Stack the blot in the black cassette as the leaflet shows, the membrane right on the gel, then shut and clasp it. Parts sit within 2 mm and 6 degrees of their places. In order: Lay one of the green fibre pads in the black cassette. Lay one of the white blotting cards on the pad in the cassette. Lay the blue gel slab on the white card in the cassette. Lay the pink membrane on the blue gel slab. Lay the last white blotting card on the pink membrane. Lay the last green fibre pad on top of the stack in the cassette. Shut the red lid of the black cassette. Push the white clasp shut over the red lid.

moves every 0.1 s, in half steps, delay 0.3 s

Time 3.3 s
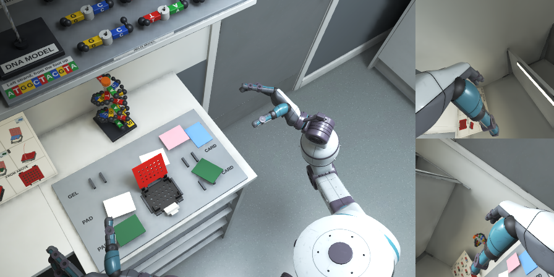C560 R561776450402496478478494597119t521486652i530630654m506630655e659889440 L447744325449493586586493550119t521513652i530370654m506370654e474840232

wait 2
R500502500 L500502500
Re503500492 Le505500495
hold
Re506498485 Le507496491
Re508500481 Le510496487
Re509498477 Le512494485
Re509498477 Le512494485
Re509496473 Le514492484
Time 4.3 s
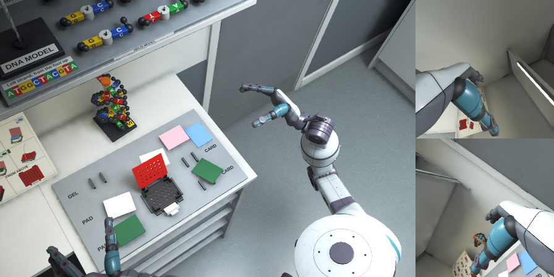C560 R561776450402496478478494597119t521486652i530630654m506630655e660889437 L447744325449493586586493550119t521513652i530370654m506370654e475839230

Re511496471 L498502502e514492484
R500502502e512496469 Le516492482
Re514494467 Le518492482
Re514492463 L500502500e518490480
Re515492461 Le520490480
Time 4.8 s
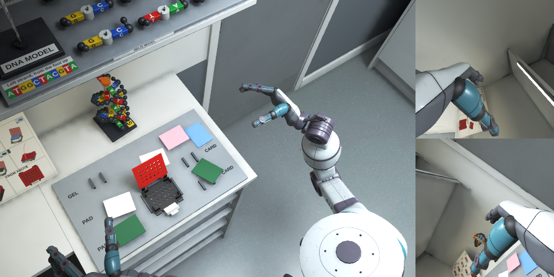C560 R561777450402496478478494597119t521486652i530630654m506630655e663888430 L446744325449493586586493550119t521513652i530370654m506370654e479837226

Re515490461 Le520488480
Re515490461 Le520488482
Re515488461 Le520488482
Re515486461 Le522490484
Re517486460 Le522490484
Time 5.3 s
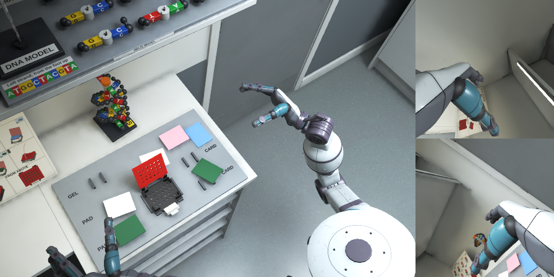C560 R561777450402496478478494597119t521486652i530630654m506630655e667885421 L446744325449493586586493550119t521513652i530370654m506370654e484834221

Re517484460 Le524488485
Re517482460 L500502502e524488485
Re517480460 Le524488485
Re517480460 Le526488485
Re517478460 Le526486485
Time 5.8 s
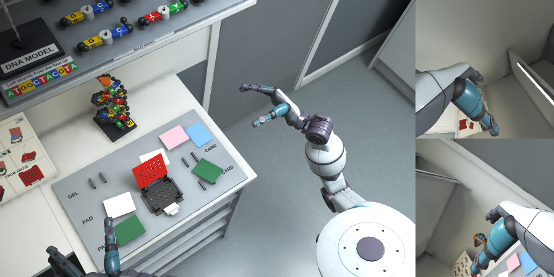C560 R561777450403496478478494597119t521486652i530630654m506630655e672881410 L447744325449493586586493550119t521513652i530370654m506370654e491831217

Re517476460 Le528486485
Re517474460 Le528486487
R500502502e519472460 Le530488487
Re519470460 L498500500e532486488
Re519468460 Le532484488
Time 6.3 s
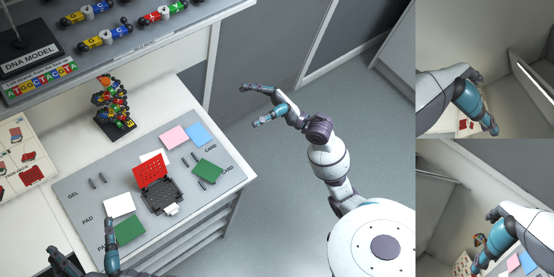C560 R561777450403496478478494597119t521486652i530630654m506630655e676875400 L446744325449493586586493550119t521513652i530370654m506370654e498828213

R500500500e519466460 Le532484488
Re519464462 Le534482488
R500498500e519462462 L500500500e534478486
Re518464466 Le534478486
Re515468472 Le527482491
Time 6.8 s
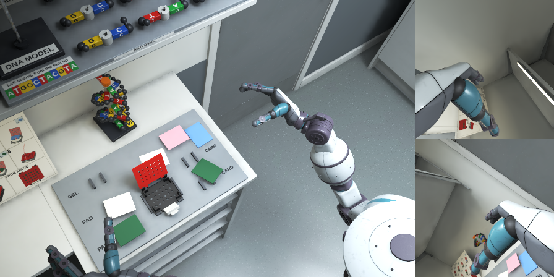C560 R561777450403496478478494597119t521486652i530630654m506630655e682867389 L446744325449493586586493550119t521513652i530370654m506370654e507824209

Re513476479 L500500500e521488494
Re508480485 Le517488496
R500494500e505482489 Le512490497
Re505486493 L500496500
hold
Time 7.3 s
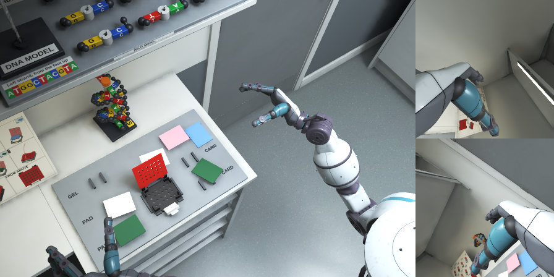C560 R561777450403496478478494597119t521486652i530630654m506630655e686859382 L446744325449493586586493550119t521513652i530370654m506370654e514820207

Re502494496 L502496498e504494498
hold
hold
hold
L500496500
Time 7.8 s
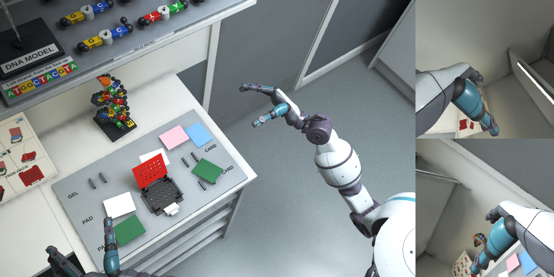C560 R561777450403496478478494597119t521486652i530630654m506630655e687857381 L446744325449493586586493550119t521513652i530370654m506370654e516818206

hold
hold
Ri499500500m500495500
Ri496500500m500471496
Ri494500499m501438475
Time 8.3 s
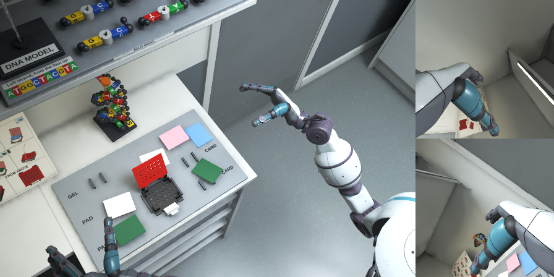C560 R561777450403497478478494597119t521486652i530630654m506630655e687857381 L446744325449493586586493550119t521513652i530370654m506370654e516818206

Ri493500499m502436452
Rm502458448
Rm502484467
hold
Rm501498493
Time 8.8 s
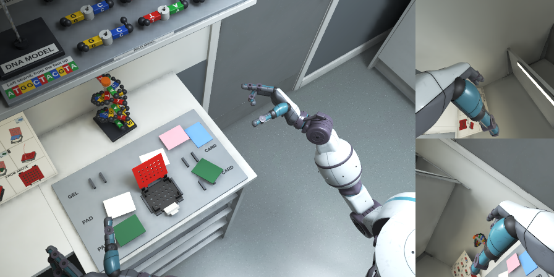C560 R561777450403497478478494597088t521486652i522629653m507559610e687857381 L446744325449493586586493550119t521513652i530370654m506370654e516818206

Rm500499495
R496500498t500502500i500491502
R480510484503498494500t500505501i500488502
R460522467506496487500t500508501i500486501
R439532451508496481500t500509501i500488500
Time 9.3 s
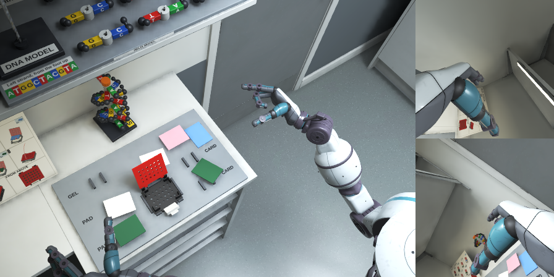C560 R561777450403497478478494597084t522487652i522628653m509554594e686857380 L447744325449493586586493550119t521513652i530370654m506370654e516818206

R426538441509494477500t500510500i500489500
R421542436509492475500t500511500i500490500
R421542434509492475500t500511500i500489500
R423542436509492475500t500511500i500494500
R423540436509492475500t500511500i500494500
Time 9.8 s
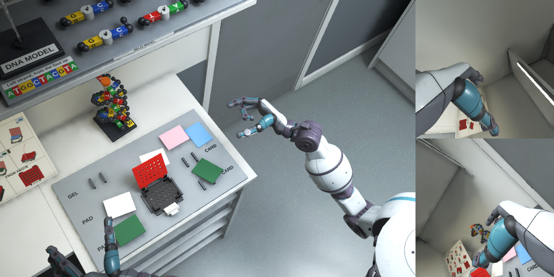C560 R545786436405515474472492596059t522501653i522607654m508554593e678858381 L446744325449493586586493550119t521513652i530370654m506370654e516818207

R423542436509492475500t500506500i500499500
R421542434509492475500t500502500i500495500m500500498
R421542434509492475500i500499500m500500499
R421542434509492475500t500503500i500499500e439492507
R421542436511492475500t500505500m500500501e437490509
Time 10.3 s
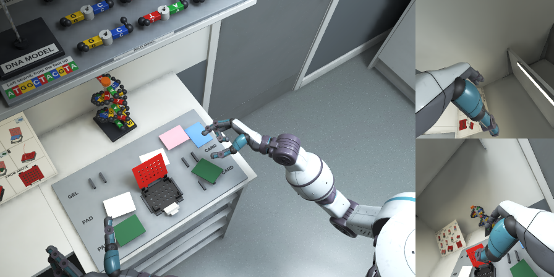C560 R525798418413538469464491593043t522513653i522599654m508554593e664858381 L447744325449493586586493550119t521513652i530370654m506370654e516818207

R421540436511492475500t500503500i500497500m500501500e432486512
R419544434509492475500i499500500m500500501e441476537
R419540434509492477500t500501500i500499500e440468545
R421542436509492475500i500501500e437460553
R419544434509492475500e429458542
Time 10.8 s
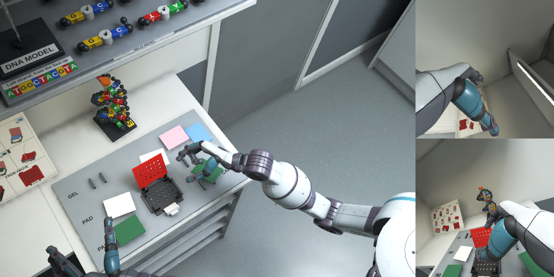C560 R505811400426559468455491589039t522517653i522596654m508555593e647855384 L447744325449493586586493550119t521513652i530370654m506370654e516818207

R419542434509492475500t500501500e424450545
R419544432509492475500e420444547
R419542434509492475500e415428558
R423542438509492477500e412430542
R432534448508492481500e420450509
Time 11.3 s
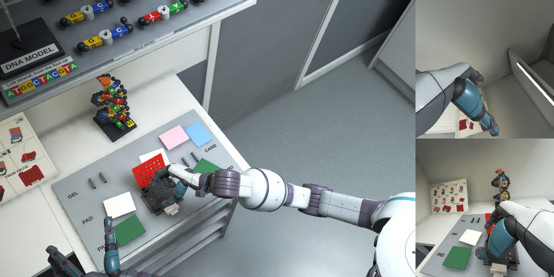C560 R484824382443577470447494585038t522518653i522597654m508554593e627843396 L447744325449493586586493550119t521513652i530370654m506370654e516818207

R447528457506494483500e433472484
R471514474e461486485
R491502491
hold
hold
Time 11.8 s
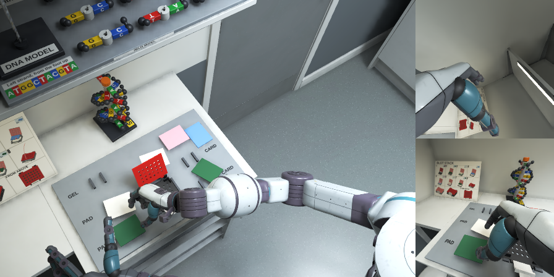C560 R469832370458587473442498582038t522518653i522597654m508554593e609831398 L446744325449493586586493550119t521513652i530370654m506370654e516818207

hold
hold
hold
R500500500
R493510495
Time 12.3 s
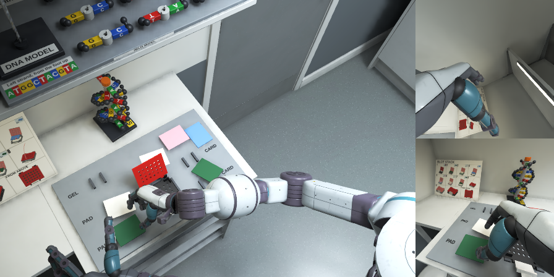C560 R469832370458586473442498582038t522518653i522597654m508554593e609832398 L447744325449493586586493550119t521513652i530370654m506370654e516818206

R482528484
R471544474500502500500
R465550470500504500500
R471548474
R484540484e496506485
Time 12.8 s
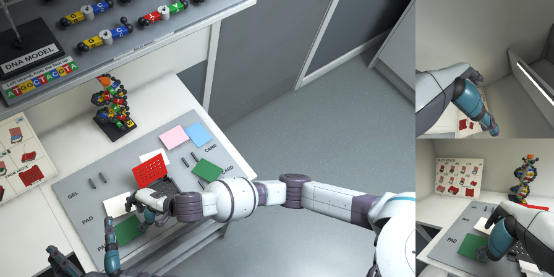C560 R466837367458586473443498582038t522518653i522597654m508554593e607833395 L447744325449493586586493550119t521513652i530370654m506370654e516818207

R495528495
R500518500
R500516500
R498514500
R498508500
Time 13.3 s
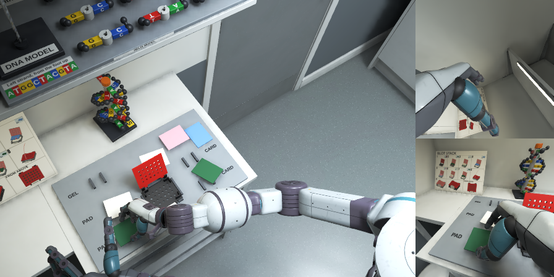C560 R462847363458587473444498583038t522518653i522597654m508554593e606835390 L447743325449493586586493550119t521513652i530370654m506370654e516818206

hold
Rt499500500
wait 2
Rt499503500i500497500
Rt499505500i500496500
hold
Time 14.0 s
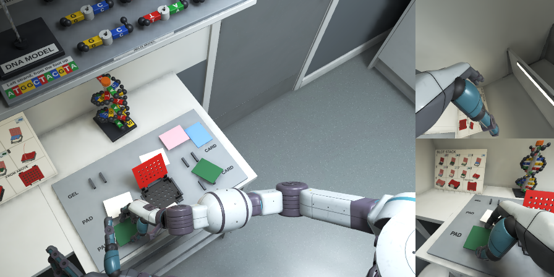C560 R462848363457586473444498583037t522518653i522597654m508554593e606835390 L447744325449493586586493550119t521513652i530370654m506370654e516818206

Ri500495500
Rt499504500i499500500
hold
Rt499505500
Rt498505500
hold
Rt498501500i500497500m500500499
Rt499504499i501494499m500500497
Rm500499496
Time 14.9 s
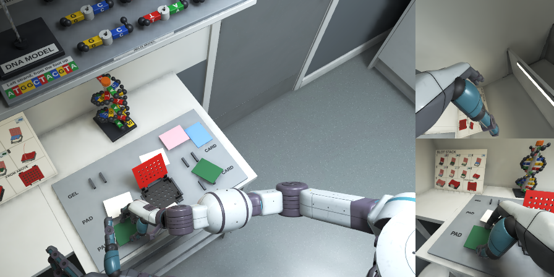C560 R462848363457586473444498583031t523523654i521595655m508554592e606835390 L447743325449493586586493550119t521513652i530370654m506370654e516818206

Rm500500496
Rm500500496
Rm500500496
hold
Rm500500496
R500502500i500495500m500500496
R500498500t498503500i500496500m500501497
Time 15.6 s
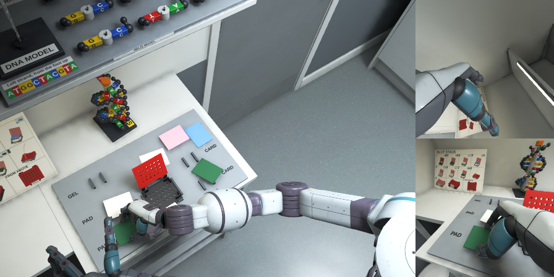C560 R462848363457586473444498583031t523523653i522595654m508554586e606835390 L447743325449493586586493550119t521513652i530370654m506370654e516818206

R500494500m500501499
R500488500m500501501
R500486500t500503500i501497500m500500502
R500486500i500498500m500500502
R504484502m500500502
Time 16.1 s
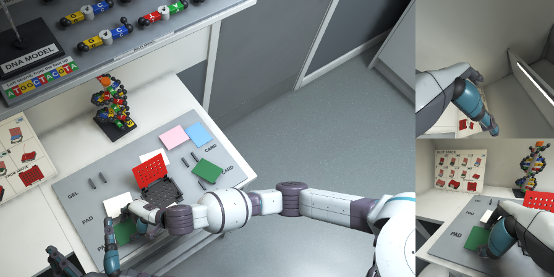C560 R462847363457586473444498583032t521523653i521594655m508555582e606835390 L446744325449493586586493550119t521513652i530370654m506370654e516818206

R507480509
R519480522502500500500t500502500e513494524
R534482538m500500501e532498536
R550486556504500502500e549502544
R561490566504498504500t500502499e565506548
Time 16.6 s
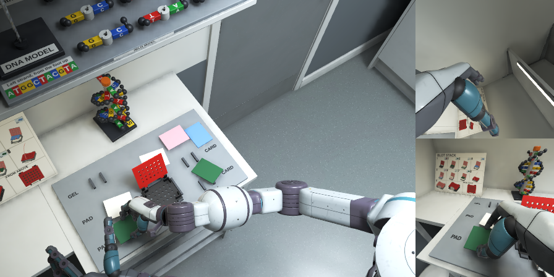C560 R463842365457587474444497583032t522523654i521595655m508555585e606834392 L446744325449493586586493550119t521513652i530370654m506370654e516818206

R566492572505498505500e573504551
R566492574506498503500e574502551
R562494572506498503500e573498547
R558498567504500502500e571496543
R549500558504500502500e562496536
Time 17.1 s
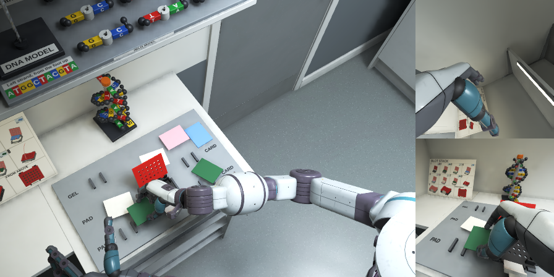C560 R479839383455586477443492582032t522523653i521595655m508555586e623835405 L447743325450493586586493550119t521513652i530370654m506370654e516818206

R535510542e548500524
R519518526e531502512
R506518515
R499514506
hold
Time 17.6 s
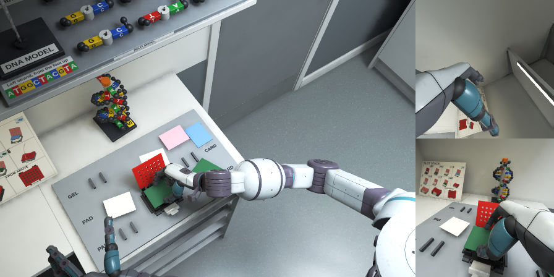C560 R490841397453586479443489581032t522523653i521595655m508555586e637834413 L447743325449493586586493550119t521513652i530370654m506370654e516818206

hold
R500500500
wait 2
R498506502
R498508504496502502500
R498508502
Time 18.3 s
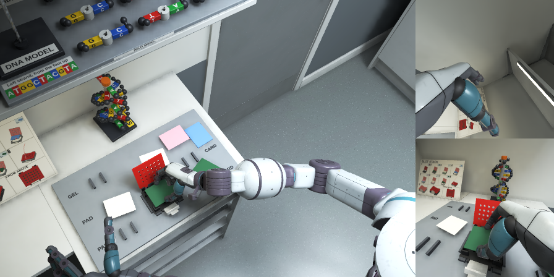C560 R490842397453586479443489582032t522523653i521595655m508555586e638835413 L447743325449493586586493550119t521513652i530370654m506370654e516818206

R500506500
R500508498
R500510498
R500508498
R502508498
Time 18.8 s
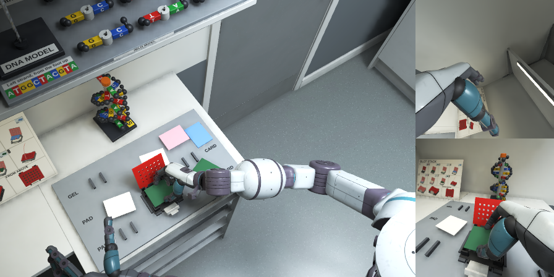C560 R489844398453585478444490582032t522523653i521595655m508555586e639835412 L447744325449493586586493550119t521513652i530370654m506370654e516818206

R502508498
R500510500
R498512502498500498500
R500514502
R500510502
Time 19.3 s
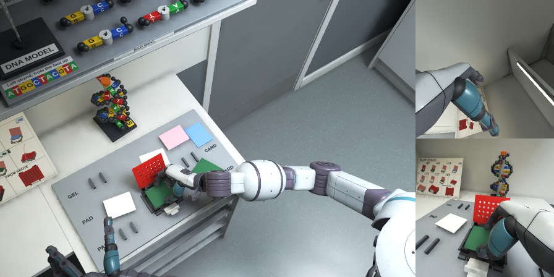C560 R490846397453585478444490582032t522523653i521595655m508555586e639836411 L447744325449493586586493550119t521513652i530370654m506370654e516818206

hold
hold
hold
hold
R500498500t500504500i501495500
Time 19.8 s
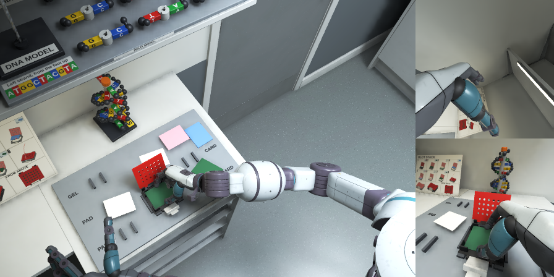C560 R490849398454586477444491582032t522523653i521595655m508555586e639837411 L447743325449493586586493550119t521513652i530370654m506370654e516818206

Rt500505500m500500499
Rt500502500i500497500m500500501
Rt500498500i500501500m500499504
Rt500495500i500504500m500500507
Rt500495500i500505500m500500506
hold
Ri500501500
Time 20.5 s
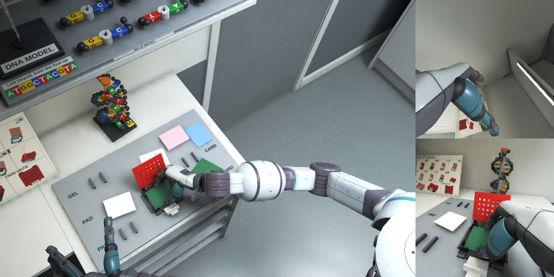C560 R490848398454586477444491582032t521522653i522594655m508554588e639837411 L447744325449493586586493550119t521513652i530370654m506370654e516818206

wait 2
R500498500
hold
R500494498
R500490498
R502482498
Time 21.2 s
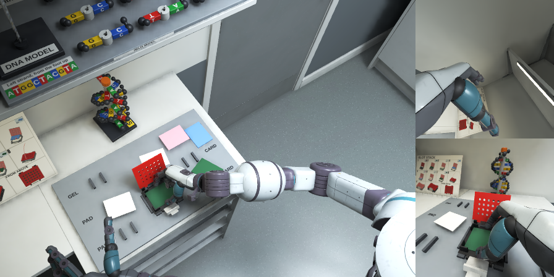C560 R490848398454586477444491582039t522518653i522598655m508554593e639837411 L447744325449493586586493550119t521513652i530370654m506370654e516818206

R502474496e495488511
R501468492
R495466487t500502500i500499500
R480468480498500498500t500501500
R459466471498502496500
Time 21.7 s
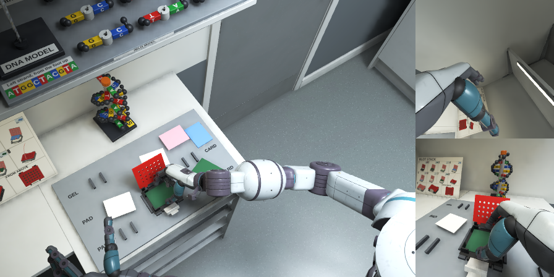C560 R490844397453586478444491582039t522518653i522598655m508554593e638835413 L447743325449493586586493550119t521513652i530370654m506370654e516818206

R436472466500506496500
R419482466501510494500e401480466
R410488475501514490500e392472463
R411490487501518488500e390464459
R424498495499520488500e404466460
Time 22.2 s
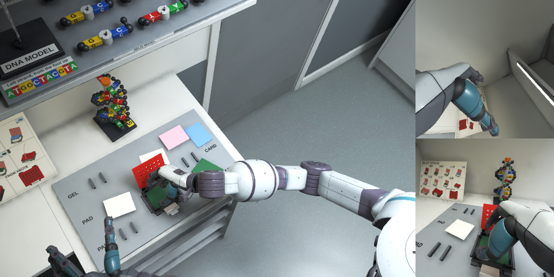C560 R480836390455586478446493584037t522519653i522598655m508554593e621832407 L447744325449493586586493550119t521513652i530370654m506370654e516818207

R441498503499518488500
R467500504501512492500
hold
hold
hold
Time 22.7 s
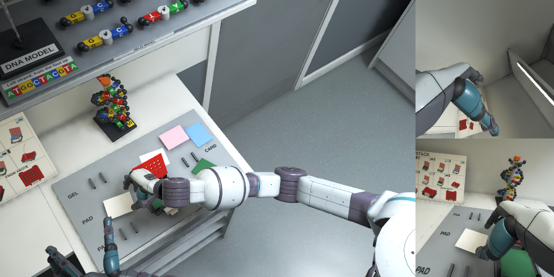C560 R460835388462591484459499591037t522519653i522598655m508554593e598824398 L446744325449493586586493550119t521513652i530370654m506370654e516818207

hold
hold
R480528496
R465552492500502500500
R467560490
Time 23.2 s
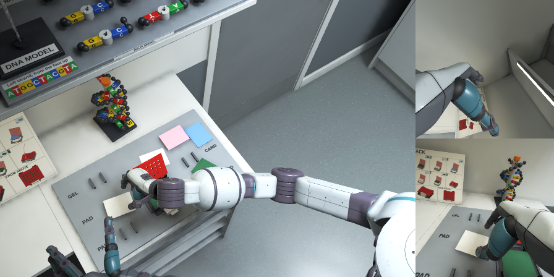C560 R460834388462591485460498592037t522519653i522598655m508554593e598824398 L447743325449493586586493550119t521513652i530370654m506370654e516818206

R479546493500502500500
R492534497
R500522498e504502498
R502514500
R500508502
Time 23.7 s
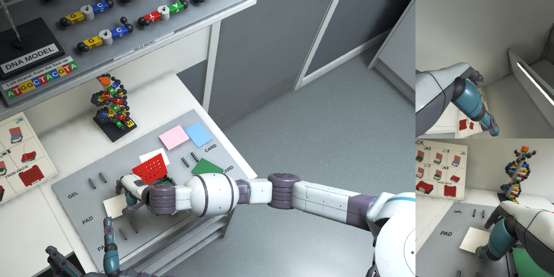C560 R454846386462591485461498592037t522519653i522598655m508554593e596825392 L446744325449493586586493550119t521513652i530370654m506370654e516818207

R500508500
hold
hold
hold
Rt500503500i500496500
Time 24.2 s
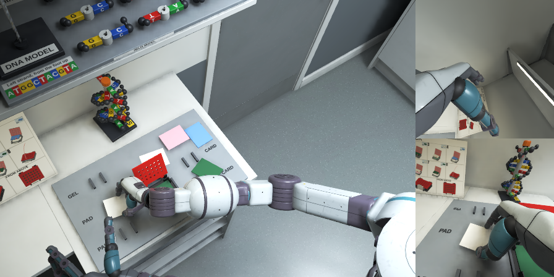C560 R454848386462591486461498592037t522519653i522598655m508554593e596826392 L447744325449493586586493550119t521513652i530370654m506370654e516818206

Rt500505500i500495500
Ri500495500
Rt499504500i500494500
Rt499504500
Rt499499500i500498500
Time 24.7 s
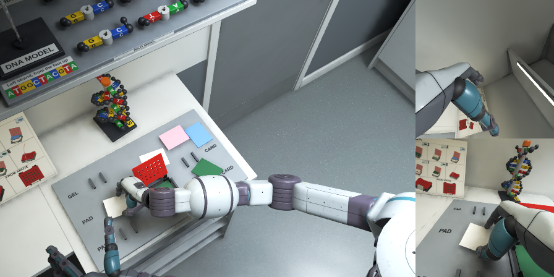C560 R454848386462591486461498592033t522521653i522595655m508554593e596826392 L447744325449493586586493550119t521513652i530370654m506370654e516818206

Rt500503499i501494499m500500499
Rt500504499i501493499m500499496
hold
Rm500500496
Rm500500496
hold
Rm500500496
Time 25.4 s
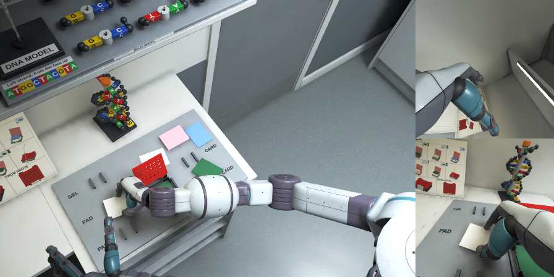C560 R454848386462591486461498592031t522522653i522593655m508554589e596826392 L447744325449493586586493550119t521513652i530370654m506370654e516818206

R500500498i500494499m500501497
R500496498t500504500i500495499
R498492500m500501500
R498488500t500504500m500500501
R500488500m500500502
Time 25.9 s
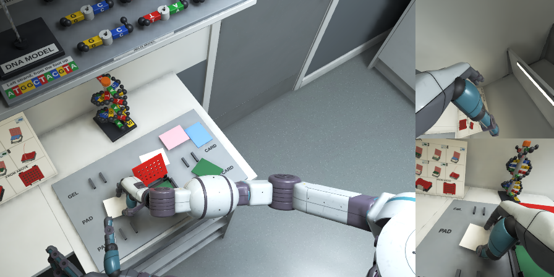C560 R454848386462591486461498592032t522522653i522593655m509555584e596826392 L447744325449493586586493550119t521513652i530370654m506370654e516818206

R502486500
R504480500t500504499
R508472499502498500500
R520462498502494500500
R536452498504488498500m500500501e522496533
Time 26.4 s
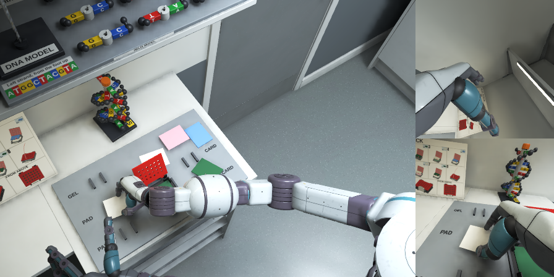C560 R454845386462591486461498592033t522521654i522592655m508555585e596825393 L447743325449493586586493550119t521513652i530370654m506370654e516818206

R554454504504486498500t500504500e539500545
R571470512504486498500e557508549
R582490524502486498500e575516549
R587506532502488500500e587520549
R588516539502490500500e591520545
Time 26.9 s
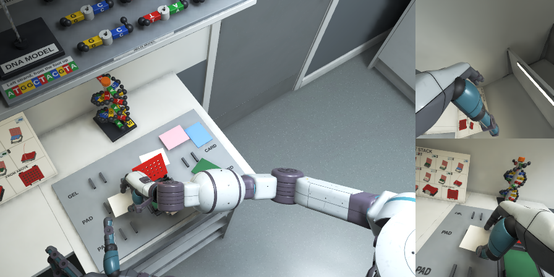C560 R463834387463592486454495589033t522520653i522592655m508555586e604825402 L446744325450493586586493550119t521513652i530370654m506370654e516818206

R586522538502490498500e592518541
R570522535500492498500e579512533
R551526526500494498500e562510523
R528526515e539508511
R511526509e522506503
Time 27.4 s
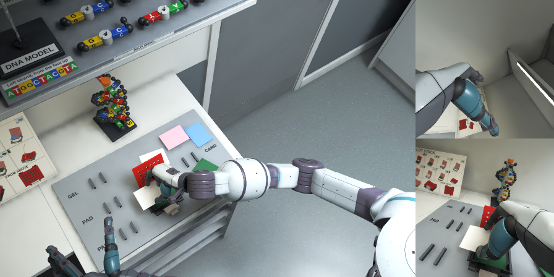C560 R486837396464592484445493583033t522521653i522592655m508555586e626830413 L447743325450493586586493550119t521513652i530370654m506370654e516818206

R502516504
R500510502
hold
hold
hold
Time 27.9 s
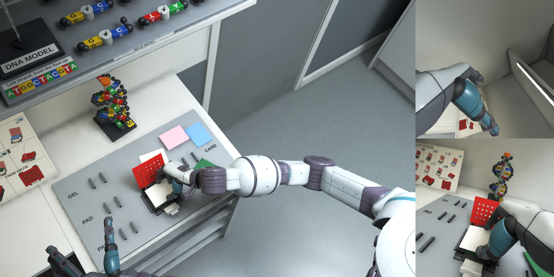C560 R491842399465592484444493582033t522521653i522592655m508555586e632831414 L446744325449493586586493550119t521513652i530370654m506370654e516818206

hold
R500506502501502508500
R500510502502502514500
R502512502501502512500
R502504502
R500506500
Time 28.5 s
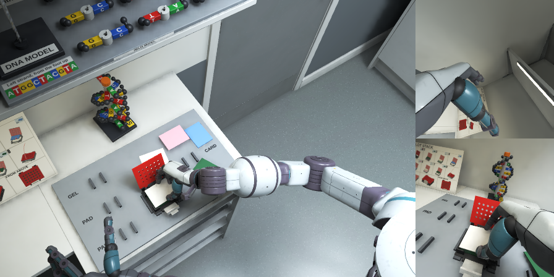C560 R491843399462591484445491583033t522521653i522592655m508555586e634833413 L446744325449493586586493550119t521513652i530370654m506370654e516818206

R498510498
R500510498
R502508498
R502506498
R500508498
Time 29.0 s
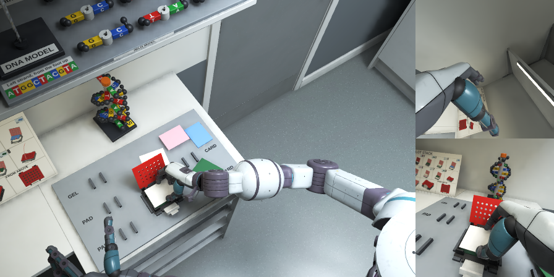C560 R491845399458590485445489583033t522521653i522592655m508555586e636834412 L446744325449493586586493550119t521513652i530370654m506370654e516818206

R498510502496500498500
R498510504495500495500
R500504504495500495500
hold
hold
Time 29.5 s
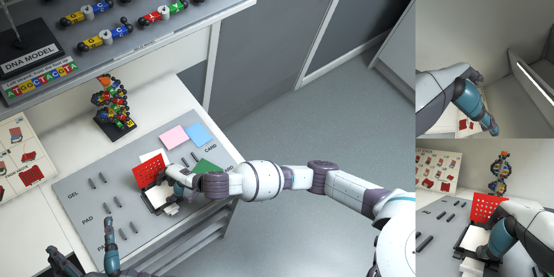C560 R491847399459590483445491583033t522521653i522592655m508555586e636835412 L447744325449493586586493550119t521513652i530370654m506370654e516818206

R500500500
hold
hold
Rt500506499i501494499m500500499
Rt500507499
Rt500505500i500497500m500499500
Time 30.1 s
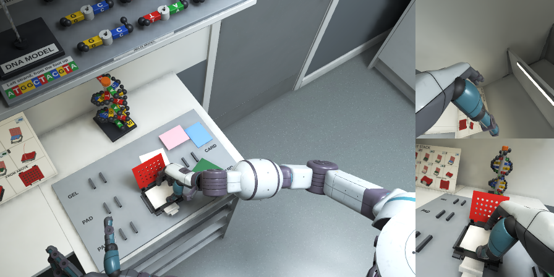C560 R491848399461590482445493583033t522520653i522592655m508555586e636834412 L447744325449493586586493550119t521513652i530370654m506370654e516818206

Rt500501500i500502500m500499505
Rt500498500i500505500m500500507
Rt500497500i500506500
Ri500504500
Rm500500501
hold
Ri499501500
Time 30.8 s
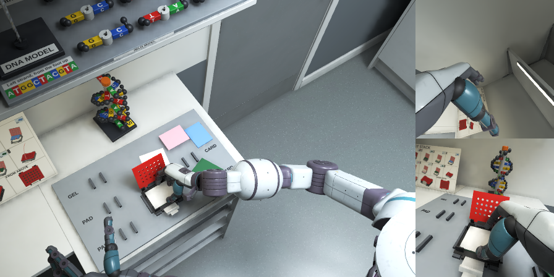C560 R491848399461590482445493583037t521518653i522597655m508555592e636834412 L447744325449493586586493550119t521513652i530370654m506370654e516818206

R500500500
R502498500
R502496498
R502490498
R500482496
R502472496e493488511
R508466497
R516462502t500499500i500501500
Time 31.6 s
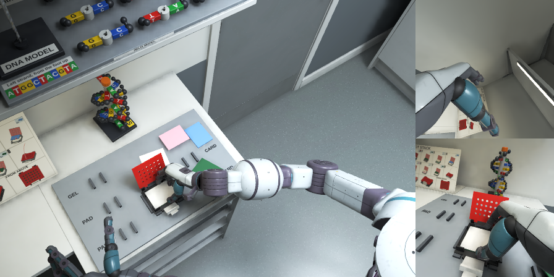C560 R491846399461590482445493583038t521518653i521598655m508554593e635834412 L447744325449493586586493550119t521513652i530370654m506370654e516818206

R533458514t500495500i500505500
R549456532498498498500t500492500i500508500
R562464554498498496500t500489500i500510500e553474543
R568474569496498496500t500491500i500509500e567472546
R563486582e571472543
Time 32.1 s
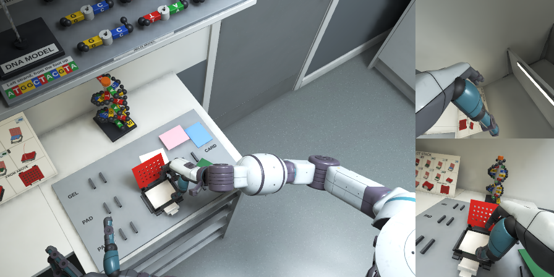C560 R498835402461590482445493583044t521514654i521602655m508554593e639831417 L446744325449493586586493550119t521513652i530370654m506370654e516818206

R553498593498498498500
R545504598
R541510599498498498500
R540512601
R540508603e553468526
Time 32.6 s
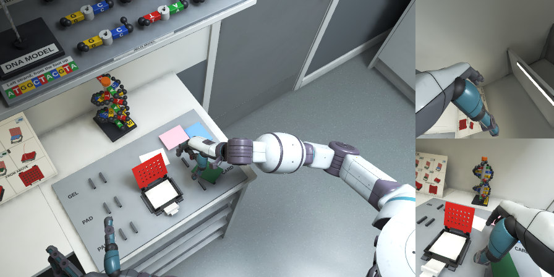C560 R513832424463591480444496582057t521505654i521611655m508554593e656824428 L447743325450493586586493550119t521513652i530370654m506370654e516818206

R540510601500500498500
R540508601
R541510599
R539510599500500500500
R534508587
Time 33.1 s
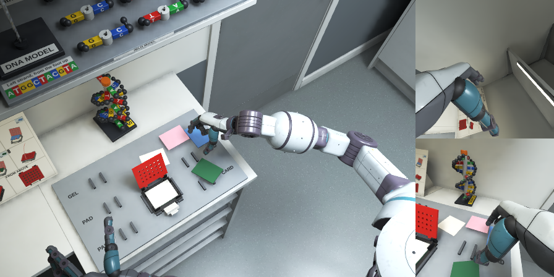C560 R524835451465591478443498582057t521505654i521611655m508554593e670817434 L447743325449493586586493550119t521513652i530370654m506370654e516818206

R528506568498500500500
R516502538500500500500
hold
hold
R500500498
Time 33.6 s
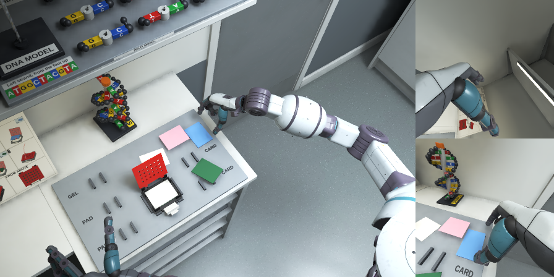C560 R531837471466591477442499582057t521505654i521611655m508554593e676812437 L447743325449493586586493550119t521513652i530370654m506370654e516818206

hold
hold
hold
hold
R483516488e488504501
R466532478500498500500
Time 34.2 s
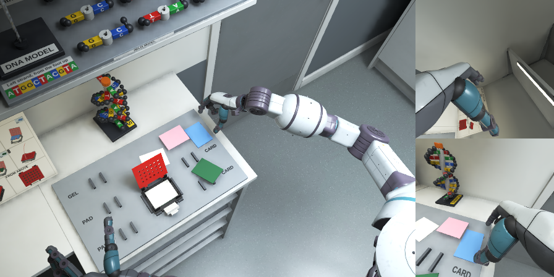C560 R531837471466591478442498582057t521505654i521611655m508554593e676812437 L447744325449493586586493550119t521513652i530370654m506370654e516818206

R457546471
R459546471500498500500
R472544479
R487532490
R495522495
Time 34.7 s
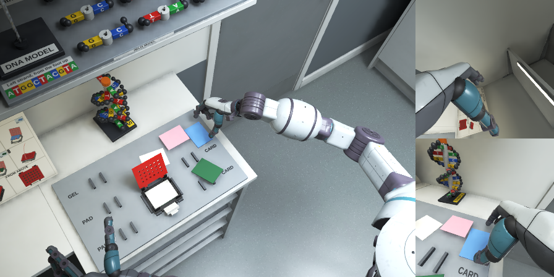C560 R525844466466591477441498581057t521505654i521611655m508554593e670816435 L446743325449493586586493550119t521513652i530370654m506370654e516818207

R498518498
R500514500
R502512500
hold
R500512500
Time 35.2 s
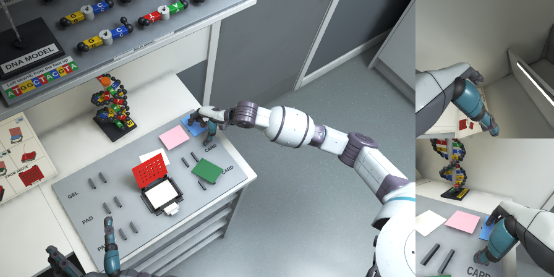C560 R522851464466591477441498581057t521505654i521611655m508554593e669819432 L447743325449493586586493550119t521513652i530370654m506370654e516818206

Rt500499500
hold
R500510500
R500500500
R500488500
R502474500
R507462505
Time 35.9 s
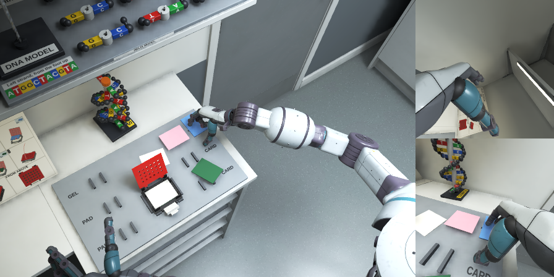C560 R522851464465591478441497581058t522505654i521611655m508554593e669819432 L447744325449493586586493550119t521513652i530370654m506370654e516818206

R512460520
R516462538
R517468562
R517476577e504466521
R515482574
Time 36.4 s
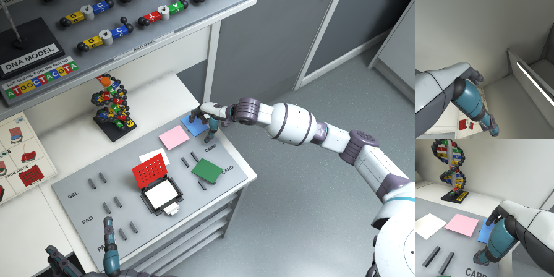C560 R524843466466591478441498581058t521505654i521611655m508554593e669815435 L447743325449493586586493550119t521513652i530370654m506370654e516818206

R513486560
R508494531
R503496510502500500500
hold
hold
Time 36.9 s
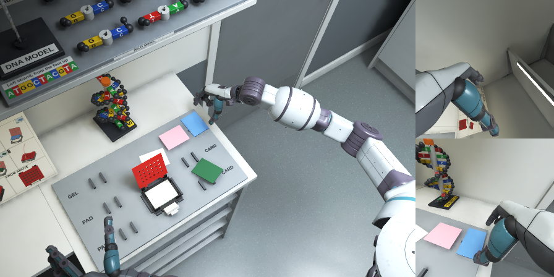C560 R527838484466591477441499581058t521505654i521611655m508554593e669809439 L447744325449493586586493550119t521513652i530370654m506370654e516818206

R500500500
hold
hold
R483514488
R469530476
R458544467
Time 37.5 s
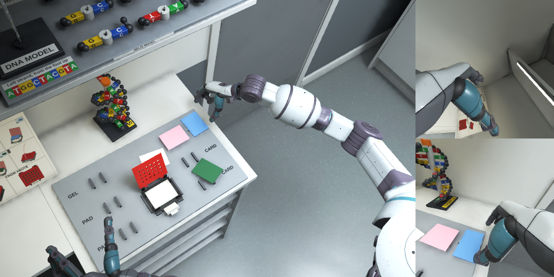C560 R527838484466591477441498581058t521505654i521611655m508554593e670809439 L447743325449493586586493550119t521513652i530370654m506370654e516818206

R458546467
R471540476
R487532490500500500500
R496520498
R498518498
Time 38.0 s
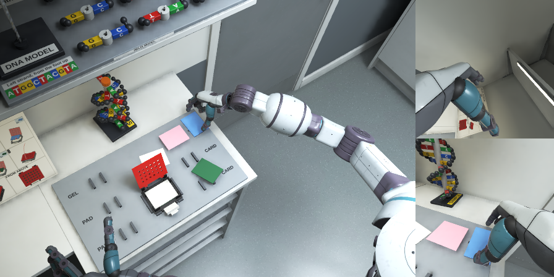C560 R518848477467592477441498581058t521505654i521611655m508554593e662815435 L446744325449493586586493550119t521513652i530370654m506370654e516818206

R500514500
R500512500
hold
hold
hold
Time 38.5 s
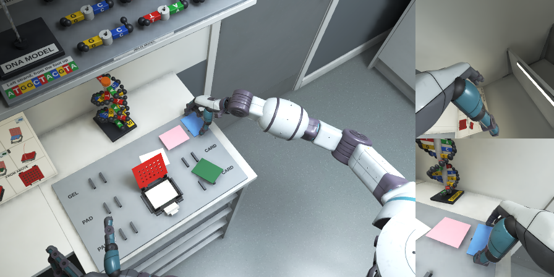C560 R518851476466591477441498581058t522504654i521611655m508554593e662816434 L447743325449493586586493550119t521513652i530370654m506370654e516818206

hold
R498504500t499502500i501498500
R498502500t499506500i501494500m500500496
hold
R500502500t499507500i500495500m500500496
Rt500507500i500495500m500500496
Ri500495500m500500496
Rm500500496
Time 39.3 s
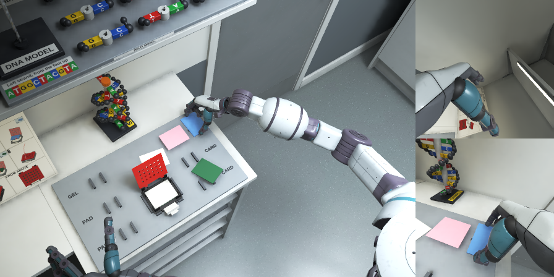C560 R518851476467591477441499580053t522507653i522606655m509555589e662816434 L447744325449493586586493550119t521513652i530370654m506370654e516818206

Rm500500496
Rt499505500m500500496
R500502500m500501497
R500500500
hold
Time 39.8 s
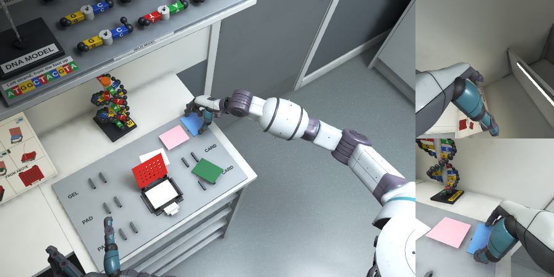C560 R518851476467591477441499580049t523511653i522606655m509555583e662816434 L447743325449493586586493550119t521513652i530370654m506370654e516818206

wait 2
R500498500t499502500
R500494500t499501500i500498500
R500490500m500500501
R500488500
R500482500m500499502
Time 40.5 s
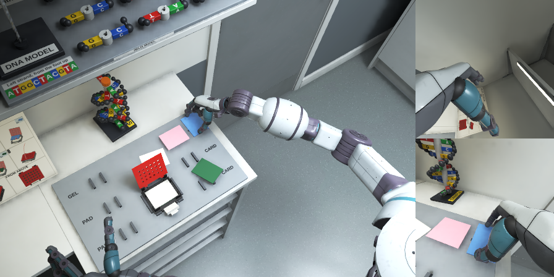C560 R518851476467591477441499581048t522512653i522604655m509556581e662816434 L447744325449493586586493550119t521513652i530370654m506370654e516818206

R500474498i500499500
R499470492500496500500e505486511
R500474480500492500500m500500501e507486511
R501476456500484500500t500504500i500495500
R498476431502476500500t500504500
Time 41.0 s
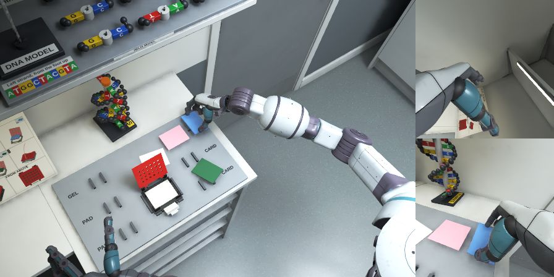C560 R518846476466591477441498580047t522512653i522604655m509555583e662814436 L447743325449493586586493550119t521513652i530370654m506370654e516818206

R498478415502468498500t500501500i500499500m500500510
R499482405500464498500i500501500m500499509
R497480403500464498500m500500507
R498488433500476500500m500500502
R499496474500490500500
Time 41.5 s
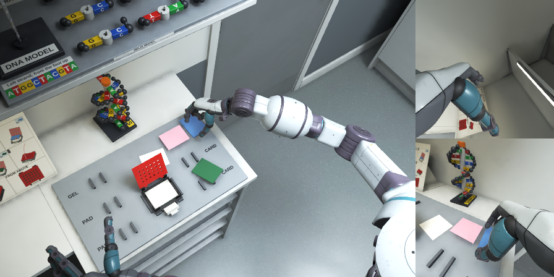C560 R518839460472592473426497567042t522515653i522600655m509554588e665812437 L447743325449493586586493550119t521513652i530370654m506370654e516818206

hold
R500500500498498500500
hold
hold
R502500502500510502500t500502500i500498500
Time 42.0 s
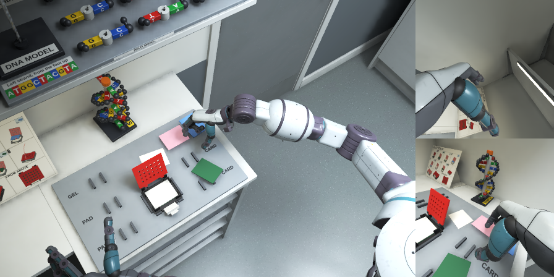C560 R518837449477592470417497556043t522515653i522601655m509554593e665812437 L447744325449493586586493550119t521513652i530370654m506370654e516818206

R505500507500520504500
R507502507499528506500t500506500i500494500m500500497
R507502509499534506500t500502500i500498500m500501500
R507502509499538508500t500503500i500497500
R507502511499538508500t500499500i500501500m500500502
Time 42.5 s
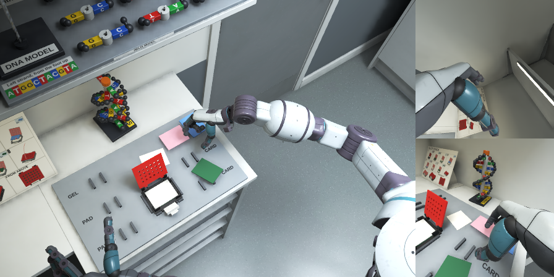C560 R519837450472592471422496563041t522516653i522599655m509554593e667815436 L446744325449493586586493550119t521513652i530370654m506370654e516818206

R507504511499538508500
R507502511499538508500t500499500
R507504509499538506500
R505502509499538506500e487530474
R505502509501538506500e483528474
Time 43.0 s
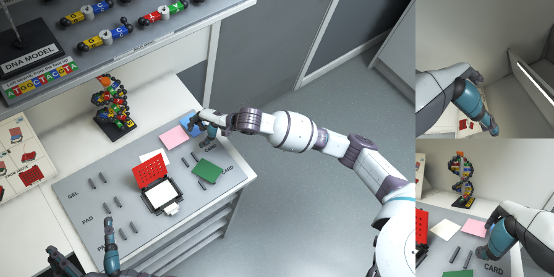C560 R520838453458589482448493585038t522518653i522597655m509554593e668823429 L447743325449493586586493550119t521513652i530370654m506370654e516818206

R505502509501538506500e479530471
R505502509499538508500e473532471
R505504509499538508500
R503504508499538506500
R503502510499538506500
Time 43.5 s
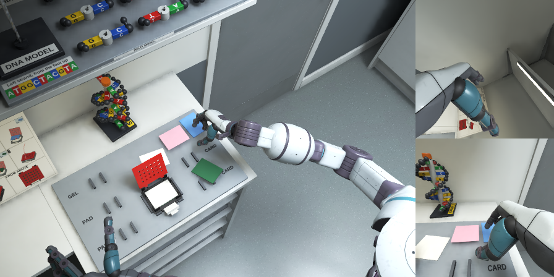C560 R521838456448585498481491598038t522518653i522598655m509554593e664831422 L447744325449493586586493550119t521513652i530370654m506370654e516818206

R503502510499538506500
R503504508499538506500e459518473
R503504508499538506500
R503502510501538506500
R503504508499538506500
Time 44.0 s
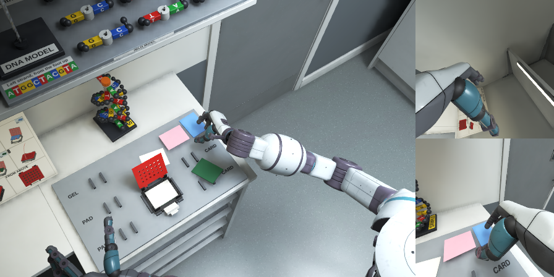C560 R522838459444582515515492599038t522518653i522598655m509554593e655838414 L447744325449493586586493550119t521513652i530370654m506370654e516818207

R501502508499540506500
R501502510499540506500e446506478
R501502510499538506500e448500482
R501502510499538506500e448500480
R501502508499536506500
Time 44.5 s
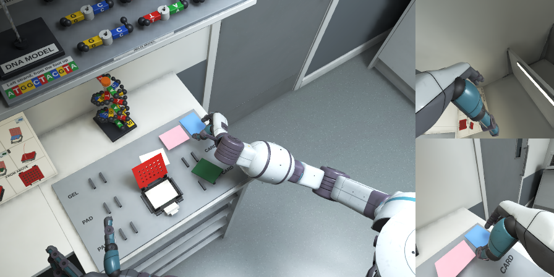C560 R523838462447578534549495587038t522518653i522598655m509554593e643841406 L447743325449493586586493550119t521513652i530370654m506370654e516818207

R499504508500532504500
R499502506500526504500
R500502504500516502500
hold
hold
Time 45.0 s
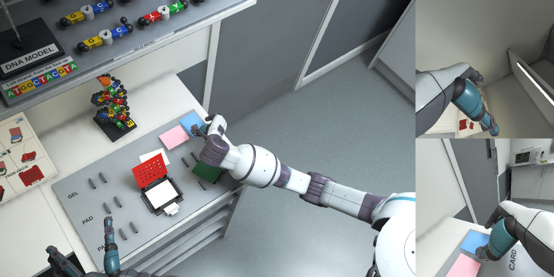C560 R524839466456576548573499568038t522518653i522598655m509554593e631841401 L447744325449493586586493550119t521513652i530370654m506370654e516818207

hold
hold
hold
R488512515496502496500
R478524530493504493500
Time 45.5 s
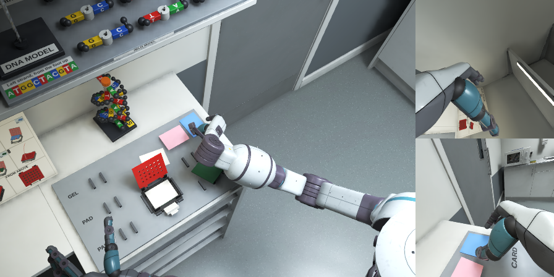C560 R524839466458575550577500564038t522518653i522598655m509554593e630841400 L447743325449493586586493550119t521513652i530370654m506370654e516818206

R471534537491506491500
R474538535491506491500e463476508
R483532524493504493500
R493524511
R498520502
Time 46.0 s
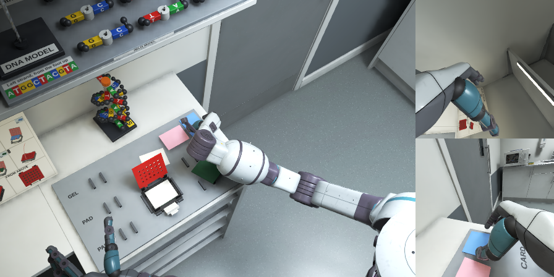C560 R519846473465581547579499561038t522518653i522598655m509554593e622837401 L446744325449493586586493550119t521513652i530370654m506370654e516818207

R500516500
R500512500
R500510500
R500508500t499500500
hold
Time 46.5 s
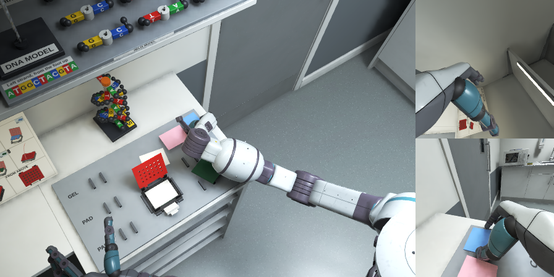C560 R518851474466582546579499561038t522518653i522598655m509554593e620837401 L447743325449493586586493550119t521513652i530370654m506370654e516818206

Rt498499500
hold
Rt498501500i500498500
Rt498505500i500495500
hold
Ri500495500
Rt498505500i500495500
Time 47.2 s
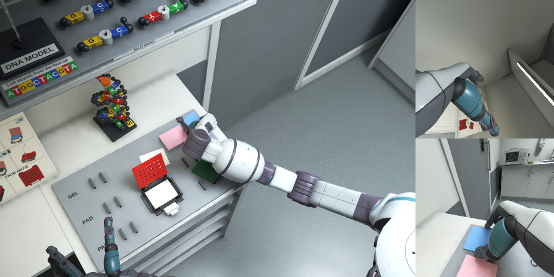C560 R518851474465582546579499561037t523518653i522597655m509554593e621837400 L447744325449493586586493550119t521513652i530370654m506370654e516818206

Ri500495500
Rt498505500
Rt498500500i500497500
Rt499504499i500496499m500500499
Rt499506499i501493499m500499496
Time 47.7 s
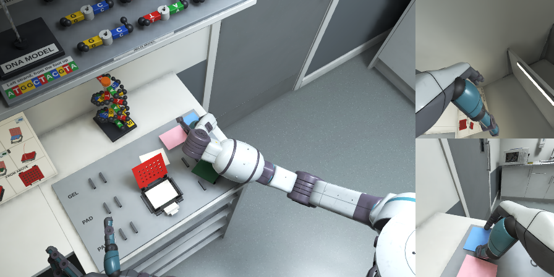C560 R518851474466582546579499561032t523521654i522592655m509554593e621837400 L447744325449493586586493550119t521513652i530370654m506370654e516818206

Rt499507499
Rm500500496
Rm500500496
hold
Rm500500496
hold
R500502502m500500496
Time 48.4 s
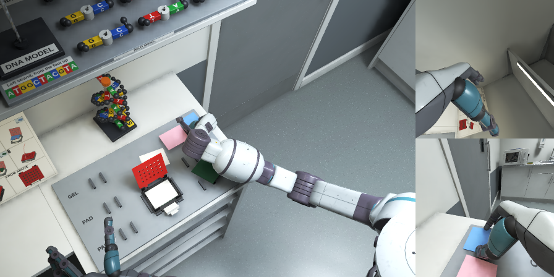C560 R518851474466582546579499561031t523521654i522592655m509554587e621837400 L447743325449493586586493550119t521513652i530370654m506370654e516818206

R500498502
R498492502m500501498
R500488500
R500478498
R500472498
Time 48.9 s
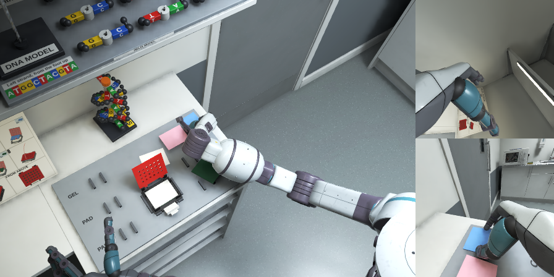C560 R518851474466582546579499561031t522521654i522592655m509554582e620837401 L447744325449493586586493550119t521513652i530370654m506370654e516818206

R499468490500496500500
R501470476500492500500e513500508
R502470452502482498500
R503468428502472498500
R505470410502466500500
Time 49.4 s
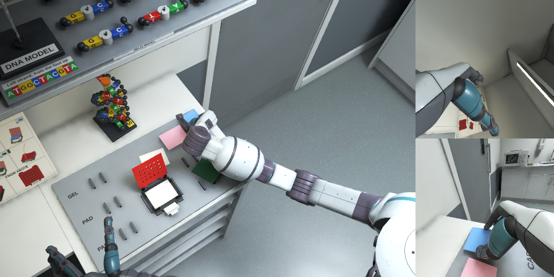C560 R518844473465582546578499562032t522521654i522592655m509555581e621836402 L446743325449493586586493550119t521513652i530370654m506370654e516818206

R504470400502462500500e549526494
R502470398502462500500e547520497
R500470397502462498500e540516499
R500472397502460498500e537514496
R500472397502460500500e532512498
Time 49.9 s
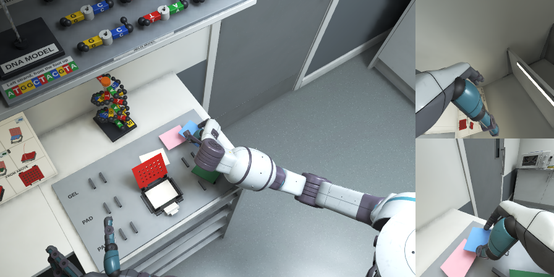C560 R519836451454581536558497581032t522521653i522592655m509555581e632842401 L447743325449493586586493550119t521513652i530370654m506370654e516818206

R498474399500460500500e528508499
R495478407500460498500e522506501
R483488423502460500500e520502504
R471502440502460500500e517500508
R459512457500460500500e515496512
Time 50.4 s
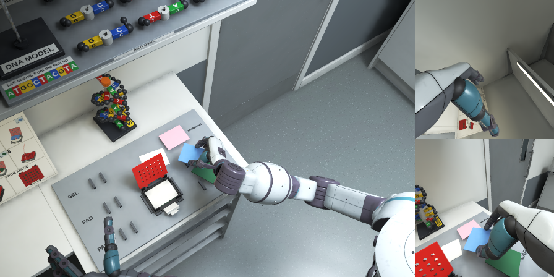C560 R519828423445581520526494596032t522521654i522592655m509555581e640844401 L447743325449493586586493550119t521513652i530370654m506370654e516818206

R451518468500460500500e512492516
R449522474502460500500e512490518
R449522474502460500500e510488519
R449522474502460502500e506486521
R449522474502460502500
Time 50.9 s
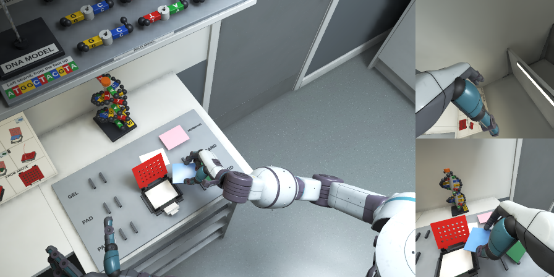C560 R509830409442581501490492599032t522521654i522592655m509555581e643843404 L447743325449493586586493550119t521513652i530370654m506370654e516818206

R448524476500460500500
R448522476500462500500
R458524483502470502500
R469528488500478502500
R480526498500488502500
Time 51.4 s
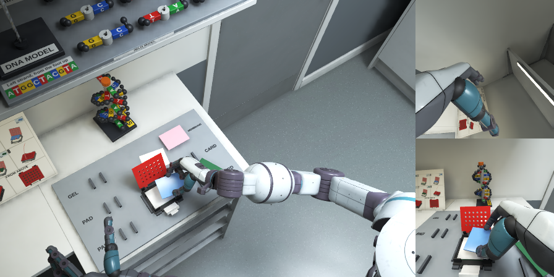C560 R496836400446582482456491589032t522521654i522592655m509555581e642839409 L447743325449493586586493550119t521513652i530370654m506370654e516818207

R490522503e504498504
Re505498505
hold
R500500502
hold
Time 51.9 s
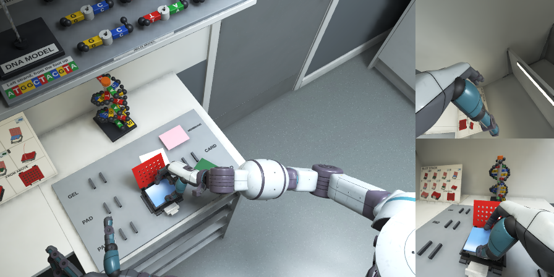C560 R490843398448582475444490582032t522521653i522592655m509555581e642838410 L447744325449493586586493550119t521513652i530370654m506370654e516818206

hold
hold
R500502502498500500500
R498504504496502500500t500506499i500495499
R498506504496502500500
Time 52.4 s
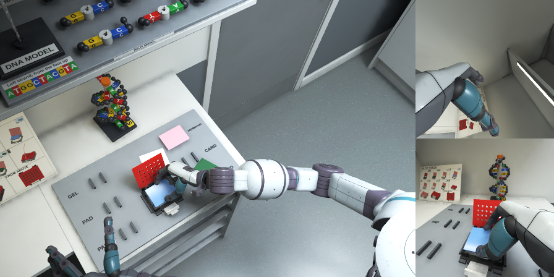C560 R490843398448582475444490583032t522521654i522592655m509555581e642838410 L447744325449493586586493550119t521513652i530370654m506370654e516818206

R500506500t500505499m500500501
R500506500
R500508500
R502508498m500500501
R502508496
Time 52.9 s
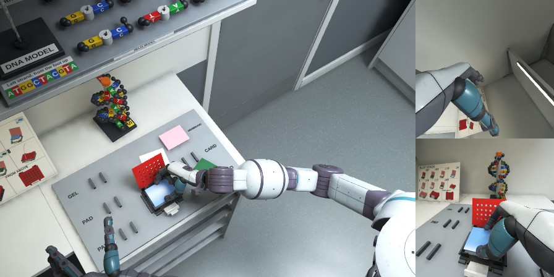C560 R490844399448581474445492583032t522521653i522592655m509555582e642838410 L446744325449493586586493550119t521513652i530370654m506370654e516818206

R502506498
R500508500498500500500
R498508504491500495500
R495508505485500490500
R495504505
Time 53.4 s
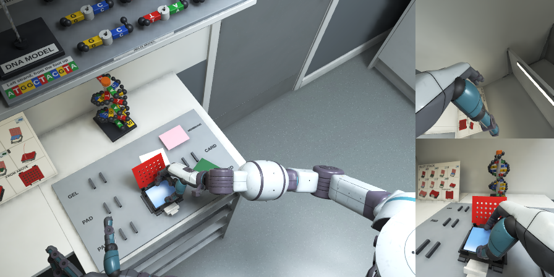C560 R490846398448581473445492583032t522521653i522592655m509555583e643839409 L447744325449493586586493550119t521513652i530370654m506370654e516818206

Rm500500501
hold
hold
hold
hold
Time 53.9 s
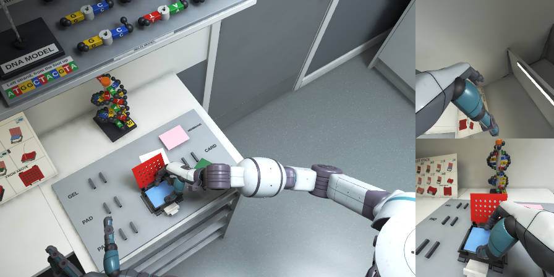C560 R489847399451581468445500584032t522521653i522592655m509555584e641838409 L446744325449493586586493550119t521513652i530370654m506370654e516818206

hold
R500500498t500506499i501494499
Rt500504500i500497500m500500502
Rt500501500i500502500m500500506
Rt500498500i500506500m500500507
Rt500497500i500506500m500500507
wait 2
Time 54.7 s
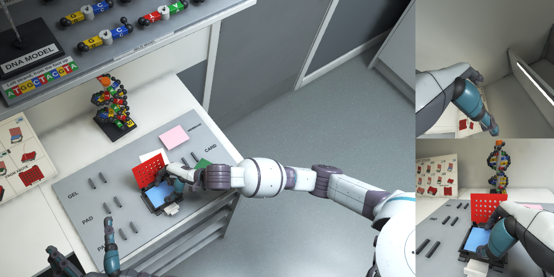C560 R489847399451581468445500584032t522521653i522593655m509554588e641838409 L447744325449493586586493550119t521513652i530370654m506370654e516818206

Ri499504500
hold
Ri499504500
R500498502i499504500
R500496500i499504500
R502490500
R502482498i500504500
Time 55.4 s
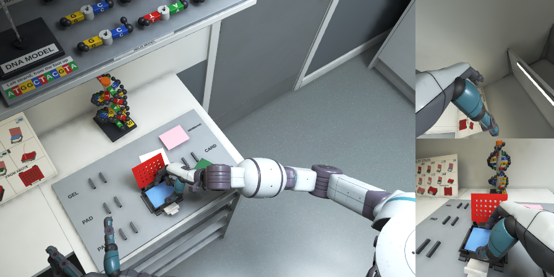C560 R490847398451581468445500583037t522518653i521597655m509555593e641838409 L447744325449493586586493550119t521513652i530370654m506370654e516818206

R502474496i500502500
R509468495500500498500i501498500
R519464496500500496500
R537464508503498494500e517482526
R551470526505498493500i500499500e530476536
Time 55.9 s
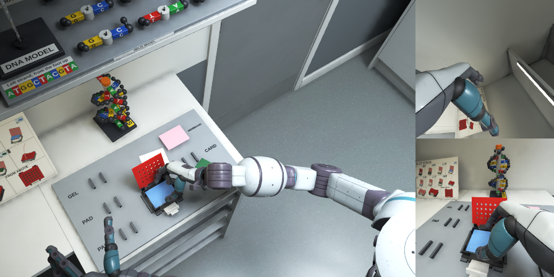C560 R491842398452582468445500584039t522518653i521600655m509555593e640837410 L446744325449493586586493550119t521513652i530370654m506370654e516818206

R552480554507500491500e535472542
R541490577507500489500e533468544
R527496598507498489500e525462545
R515498609507498489500e517460542
R511500612507498489500e514460538
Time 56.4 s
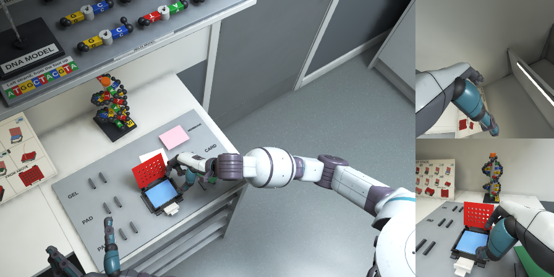C560 R502835408457586472445500584038t522518653i522598655m509555593e646831419 L447744325449493586586493550119t521513652i530370654m506370654e516818206

R511498610507500491500e510460535
R511496610509500491500
R511500610509500491500
R511498610509500491500
R510498606507500491500
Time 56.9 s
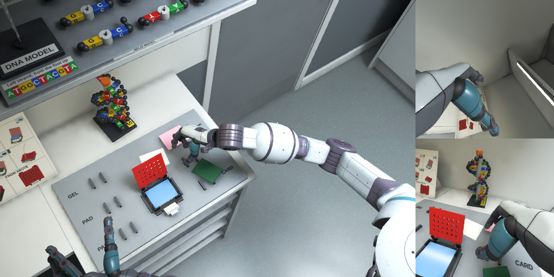C560 R505835438466592478444499583038t522518653i522598655m509555593e650821429 L447744325449493586586493550119t521513652i530370654m506370654e516818206

R509500594507500493500
R507498575507500495500e498472518
R505500541
hold
hold
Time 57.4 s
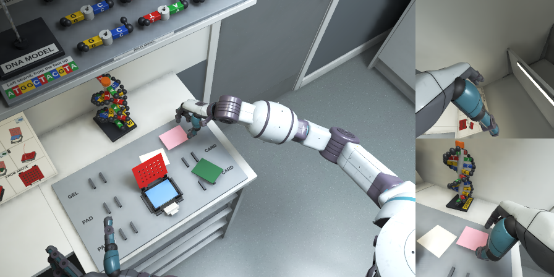C560 R508835464474595483443499582038t522518653i522598655m509555593e649813435 L446744325449493586586493550119t521513652i530370654m506370654e516818206

R500500500
hold
hold
hold
hold
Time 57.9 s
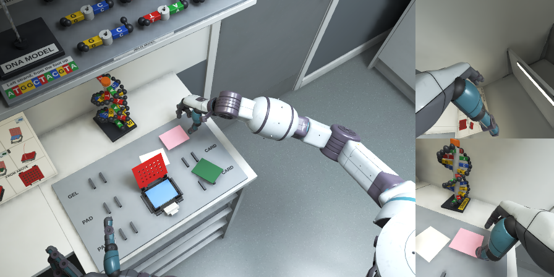C560 R508835466474595484443498582038t522518653i522598655m509555593e649812436 L447744325449493586586493550119t521513652i530370654m506370654e516818206

R483514488
R466532478
R455546471
R457546473500502500500
R470538478
R485530490
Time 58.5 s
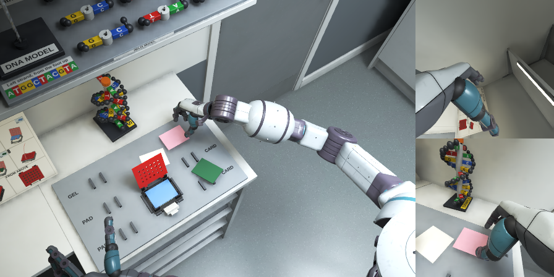C560 R503841462474595484443498582038t522518653i522598655m509555593e644814433 L447744325449493586586493550119t521513652i530370654m506370654e516818206

R496522498
R500518500
R500514500
R500510498
R500508498
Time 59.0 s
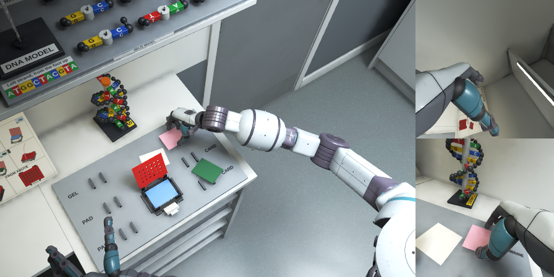C560 R498848459473595484444498583038t522518653i522598655m509555593e641818430 L447743325449493586586493550119t521513652i530370654m506370654e516818206

hold
Ri500499500
hold
Rt500501500i500498500
R500506500t500504500i500495500
hold
Ri500495500
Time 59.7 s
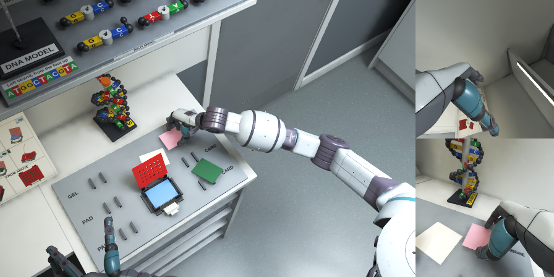C560 R498849459473595484444498583038t522519653i521598655m509555593e641818429 L447744325449493586586493550119t521513652i530370654m506370654e516818206

Rt500504500i501495500
Rt499504500i500499500
hold
Rt499505500
hold
Rt500505500
Ri500499500
Rt500503500i500497500m500500499
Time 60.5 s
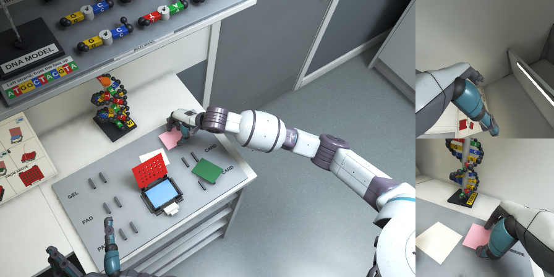C560 R498849459473595484444498583033t522521654i522595655m509555593e641818429 L447743325449493586586493550119t521513652i530370654m506370654e516818206

Ri500496499m500500497
Rm500499496
Rm500500496
Rm500500497
hold
hold
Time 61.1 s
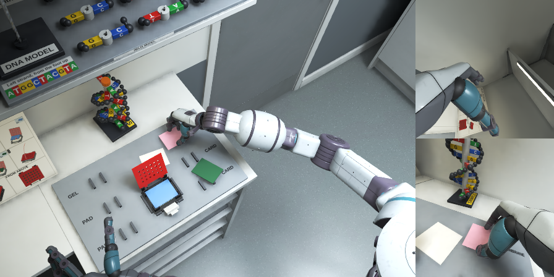C560 R498849459473595484444498583031t522523654i521594654m509554589e641818429 L447744325449493586586493550119t521513652i530370654m506370654e516818206

R500504500
R500498500
R500494500
R500488500
R500484500m500500499e501490508
R502482498
R505480493
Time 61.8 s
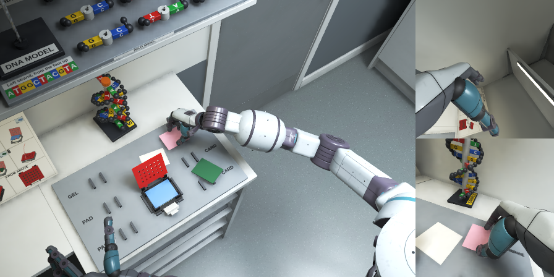C560 R498848459474595484444498583031t522523654i522593654m509554588e641818430 L446744325449493586586493550119t521513652i530370654m506370654e516818206

R510476481
R521474460
R533472440502500500500
R541474422
R549478413502498502500e543514497
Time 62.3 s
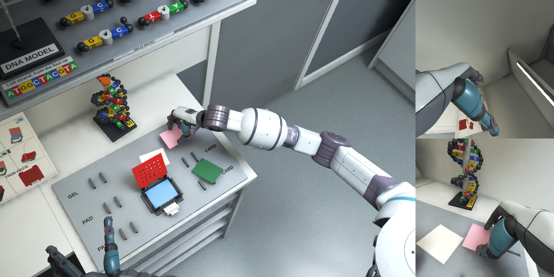C560 R500842456473595484444498583031t522523654i522593654m509554587e643817431 L446743325449493586586493550119t521513652i530370654m506370654e516818206

R549478409502498502500e543512497
R547480409502498500500e533514494
R531486411502498500500e515516490
R510494415502498500500e494518485
R477502419502500500500e464520480
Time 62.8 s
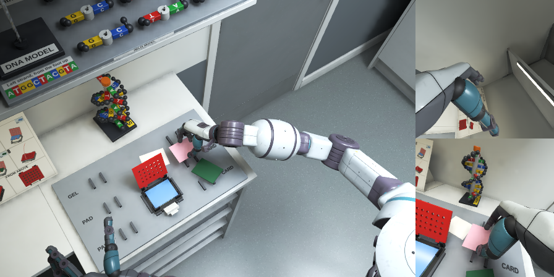C560 R512835435471595487444494582031t522523654i522593654m509554587e654821430 L447743325449493586586493550119t521513652i530370654m506370654e516818206

R451510424502500500500
R432514426502498500500
R426516429
R427518433504500502500e424514463
R433518438e432510464
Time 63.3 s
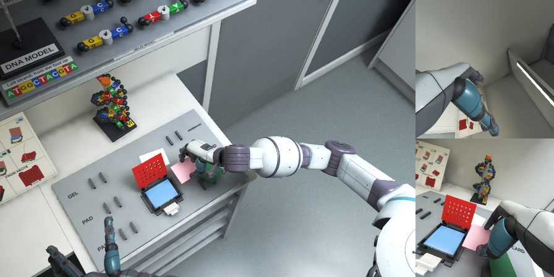C560 R508835414470595489443491582031t522523654i522593654m509554587e644826423 L447743325449493586586493550119t521513652i530370654m506370654e516818207

R445520451e449508468
R460524467502500502500
R479526487
R492522499
hold
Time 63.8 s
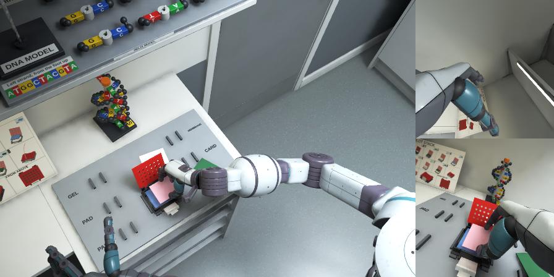C560 R491840398469595491443489582031t522523654i522593654m509554587e628829414 L446743325449493586586493550119t521513652i530370654m506370654e516818207

R500504500
hold
hold
hold
hold
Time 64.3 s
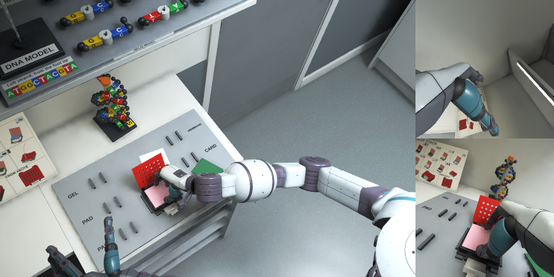C560 R489843397468594492443488581031t522523654i522593654m509554587e628830413 L447743325449493586586493550119t521513652i530370654m506370654e516818206

R500502504498502498500
R497504506497502494500
R498504504496502496500
R498504502
R500508500
R500508500
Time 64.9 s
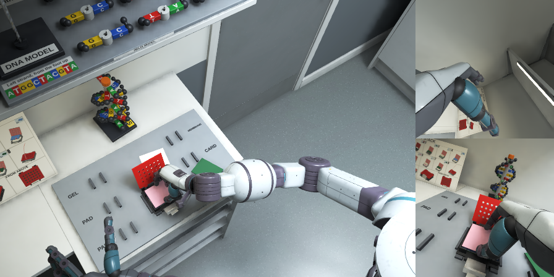C560 R489844398471595490444491582031t522523654i522593654m509554587e626830413 L447743325449493586586493550119t521513652i530370654m506370654e516818206

R500508498
R500504498
R500504500495500495500
R498504504489500491500
R497504506487500490500
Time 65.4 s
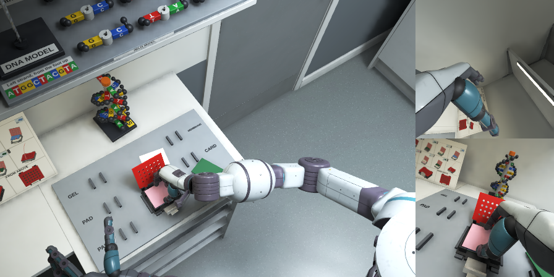C560 R489846398471595490444491582031t522523654i522593654m509554587e627831412 L447744325449493586586493550119t521513652i530370654m506370654e516818206

R500504504491500493500
R500502502494500497500
hold
hold
hold
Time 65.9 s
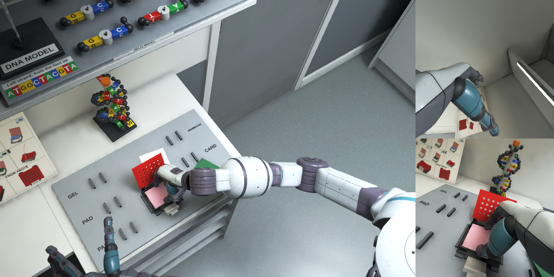C560 R489847398477596482444502583031t522523654i522593654m509554587e624830412 L446744325449493586586493550119t521513652i530370654m506370654e516818206

hold
Ri500499500
Rt499499499i500502500m500500503
Rt500496500i500504501m500500505
Ri500505501m500500506
Rt500496500i500503500
hold
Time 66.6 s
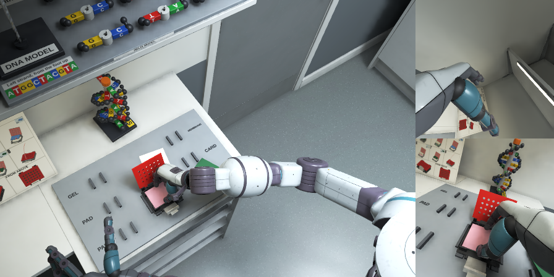C560 R489847398477596482444502583032t522522653i522594654m509554589e624830412 L447744325449493586586493550119t521513652i530370654m506370654e516818206

Ri500501500
Ri500502500
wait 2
R500498500i499502500
R500494500
R502486498i499502500
R502476496e495490509
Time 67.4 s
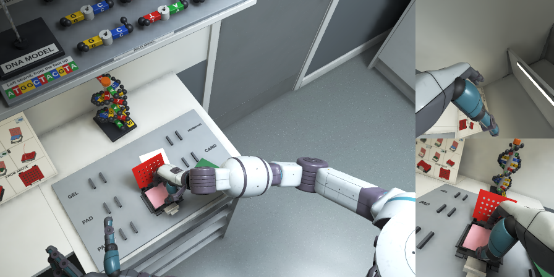C560 R489847398477596482444502583038t522518653i522597655m509554593e624830412 L447744325449493586586493550119t521513652i530370654m506370654e516818206

R504470496i501500500
R508468497
R522470505498504504500t500499500
R536474518497508508500
R552482534494510513500
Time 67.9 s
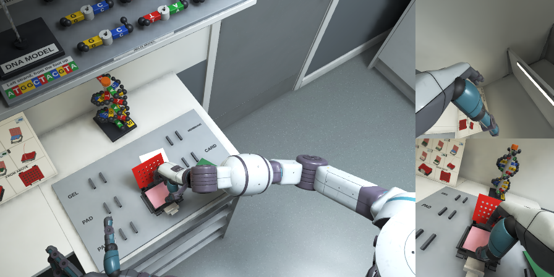C560 R490840397476595482444502583038t522518653i522599655m509554593e623828414 L447744325449493586586493550119t521513652i530370654m506370654e516818206

R564490552492514517500e586518520
R563500566492514517500e590514519
R542504573492512515500e573508515
R513502578495510511500e543498513
R486506583497508508500
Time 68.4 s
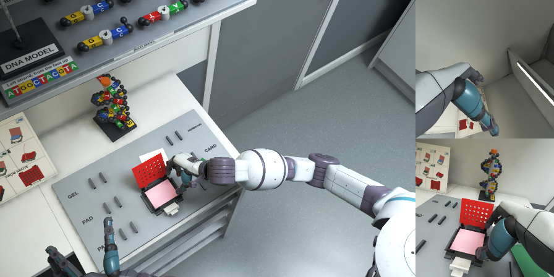C560 R503836408463591480453500588039t522517653i522599655m509554593e641831418 L447744325450493586586493550119t521513652i530370654m506370654e516818206

R469504589498504504500
R461506588498502504500
R464502582500504504500
R470504567500504504500e483484510
R478502546
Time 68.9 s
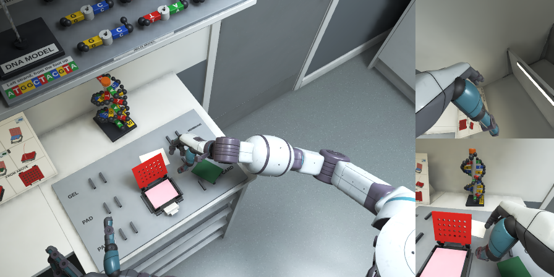C560 R499837430456587479458501591039t522517653i522599655m509554593e644829421 L446744325449493586586493550119t521513652i530370654m506370654e516818206

hold
hold
R500498500
hold
R500500500
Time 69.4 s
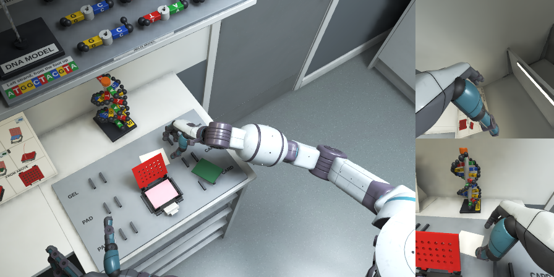C560 R494838440454587479459500591039t522517653i522599655m509554593e641826422 L446744325449493586586493550119t521513652i530370654m506370654e516818206

hold
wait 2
R485518492
R469536486
R460548483
R460544483
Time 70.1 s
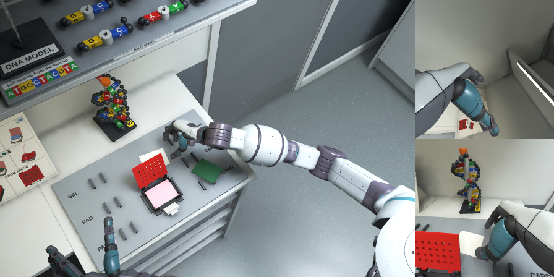C560 R493839440454586479459500591039t522517653i522599655m509554593e640827422 L447743325449493586586493550119t521513652i530370654m506370654e516818206

R469536486
R481526492
R489520495
R491518495e495502495
R494514497e498500500
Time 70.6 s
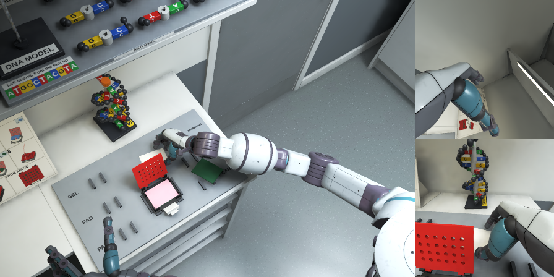C560 R485849436455587479459500591039t522517653i522599655m509554593e633830416 L446744325449493586586493550119t521513652i530370654m506370654e516818207

R498510500
hold
hold
Rt498500500i499500500
hold
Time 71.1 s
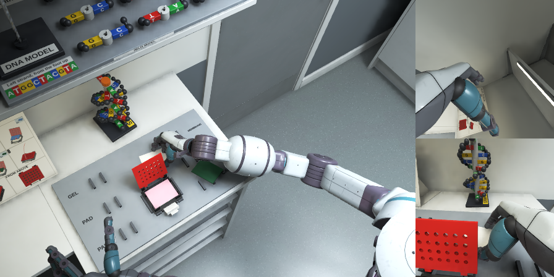C560 R484852435454586479459500591039t523517653i522599655m509554593e633830416 L447743325449493586586493550119t521513652i530370654m506370654e516818206

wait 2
R500506502t499502500i500498500
Rt499505500i500495500
hold
Ri500495500
Ri500495500
Rt499504500i500495500
Rt499505500i500495500
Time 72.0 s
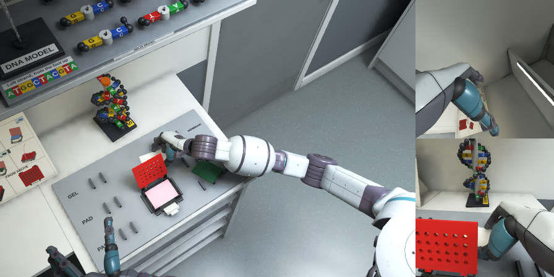C560 R483851435454586479459500591036t522519653i521595655m509554593e633830416 L447744325449493586586493550119t521513652i530370654m506370654e516818206

hold
Rt499505500
Rt499502500
Rt499505499i501494499m500500497
Rm500499496
hold
Rm500500496
Rm500500496
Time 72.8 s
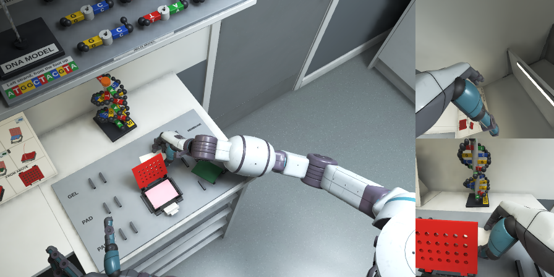C560 R483851435454586479459500591033t523520654i522591655m509554591e633830416 L447743325449493586586493550119t521513652i530370654m506370654e516818206

hold
Rm500500497
hold
R502502500i500496500m500501498
R502498500t499505500
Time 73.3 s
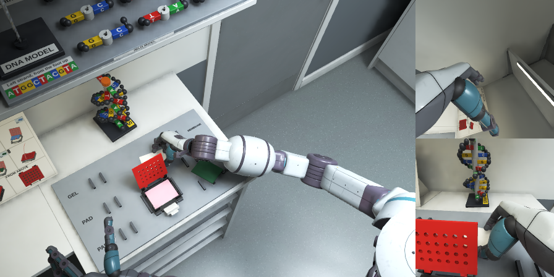C560 R483852435454586479459500591033t523519653i522591655m509554584e633830416 L447743325449493586586493550119t521513652i530370654m506370654e516818206

R502492500m500500501
R504488502
R509480505t500504499i501496499
R519476508m500500501
R536470516m500500501
R555472525t500504500
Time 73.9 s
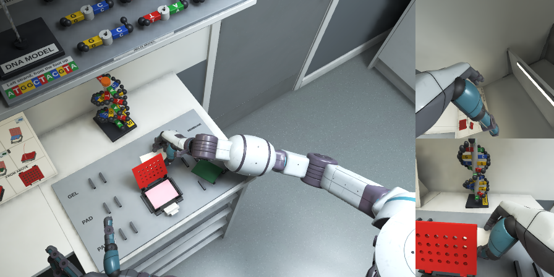C560 R484849436454587479459500591033t522520653i522591655m509554585e633830417 L446743325449493586586493550119t521513652i530370654m506370654e516818206

R574474535e569488532
R588478541502498500500
R593480545502496500500
R592482541500496500500
R580484520500494500500
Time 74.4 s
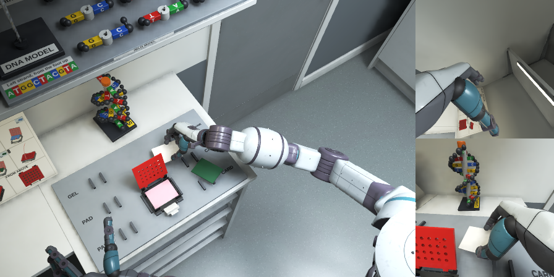C560 R500842443454587480459499591033t522519653i522591655m509554586e648827423 L446743325450493586586493550119t521513652i530370654m506370654e516818206

R566488490502492502500e575490513
R544496449506490503500e558500503
R526498418506488503500e537510490
R506500402506486503500e512518483
R489500402504488502500e492520481
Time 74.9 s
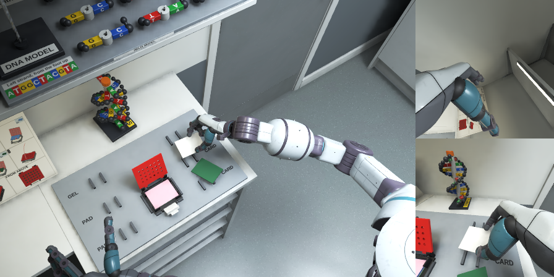C560 R520838444454586480454496589033t522519653i522591655m509554586e669825428 L447744325450493586586493550119t521513652i530370654m506370654e516818206

R466504409502490500500e462524477
R443500419502494500500e437524474
R426502425502496500500e419524472
R420504426e413522470
R420500430500498500500e411518467
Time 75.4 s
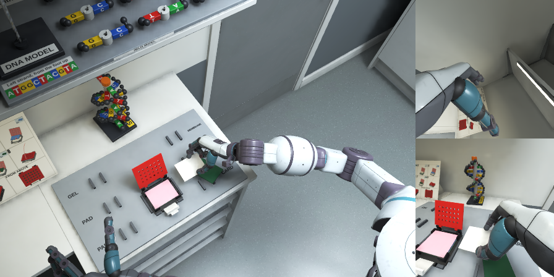C560 R515838420454586479446491584033t522519653i522591655m509554586e663831422 L447743325449493586586493550119t521513652i530370654m506370654e516818207

R425500435e417514466
R440510449502498502500e437512470
R456516465
R476520485
R490518499
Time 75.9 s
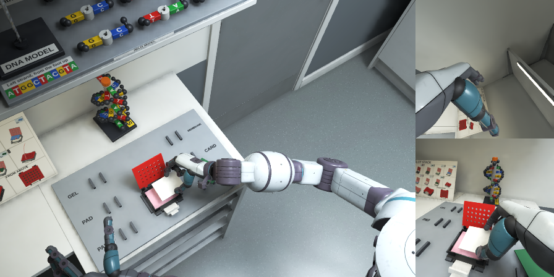C560 R495839402454586479444491583033t522519653i522591655m509554586e642835413 L446744325449493586586493550119t521513652i530370654m506370654e516818207

R498512504
R500504502
hold
hold
hold
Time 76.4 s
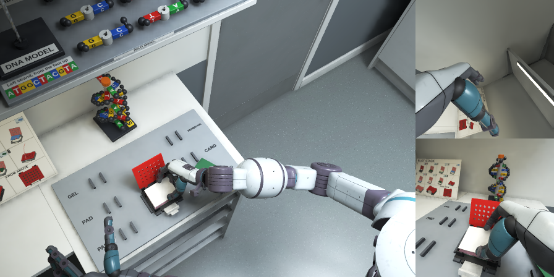C560 R492842400454586479444490582033t522519653i522591655m509554586e640837411 L447743325449493586586493550119t521513652i530370654m506370654e516818207

hold
R502504500496500502500
R504508500494498503500
R502508500
R500506500
R500508500
R500510500
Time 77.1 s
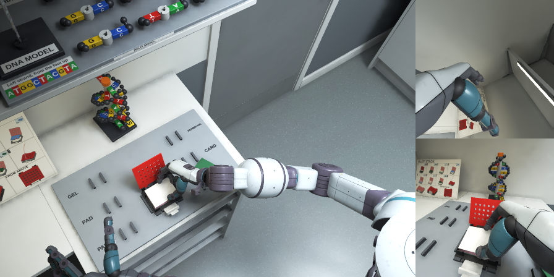C560 R492844400453585476444491582033t522519653i522591655m509554586e641838411 L447744325449493586586493550119t521513652i530370654m506370654e516818206

R500506500
R502502498498500500500
R500502500493500495500
R498504504487500490500
R498504504487500490500
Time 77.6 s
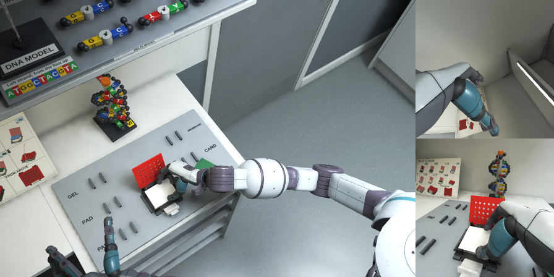C560 R492845400453585476444492582033t522519653i522591655m509554586e642838410 L447744325449493586586493550119t521513652i530370654m506370654e516818206

R500504502493500495500
R500504502496500498500
hold
hold
hold
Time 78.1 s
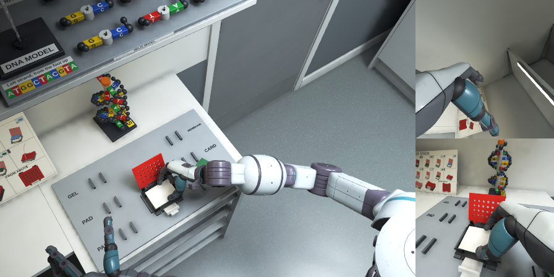C560 R492846400458585469443502582033t522519653i522591655m509554586e640837411 L446744325449493586586493550119t521513652i530370654m506370654e516818206

hold
Rt500506499i500494499
Rt500507499m500500499
R500498502t500505499i500497499m500500501
Rt500502500i500502500m500500504
Rt500499500i500506500m500500507
Ri500506500m500500506
hold
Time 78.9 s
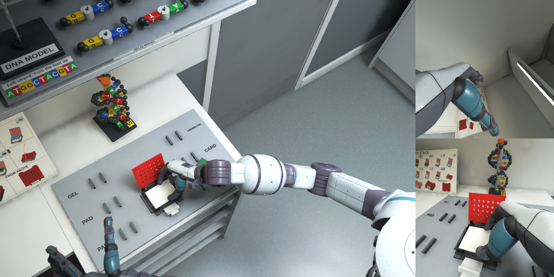C560 R492846401458585469443502582033t522520653i522592654m509554586e639837411 L447744325449493586586493550119t521513652i530370654m506370654e516818206

hold
Ri500503500
Ri499503500
R500500500
R500500498
R500496498
R500490498
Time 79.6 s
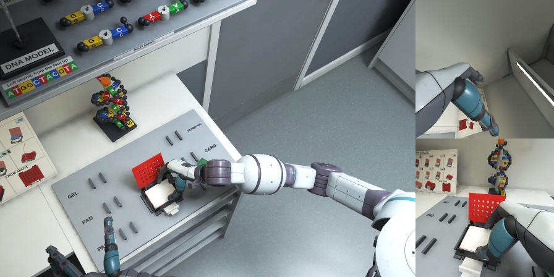C560 R492846400458585469443502582037t522519653i521597654m509554593e639837411 L447744325449493586586493550119t521513652i530370654m506370654e516818206

R502482498
R502474496i500499500e495490509
R506468497e496488514
R514466500t500498500i501501500
R529472509500498498500t500494500i501505500
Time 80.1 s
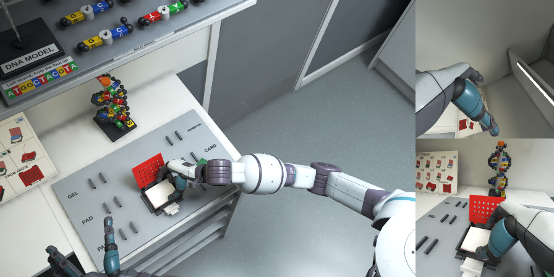C560 R492843400458585469444502582038t522519653i521599654m509554593e639836412 L447744325449493586586493550119t521513652i530370654m506370654e516818206

R546476524500494498500t499491500i500508500
R564484540500492496500t500489500i500510500
R576494551501490494500e575476543
R580496560501486494500t500495500e583466548
R577498562501482492500i500502500e583460548
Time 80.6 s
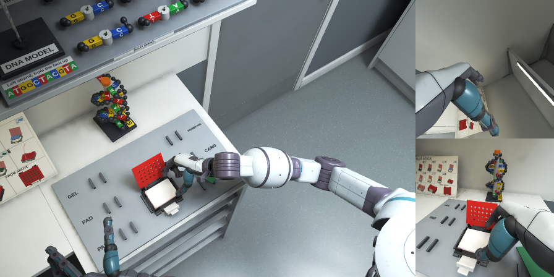C560 R502836404460586468441502581050t521510653i521606655m509554593e646833417 L446744325449493586586493550119t521513652i530370654m506370654e516818206

R577498564501478490500
R575500563501474488500
R573498565502474486500
R569498561502474486500
R562500554501476488500
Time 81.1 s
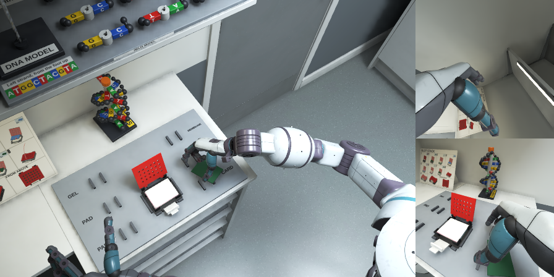C560 R523835420473589464428506570057t521505653i522611655m509554593e667822430 L447744325450493586586493550119t521513652i530370654m506370654e516818206

R549500542501482490500
R527500523501490494500
hold
R500500500
hold
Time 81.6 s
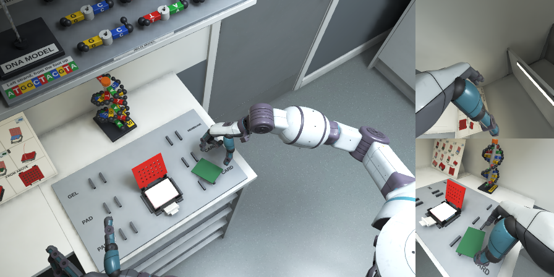C560 R538835433487591462418512556057t521505653i521611655m509554593e678813436 L447743325449493586586493550119t521513652i530370654m506370654e516818206

hold
hold
R486516486
R471530470500500498500
R462544461502500496500
R462544461502500496500
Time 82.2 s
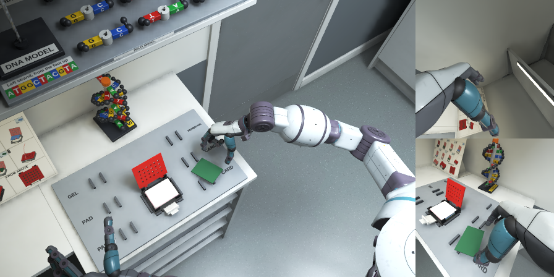C560 R538835433488592462418512556057t521505653i521611655m509554593e677813436 L447743325449493586586493550119t521513652i530370654m506370654e516818207

R475540471
R490530485
R499522494
R502518496
R502512498
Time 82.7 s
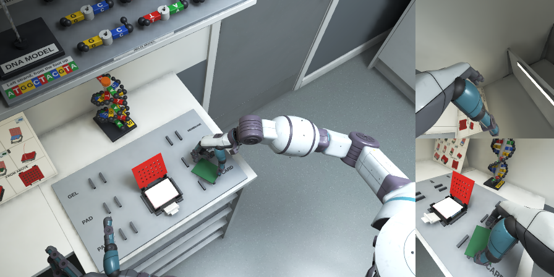C560 R530846424490592462418514556057t521505653i521611655m509554593e670819432 L446744325449493586586493550119t521513652i530370654m506370654e516818207

R500508498
R500506500
hold
hold
Rt500504500i500496500
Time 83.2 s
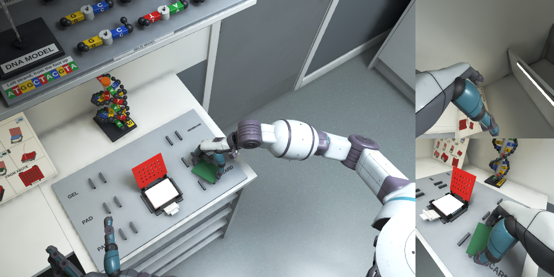C560 R530849423490592462418514556057t521505653i522611655m509554593e670820431 L447744325449493586586493550119t521513652i530370654m506370654e516818206

Rt500505500i500495500
Ri500494500
Rt500506500i500494500
Ri500494500
Ri500495500
Rt499506500i499499500
Ri500499500
Rt499506500
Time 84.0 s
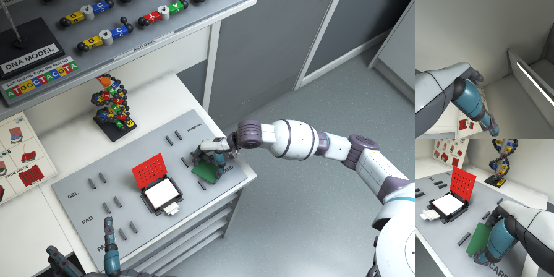C560 R530849423490592462418514556053t522507653i522606654m509554593e670820431 L447744325449493586586493550119t521513652i530370654m506370654e516818206

Rt499506500
Rt499502500i500498500
Rt499505500i500494500m500500499
Rt499507500i500492500m500499496
hold
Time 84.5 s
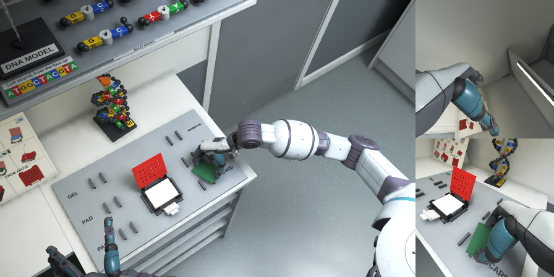C560 R530849423490592462418514556049t522510653i522605654m509554593e670820431 L447744325449493586586493550119t521513652i530370654m506370654e516818206

R500506498m500500496
Rm500500496
hold
Rm500500496
hold
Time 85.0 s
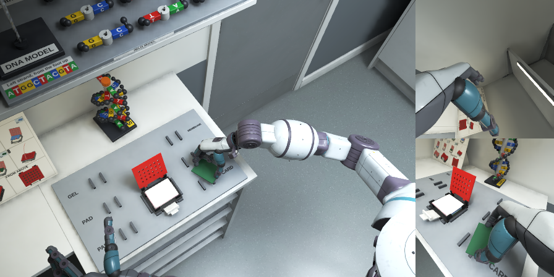C560 R530849423490592462418514556048t522511653i521604654m509554587e670820431 L447744325449493586586493550119t521513652i530370654m506370654e516818206

R500504498t499505500m500501497
R500500500i500494500
R500496500t499504500
R500492500i501495500m500500501
R500482500t500504500
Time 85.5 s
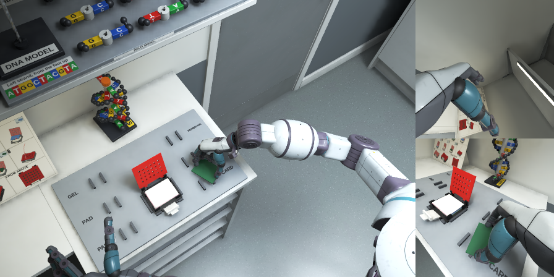C560 R530849423490592462418514556048t522511653i521604654m509554583e670820431 L447744325449493586586493550119t521513652i530370654m506370654e516818206

R500470500m500500502e497484512
R498468500500498500500i500496500m500500502
R498474498502494500500t500503500
R493480495502488500500
R487482492502480502500m500500501
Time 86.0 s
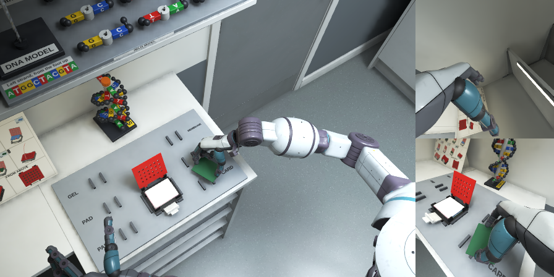C560 R530843423490592463418513555048t521511653i522604654m509554584e669818433 L447743325449493586586493550119t521513652i530370654m506370654e516818206

R483488488504474502500
R482494486505468505500
R480496485505466505500
R480498485504466504500
R480496485504464504500
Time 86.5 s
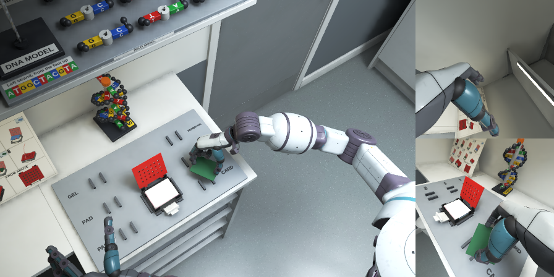C560 R527839421495593464408510538048t521510653i521604654m509554586e665815435 L447743325449493586586493550119t521513652i530370654m506370654e516818207

R480496484504464504500
R474498481505466505500
R468498478505466505500
R459498471506464503500
R450498466506464503500
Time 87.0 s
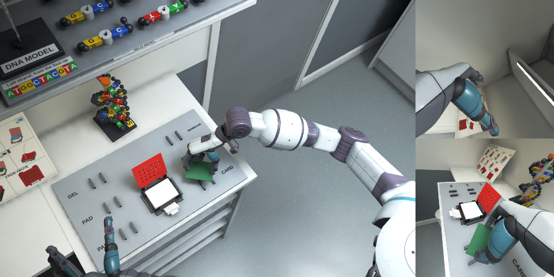C560 R521838417503595468400505507048t521510653i521604654m509554586e656814436 L447743325449493586586493550119t521513652i530370654m506370654e516818207

R442500459505464505500
R439500456504466504500
R439500456505466505500
R439500454505466505500
R439500456505466505500
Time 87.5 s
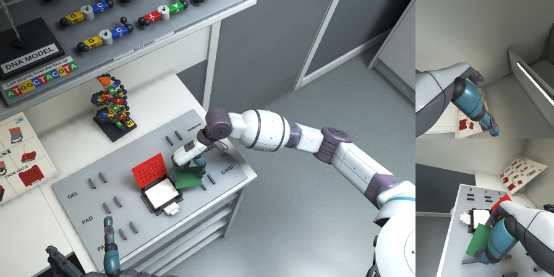C560 R508838407509596474403502474048t521510653i521604654m509554586e638812433 L446744325449493586586493550119t521513652i530370654m506370654e516818207

R440502459505466505500
R450506466504472502500
R461512475504480502500
R475518487502488502500
R488518499502494502500
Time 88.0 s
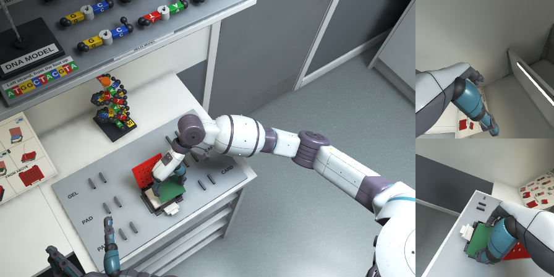C560 R493839396512598482416500446048t521510653i521604654m509554586e616809426 L446744325449493586586493550119t521513652i530370654m506370654e516818207

R496514504
hold
hold
hold
hold
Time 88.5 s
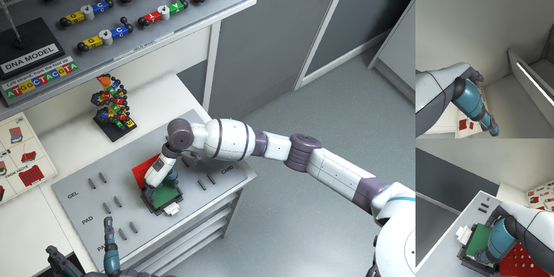C560 R489843395512598484419500441048t521510653i521604654m509554586e612809423 L447743325449493586586493550119t521513652i530370654m506370654e516818207

hold
R499504506498502500500
R497506510496502500500
R497506508496502500500
R498504502
R500506500
R500506498
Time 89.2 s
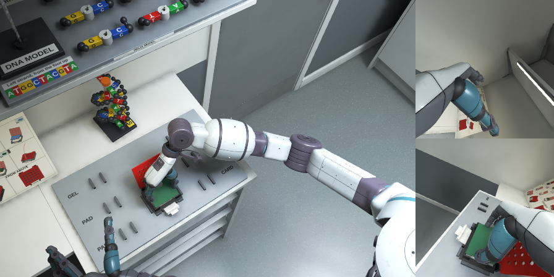C560 R489843396512598482419499442048t521510653i521604654m509554586e612809423 L447744325449493586586493550119t521513652i530370654m506370654e516818206

hold
R500502498498500498500
R500504502491500493500
R497508506483500490500
R495506505487500492500e482492496
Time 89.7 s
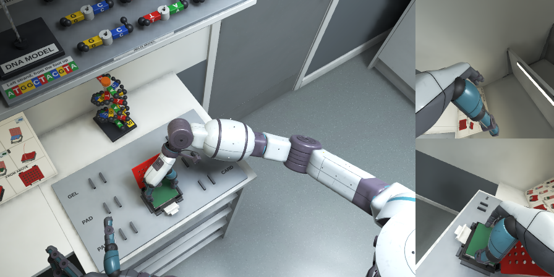C560 R489844396512597481418499442048t521510653i521604654m509554586e612810422 L447743325449493586586493550119t521513652i530370654m506370654e516818206

hold
hold
hold
R500500500
hold
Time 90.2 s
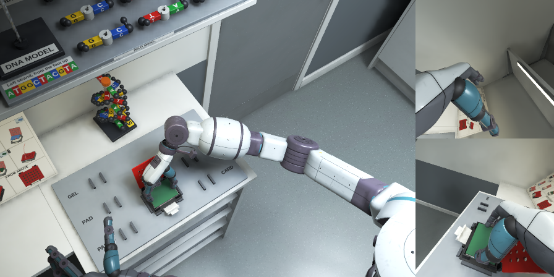C560 R489845396518595473418499442048t521510653i521604654m509554586e609809421 L446744325449493586586493550119t521513652i530370654m506370654e516818207

hold
hold
hold
Rm500500501
Rt500502500i500498500m500500502
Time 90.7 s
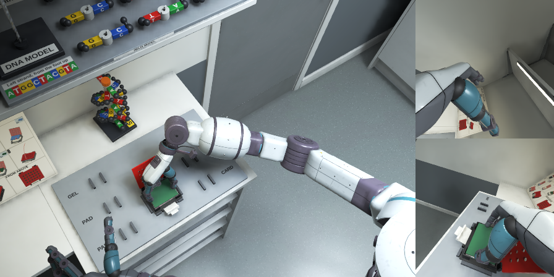C560 R489845396518595473418499442048t521510653i521604654m509554586e609809421 L446744325449493586586493550119t521513652i530370654m506370654e516818206

Rt500499500i500502500m500500505
Rt500498500i500504500m500500506
Rt500497500i500505500
Ri500503500
hold
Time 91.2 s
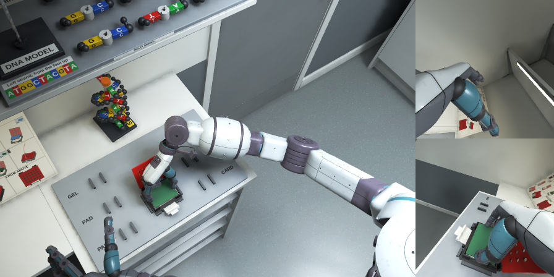C560 R489845396518595473418499442049t521510653i521604654m509554589e609809421 L447744325449493586586493550119t521513652i530370654m506370654e516818206

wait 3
R500498500
R500494500
R500490500
R500482500
R500474500t500503500i500497500
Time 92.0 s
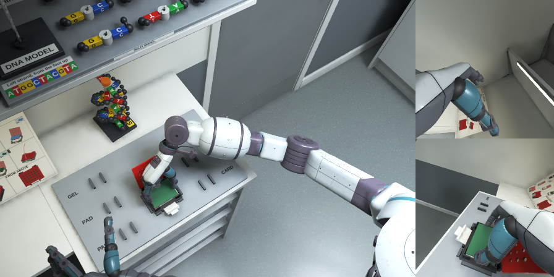C560 R489845396518595473418499442053t521508653i521608654m509554593e609808421 L447744325449493586586493550119t521513652i530370654m506370654e516818206

R502464496t500507500i500494500
R505462495498504500500t500510500i500491500
R506460503496514498500t500511500i500489500
R503464512496522498500t500511500i500489500
R500468520496530500500t500510500i501489500
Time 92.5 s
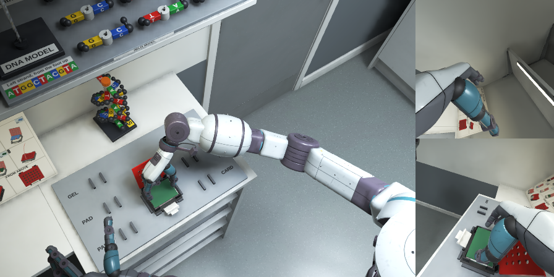C560 R489837396517595473418499443045t521514653i521603654m509554593e609806423 L446744325449493586586493550119t521513652i530370654m506370654e516818206

R497474526494536499500t500509500i501489500
R497478526494536499500t500508500i500496500
R497480528494536499500t500502500i500496500
R497478526494538499500t500502500e532502516
R497478526494538499500t500499500i500499500e532500516
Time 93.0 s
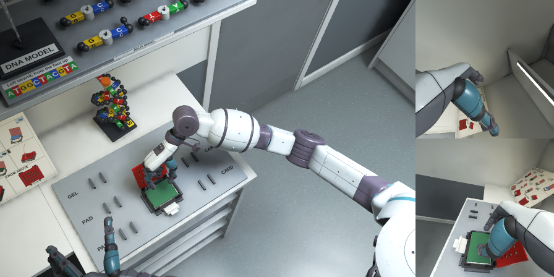C560 R488829401510593465405499468022t521528653i522587654m509554593e616807427 L447744325449493586586493550119t521513652i530370654m506370654e516818206

R497476526496536500500t501504499i501496499m500500498
R499478526494536499500t500502500i500499500m500500501
R497478526494536501500t500502500i500499500m499500500
R497478524494536499500t500504500i500497500m500500497
R497478526496538500500t500499500i500501500m500500501
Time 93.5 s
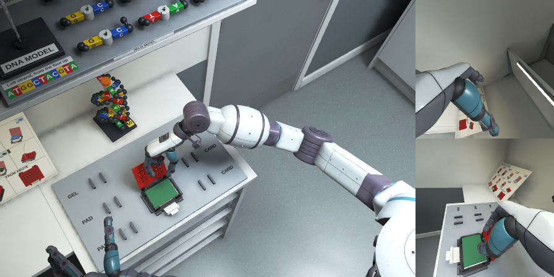C560 R487823408498591459400499502018t522531653i523584654m509554592e623807430 L447743325449493586586493550119t521513652i530370654m506370654e516818206

R497478526496538500500t500502500i500498500m501500500
R497480524496536500500t500499500i500501500m500500502
R497478524494536499500
R497478522494536499500
R497480522496534498500
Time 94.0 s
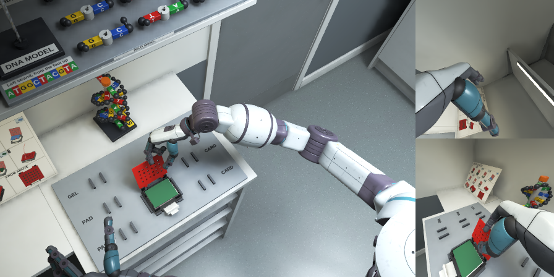C560 R485817414484589458407500536016t522533653i523583654m509554592e627808432 L447744325449493586586493550119t521513652i530370654m506370654e516818206

R496486514498522500500
R498494504500508500500
hold
hold
hold
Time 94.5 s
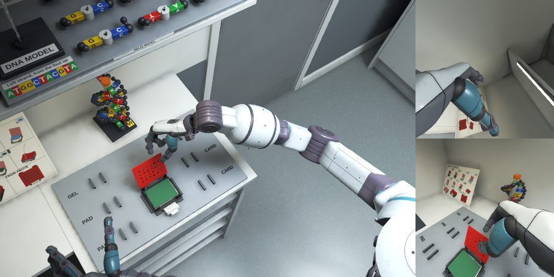C560 R484813419475588459418503556016t522532653i523584654m509554592e627808431 L447744325449493586586493550119t521513652i530370654m506370654e516818206

R499506508498510500500
R498512516496522500500
R497518522496532500500e503510494
R497518522496536498500
R498524520496534498500
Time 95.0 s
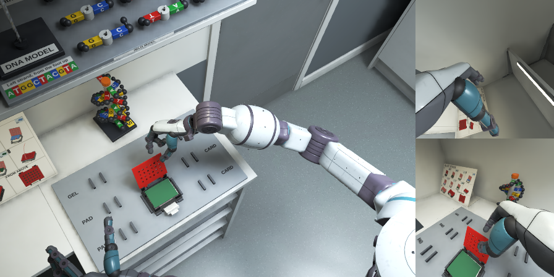C560 R484814420472587460422503562016t522532653i523584654m509554592e627809431 L447744325449493586586493550119t521513652i530370654m506370654e516818206

R501532512496528500500
R506544499498518500500
R514550486502510500500t500501500
R520542470509504505500t500504500i500497500
R527522461517502508500
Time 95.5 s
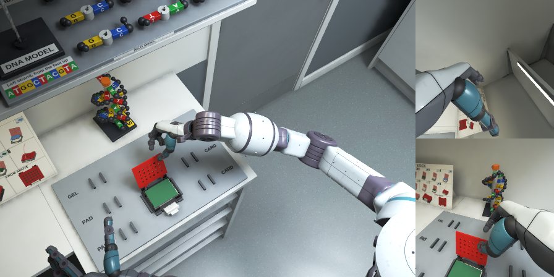C560 R484822424463586466441507581017t522532653i523584654m509554592e628814428 L446744325449493586586493550119t521513652i530370654m506370654e516818206

R532506453523500511500e541524495
R532502449529500513500t500503500i500502500e541524495
R532504449530500516500
R532512449530500516500t500503500
R530518451530500516500t500501500i500497500m500500499
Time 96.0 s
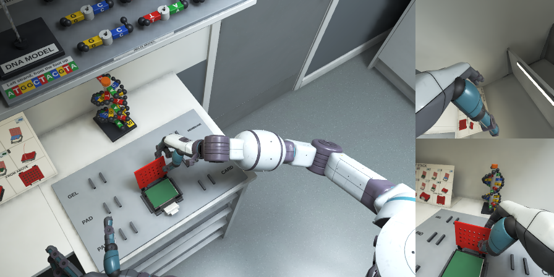C560 R490827415455587481443488582011t522536653i523582654m509554592e638822425 L447743325449493586586493550119t521513652i530370654m506370654e516818206

R530526453530502516500t500502499i500494499m500500496e541538475
R527536457530502516500t499499500i499501500m500500501
R525540461530502516500t500500501i500500501m500500502
R520540468527502513500t499497501i500499501
R515534476521500511500
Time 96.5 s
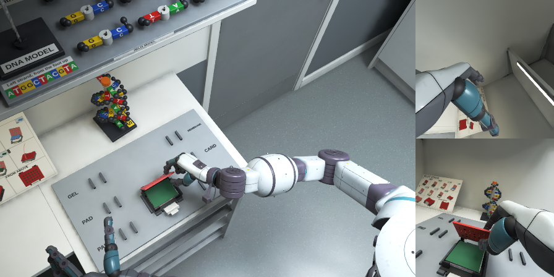C560 R498832404442581506448458574008t522539652i523580654m509554590e648832419 L447743325449493586586493550119t521513652i530370654m506370654e516818206

R508522487511500507500t500502500
Rt501507499i501496499m500500498
Rt501509498i501495498m500499496
hold
R500502500i500497499m500500496
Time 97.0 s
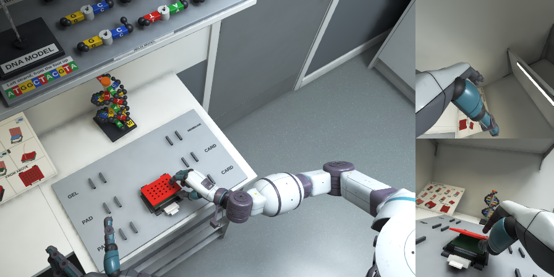C560 R501838399435574518453443567007t521539653i523579655m509554593e655839413 L447743325449493586586493550119t521513652i530370654m506370654e516818206

Ri500499500m500500496
Rm500500496
Rm500500496
R500502500m500500496
R502510496
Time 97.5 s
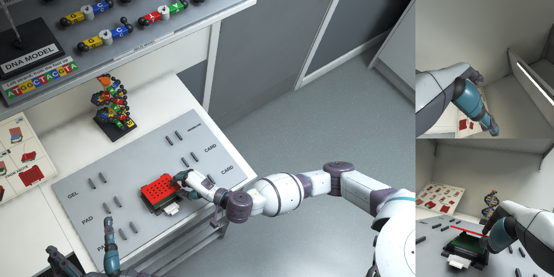C560 R501838399435574518453443567000t522545652i524574653m509554586e655839413 L447744325449493586586493550119t521513652i530370654m506370654e516818206

R507518491m500501497e506502497
R510522487
R510520485
R510522485
R510520485t500501500
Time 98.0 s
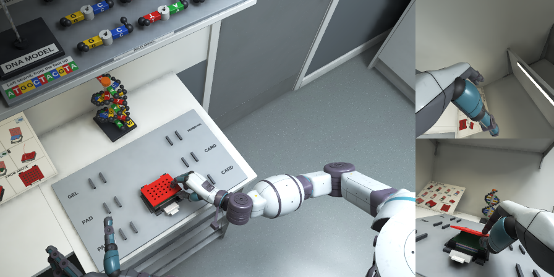C560 R503841397435574518453443567000t522545652i524575653m509555581e656839412 L447743325449493586586493550119t521513652i530370654m506370654e516818206

R510518485i500498500
R515518480t500497501i500497499
R520512466e507510489
R520500452t500497500i500497499e504512486
R506494446t500492500i500505500m500499504e487514476
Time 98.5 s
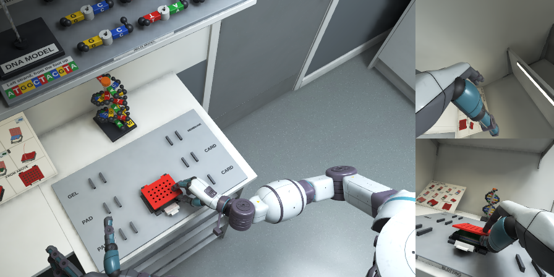C560 R505846393435574518453442567001t522546652i523580655m509555581e659842409 L446744325449493586586493550119t521513652i530370654m506370654e516818206

R488502446t500490501i499506501m500499506e474518469
R472506462t500491501m500500504e465514476
R465506486m500500503
R469498508i500501500m500500503
R475488523t500498500
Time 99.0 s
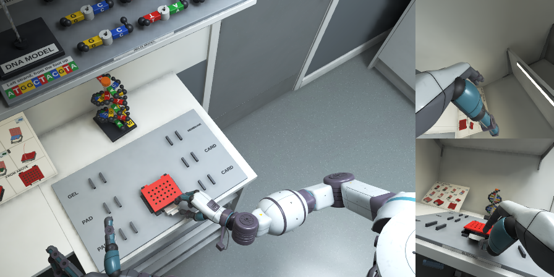C560 R505846381435574518453443567012t522536653i523582655m509554586e655846403 L447743325449493586586493550119t521513652i530370654m506370654e516818206

R481478526m500500503
R485470524m500500503e482484518
R485474524e484484518
R483486524m500500503e488486515
R485496520m500501502
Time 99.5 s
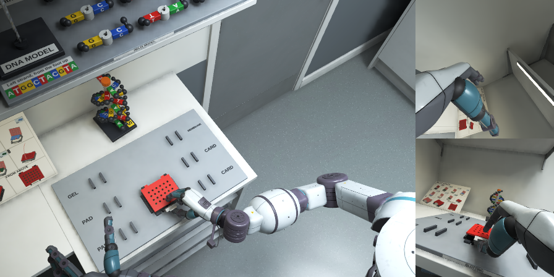C560 R499843385435574518453443567016t521532653i523583655m509554590e649844405 L447743325449493586586493550119t521513652i530370654m506370654e516818207

R490498517
R492504513t500505500
R490508513
R490508513t499509500
hold
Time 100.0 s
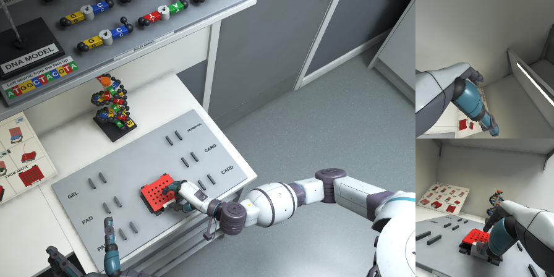C560 R496840389436574517453443567022t522527653i523583655m509554592e648842407 L447743324449493586586493550119t521513652i530370654m506370654e516818206

Rt499511499
Rt499512498
R495506505t499513498
R505506493t498514498
R517502478t498510498i499503500e511508491
R534490484t498503498i499506500e524504501
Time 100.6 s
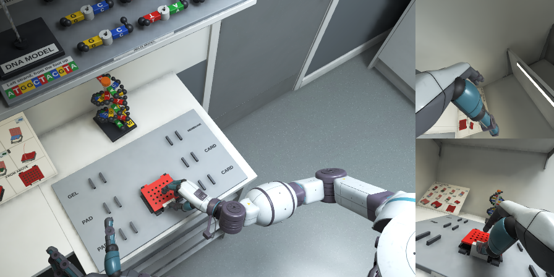C560 R496841389436575517452444568020t522528654i523583655m509554592e648842407 L447743324449493586586493550119t521513652i530370654m506370654e516818206

R551478498498500500500t499491499i498509500e537496514
R565472514488500497500t501483501i499511500e549486528
R569470526481498492500t501483501i499509500
R568474536473496489500
R566480540465496486500e559462547
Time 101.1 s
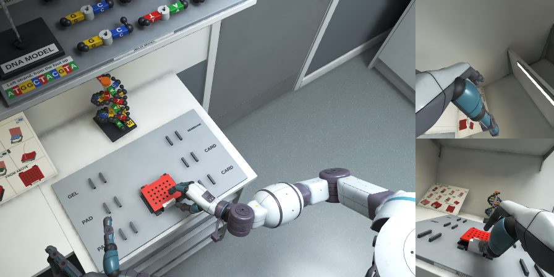C560 R506837388436576515452446569024t520529652i522592655m509554592e655842409 L446744325450493586586493550119t521513652i530370654m506370654e516818206

R564478540463496486500i500501500e556454551
R562476540465496486500e556450551
R556482535469496488500e551456542
R545484528473498489500e542462533
R526490515485498492500e524476519
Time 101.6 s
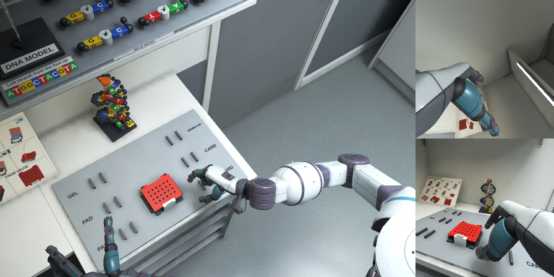C560 R524831397445583490445473579038t521518653i521598655m509554592e671831422 L446744325450493586586493550119t521513652i530370654m506370654e516818206

hold
R500504500
R498500500500500500500
hold
hold
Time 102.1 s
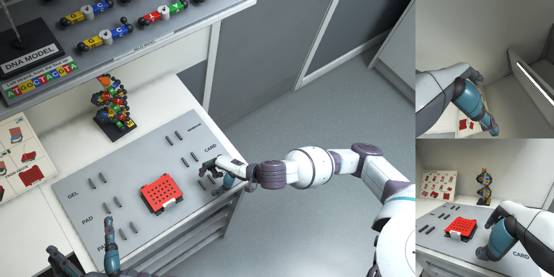C560 R530829400450584479443486581038t521518653i521598655m509554592e677826426 L447744325449493586586493550119t521513652i530370654m506370654e516818206

hold
hold
hold
hold
hold
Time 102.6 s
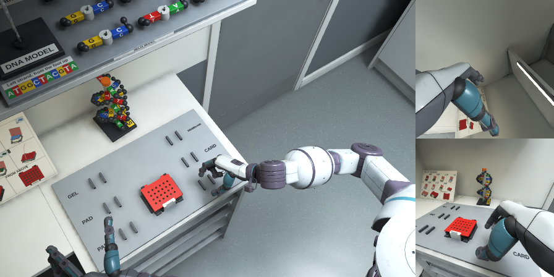C560 R530829400450584479443486581038t521518653i521598655m509554592e677826426 L447744325449493586586493550119t521513652i530370654m506370654e516818206

hold
hold
hold
hold
hold
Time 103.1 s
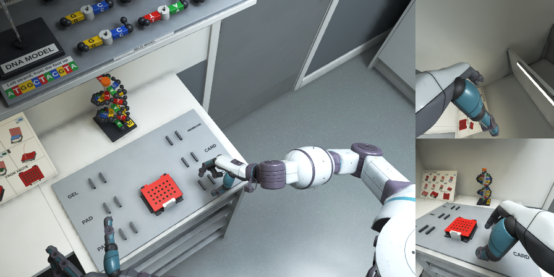C560 R530829400450584479443486581038t521518653i521598655m509554592e677826426 L447744325449493586586493550119t521513652i530370654m506370654e516818206

done
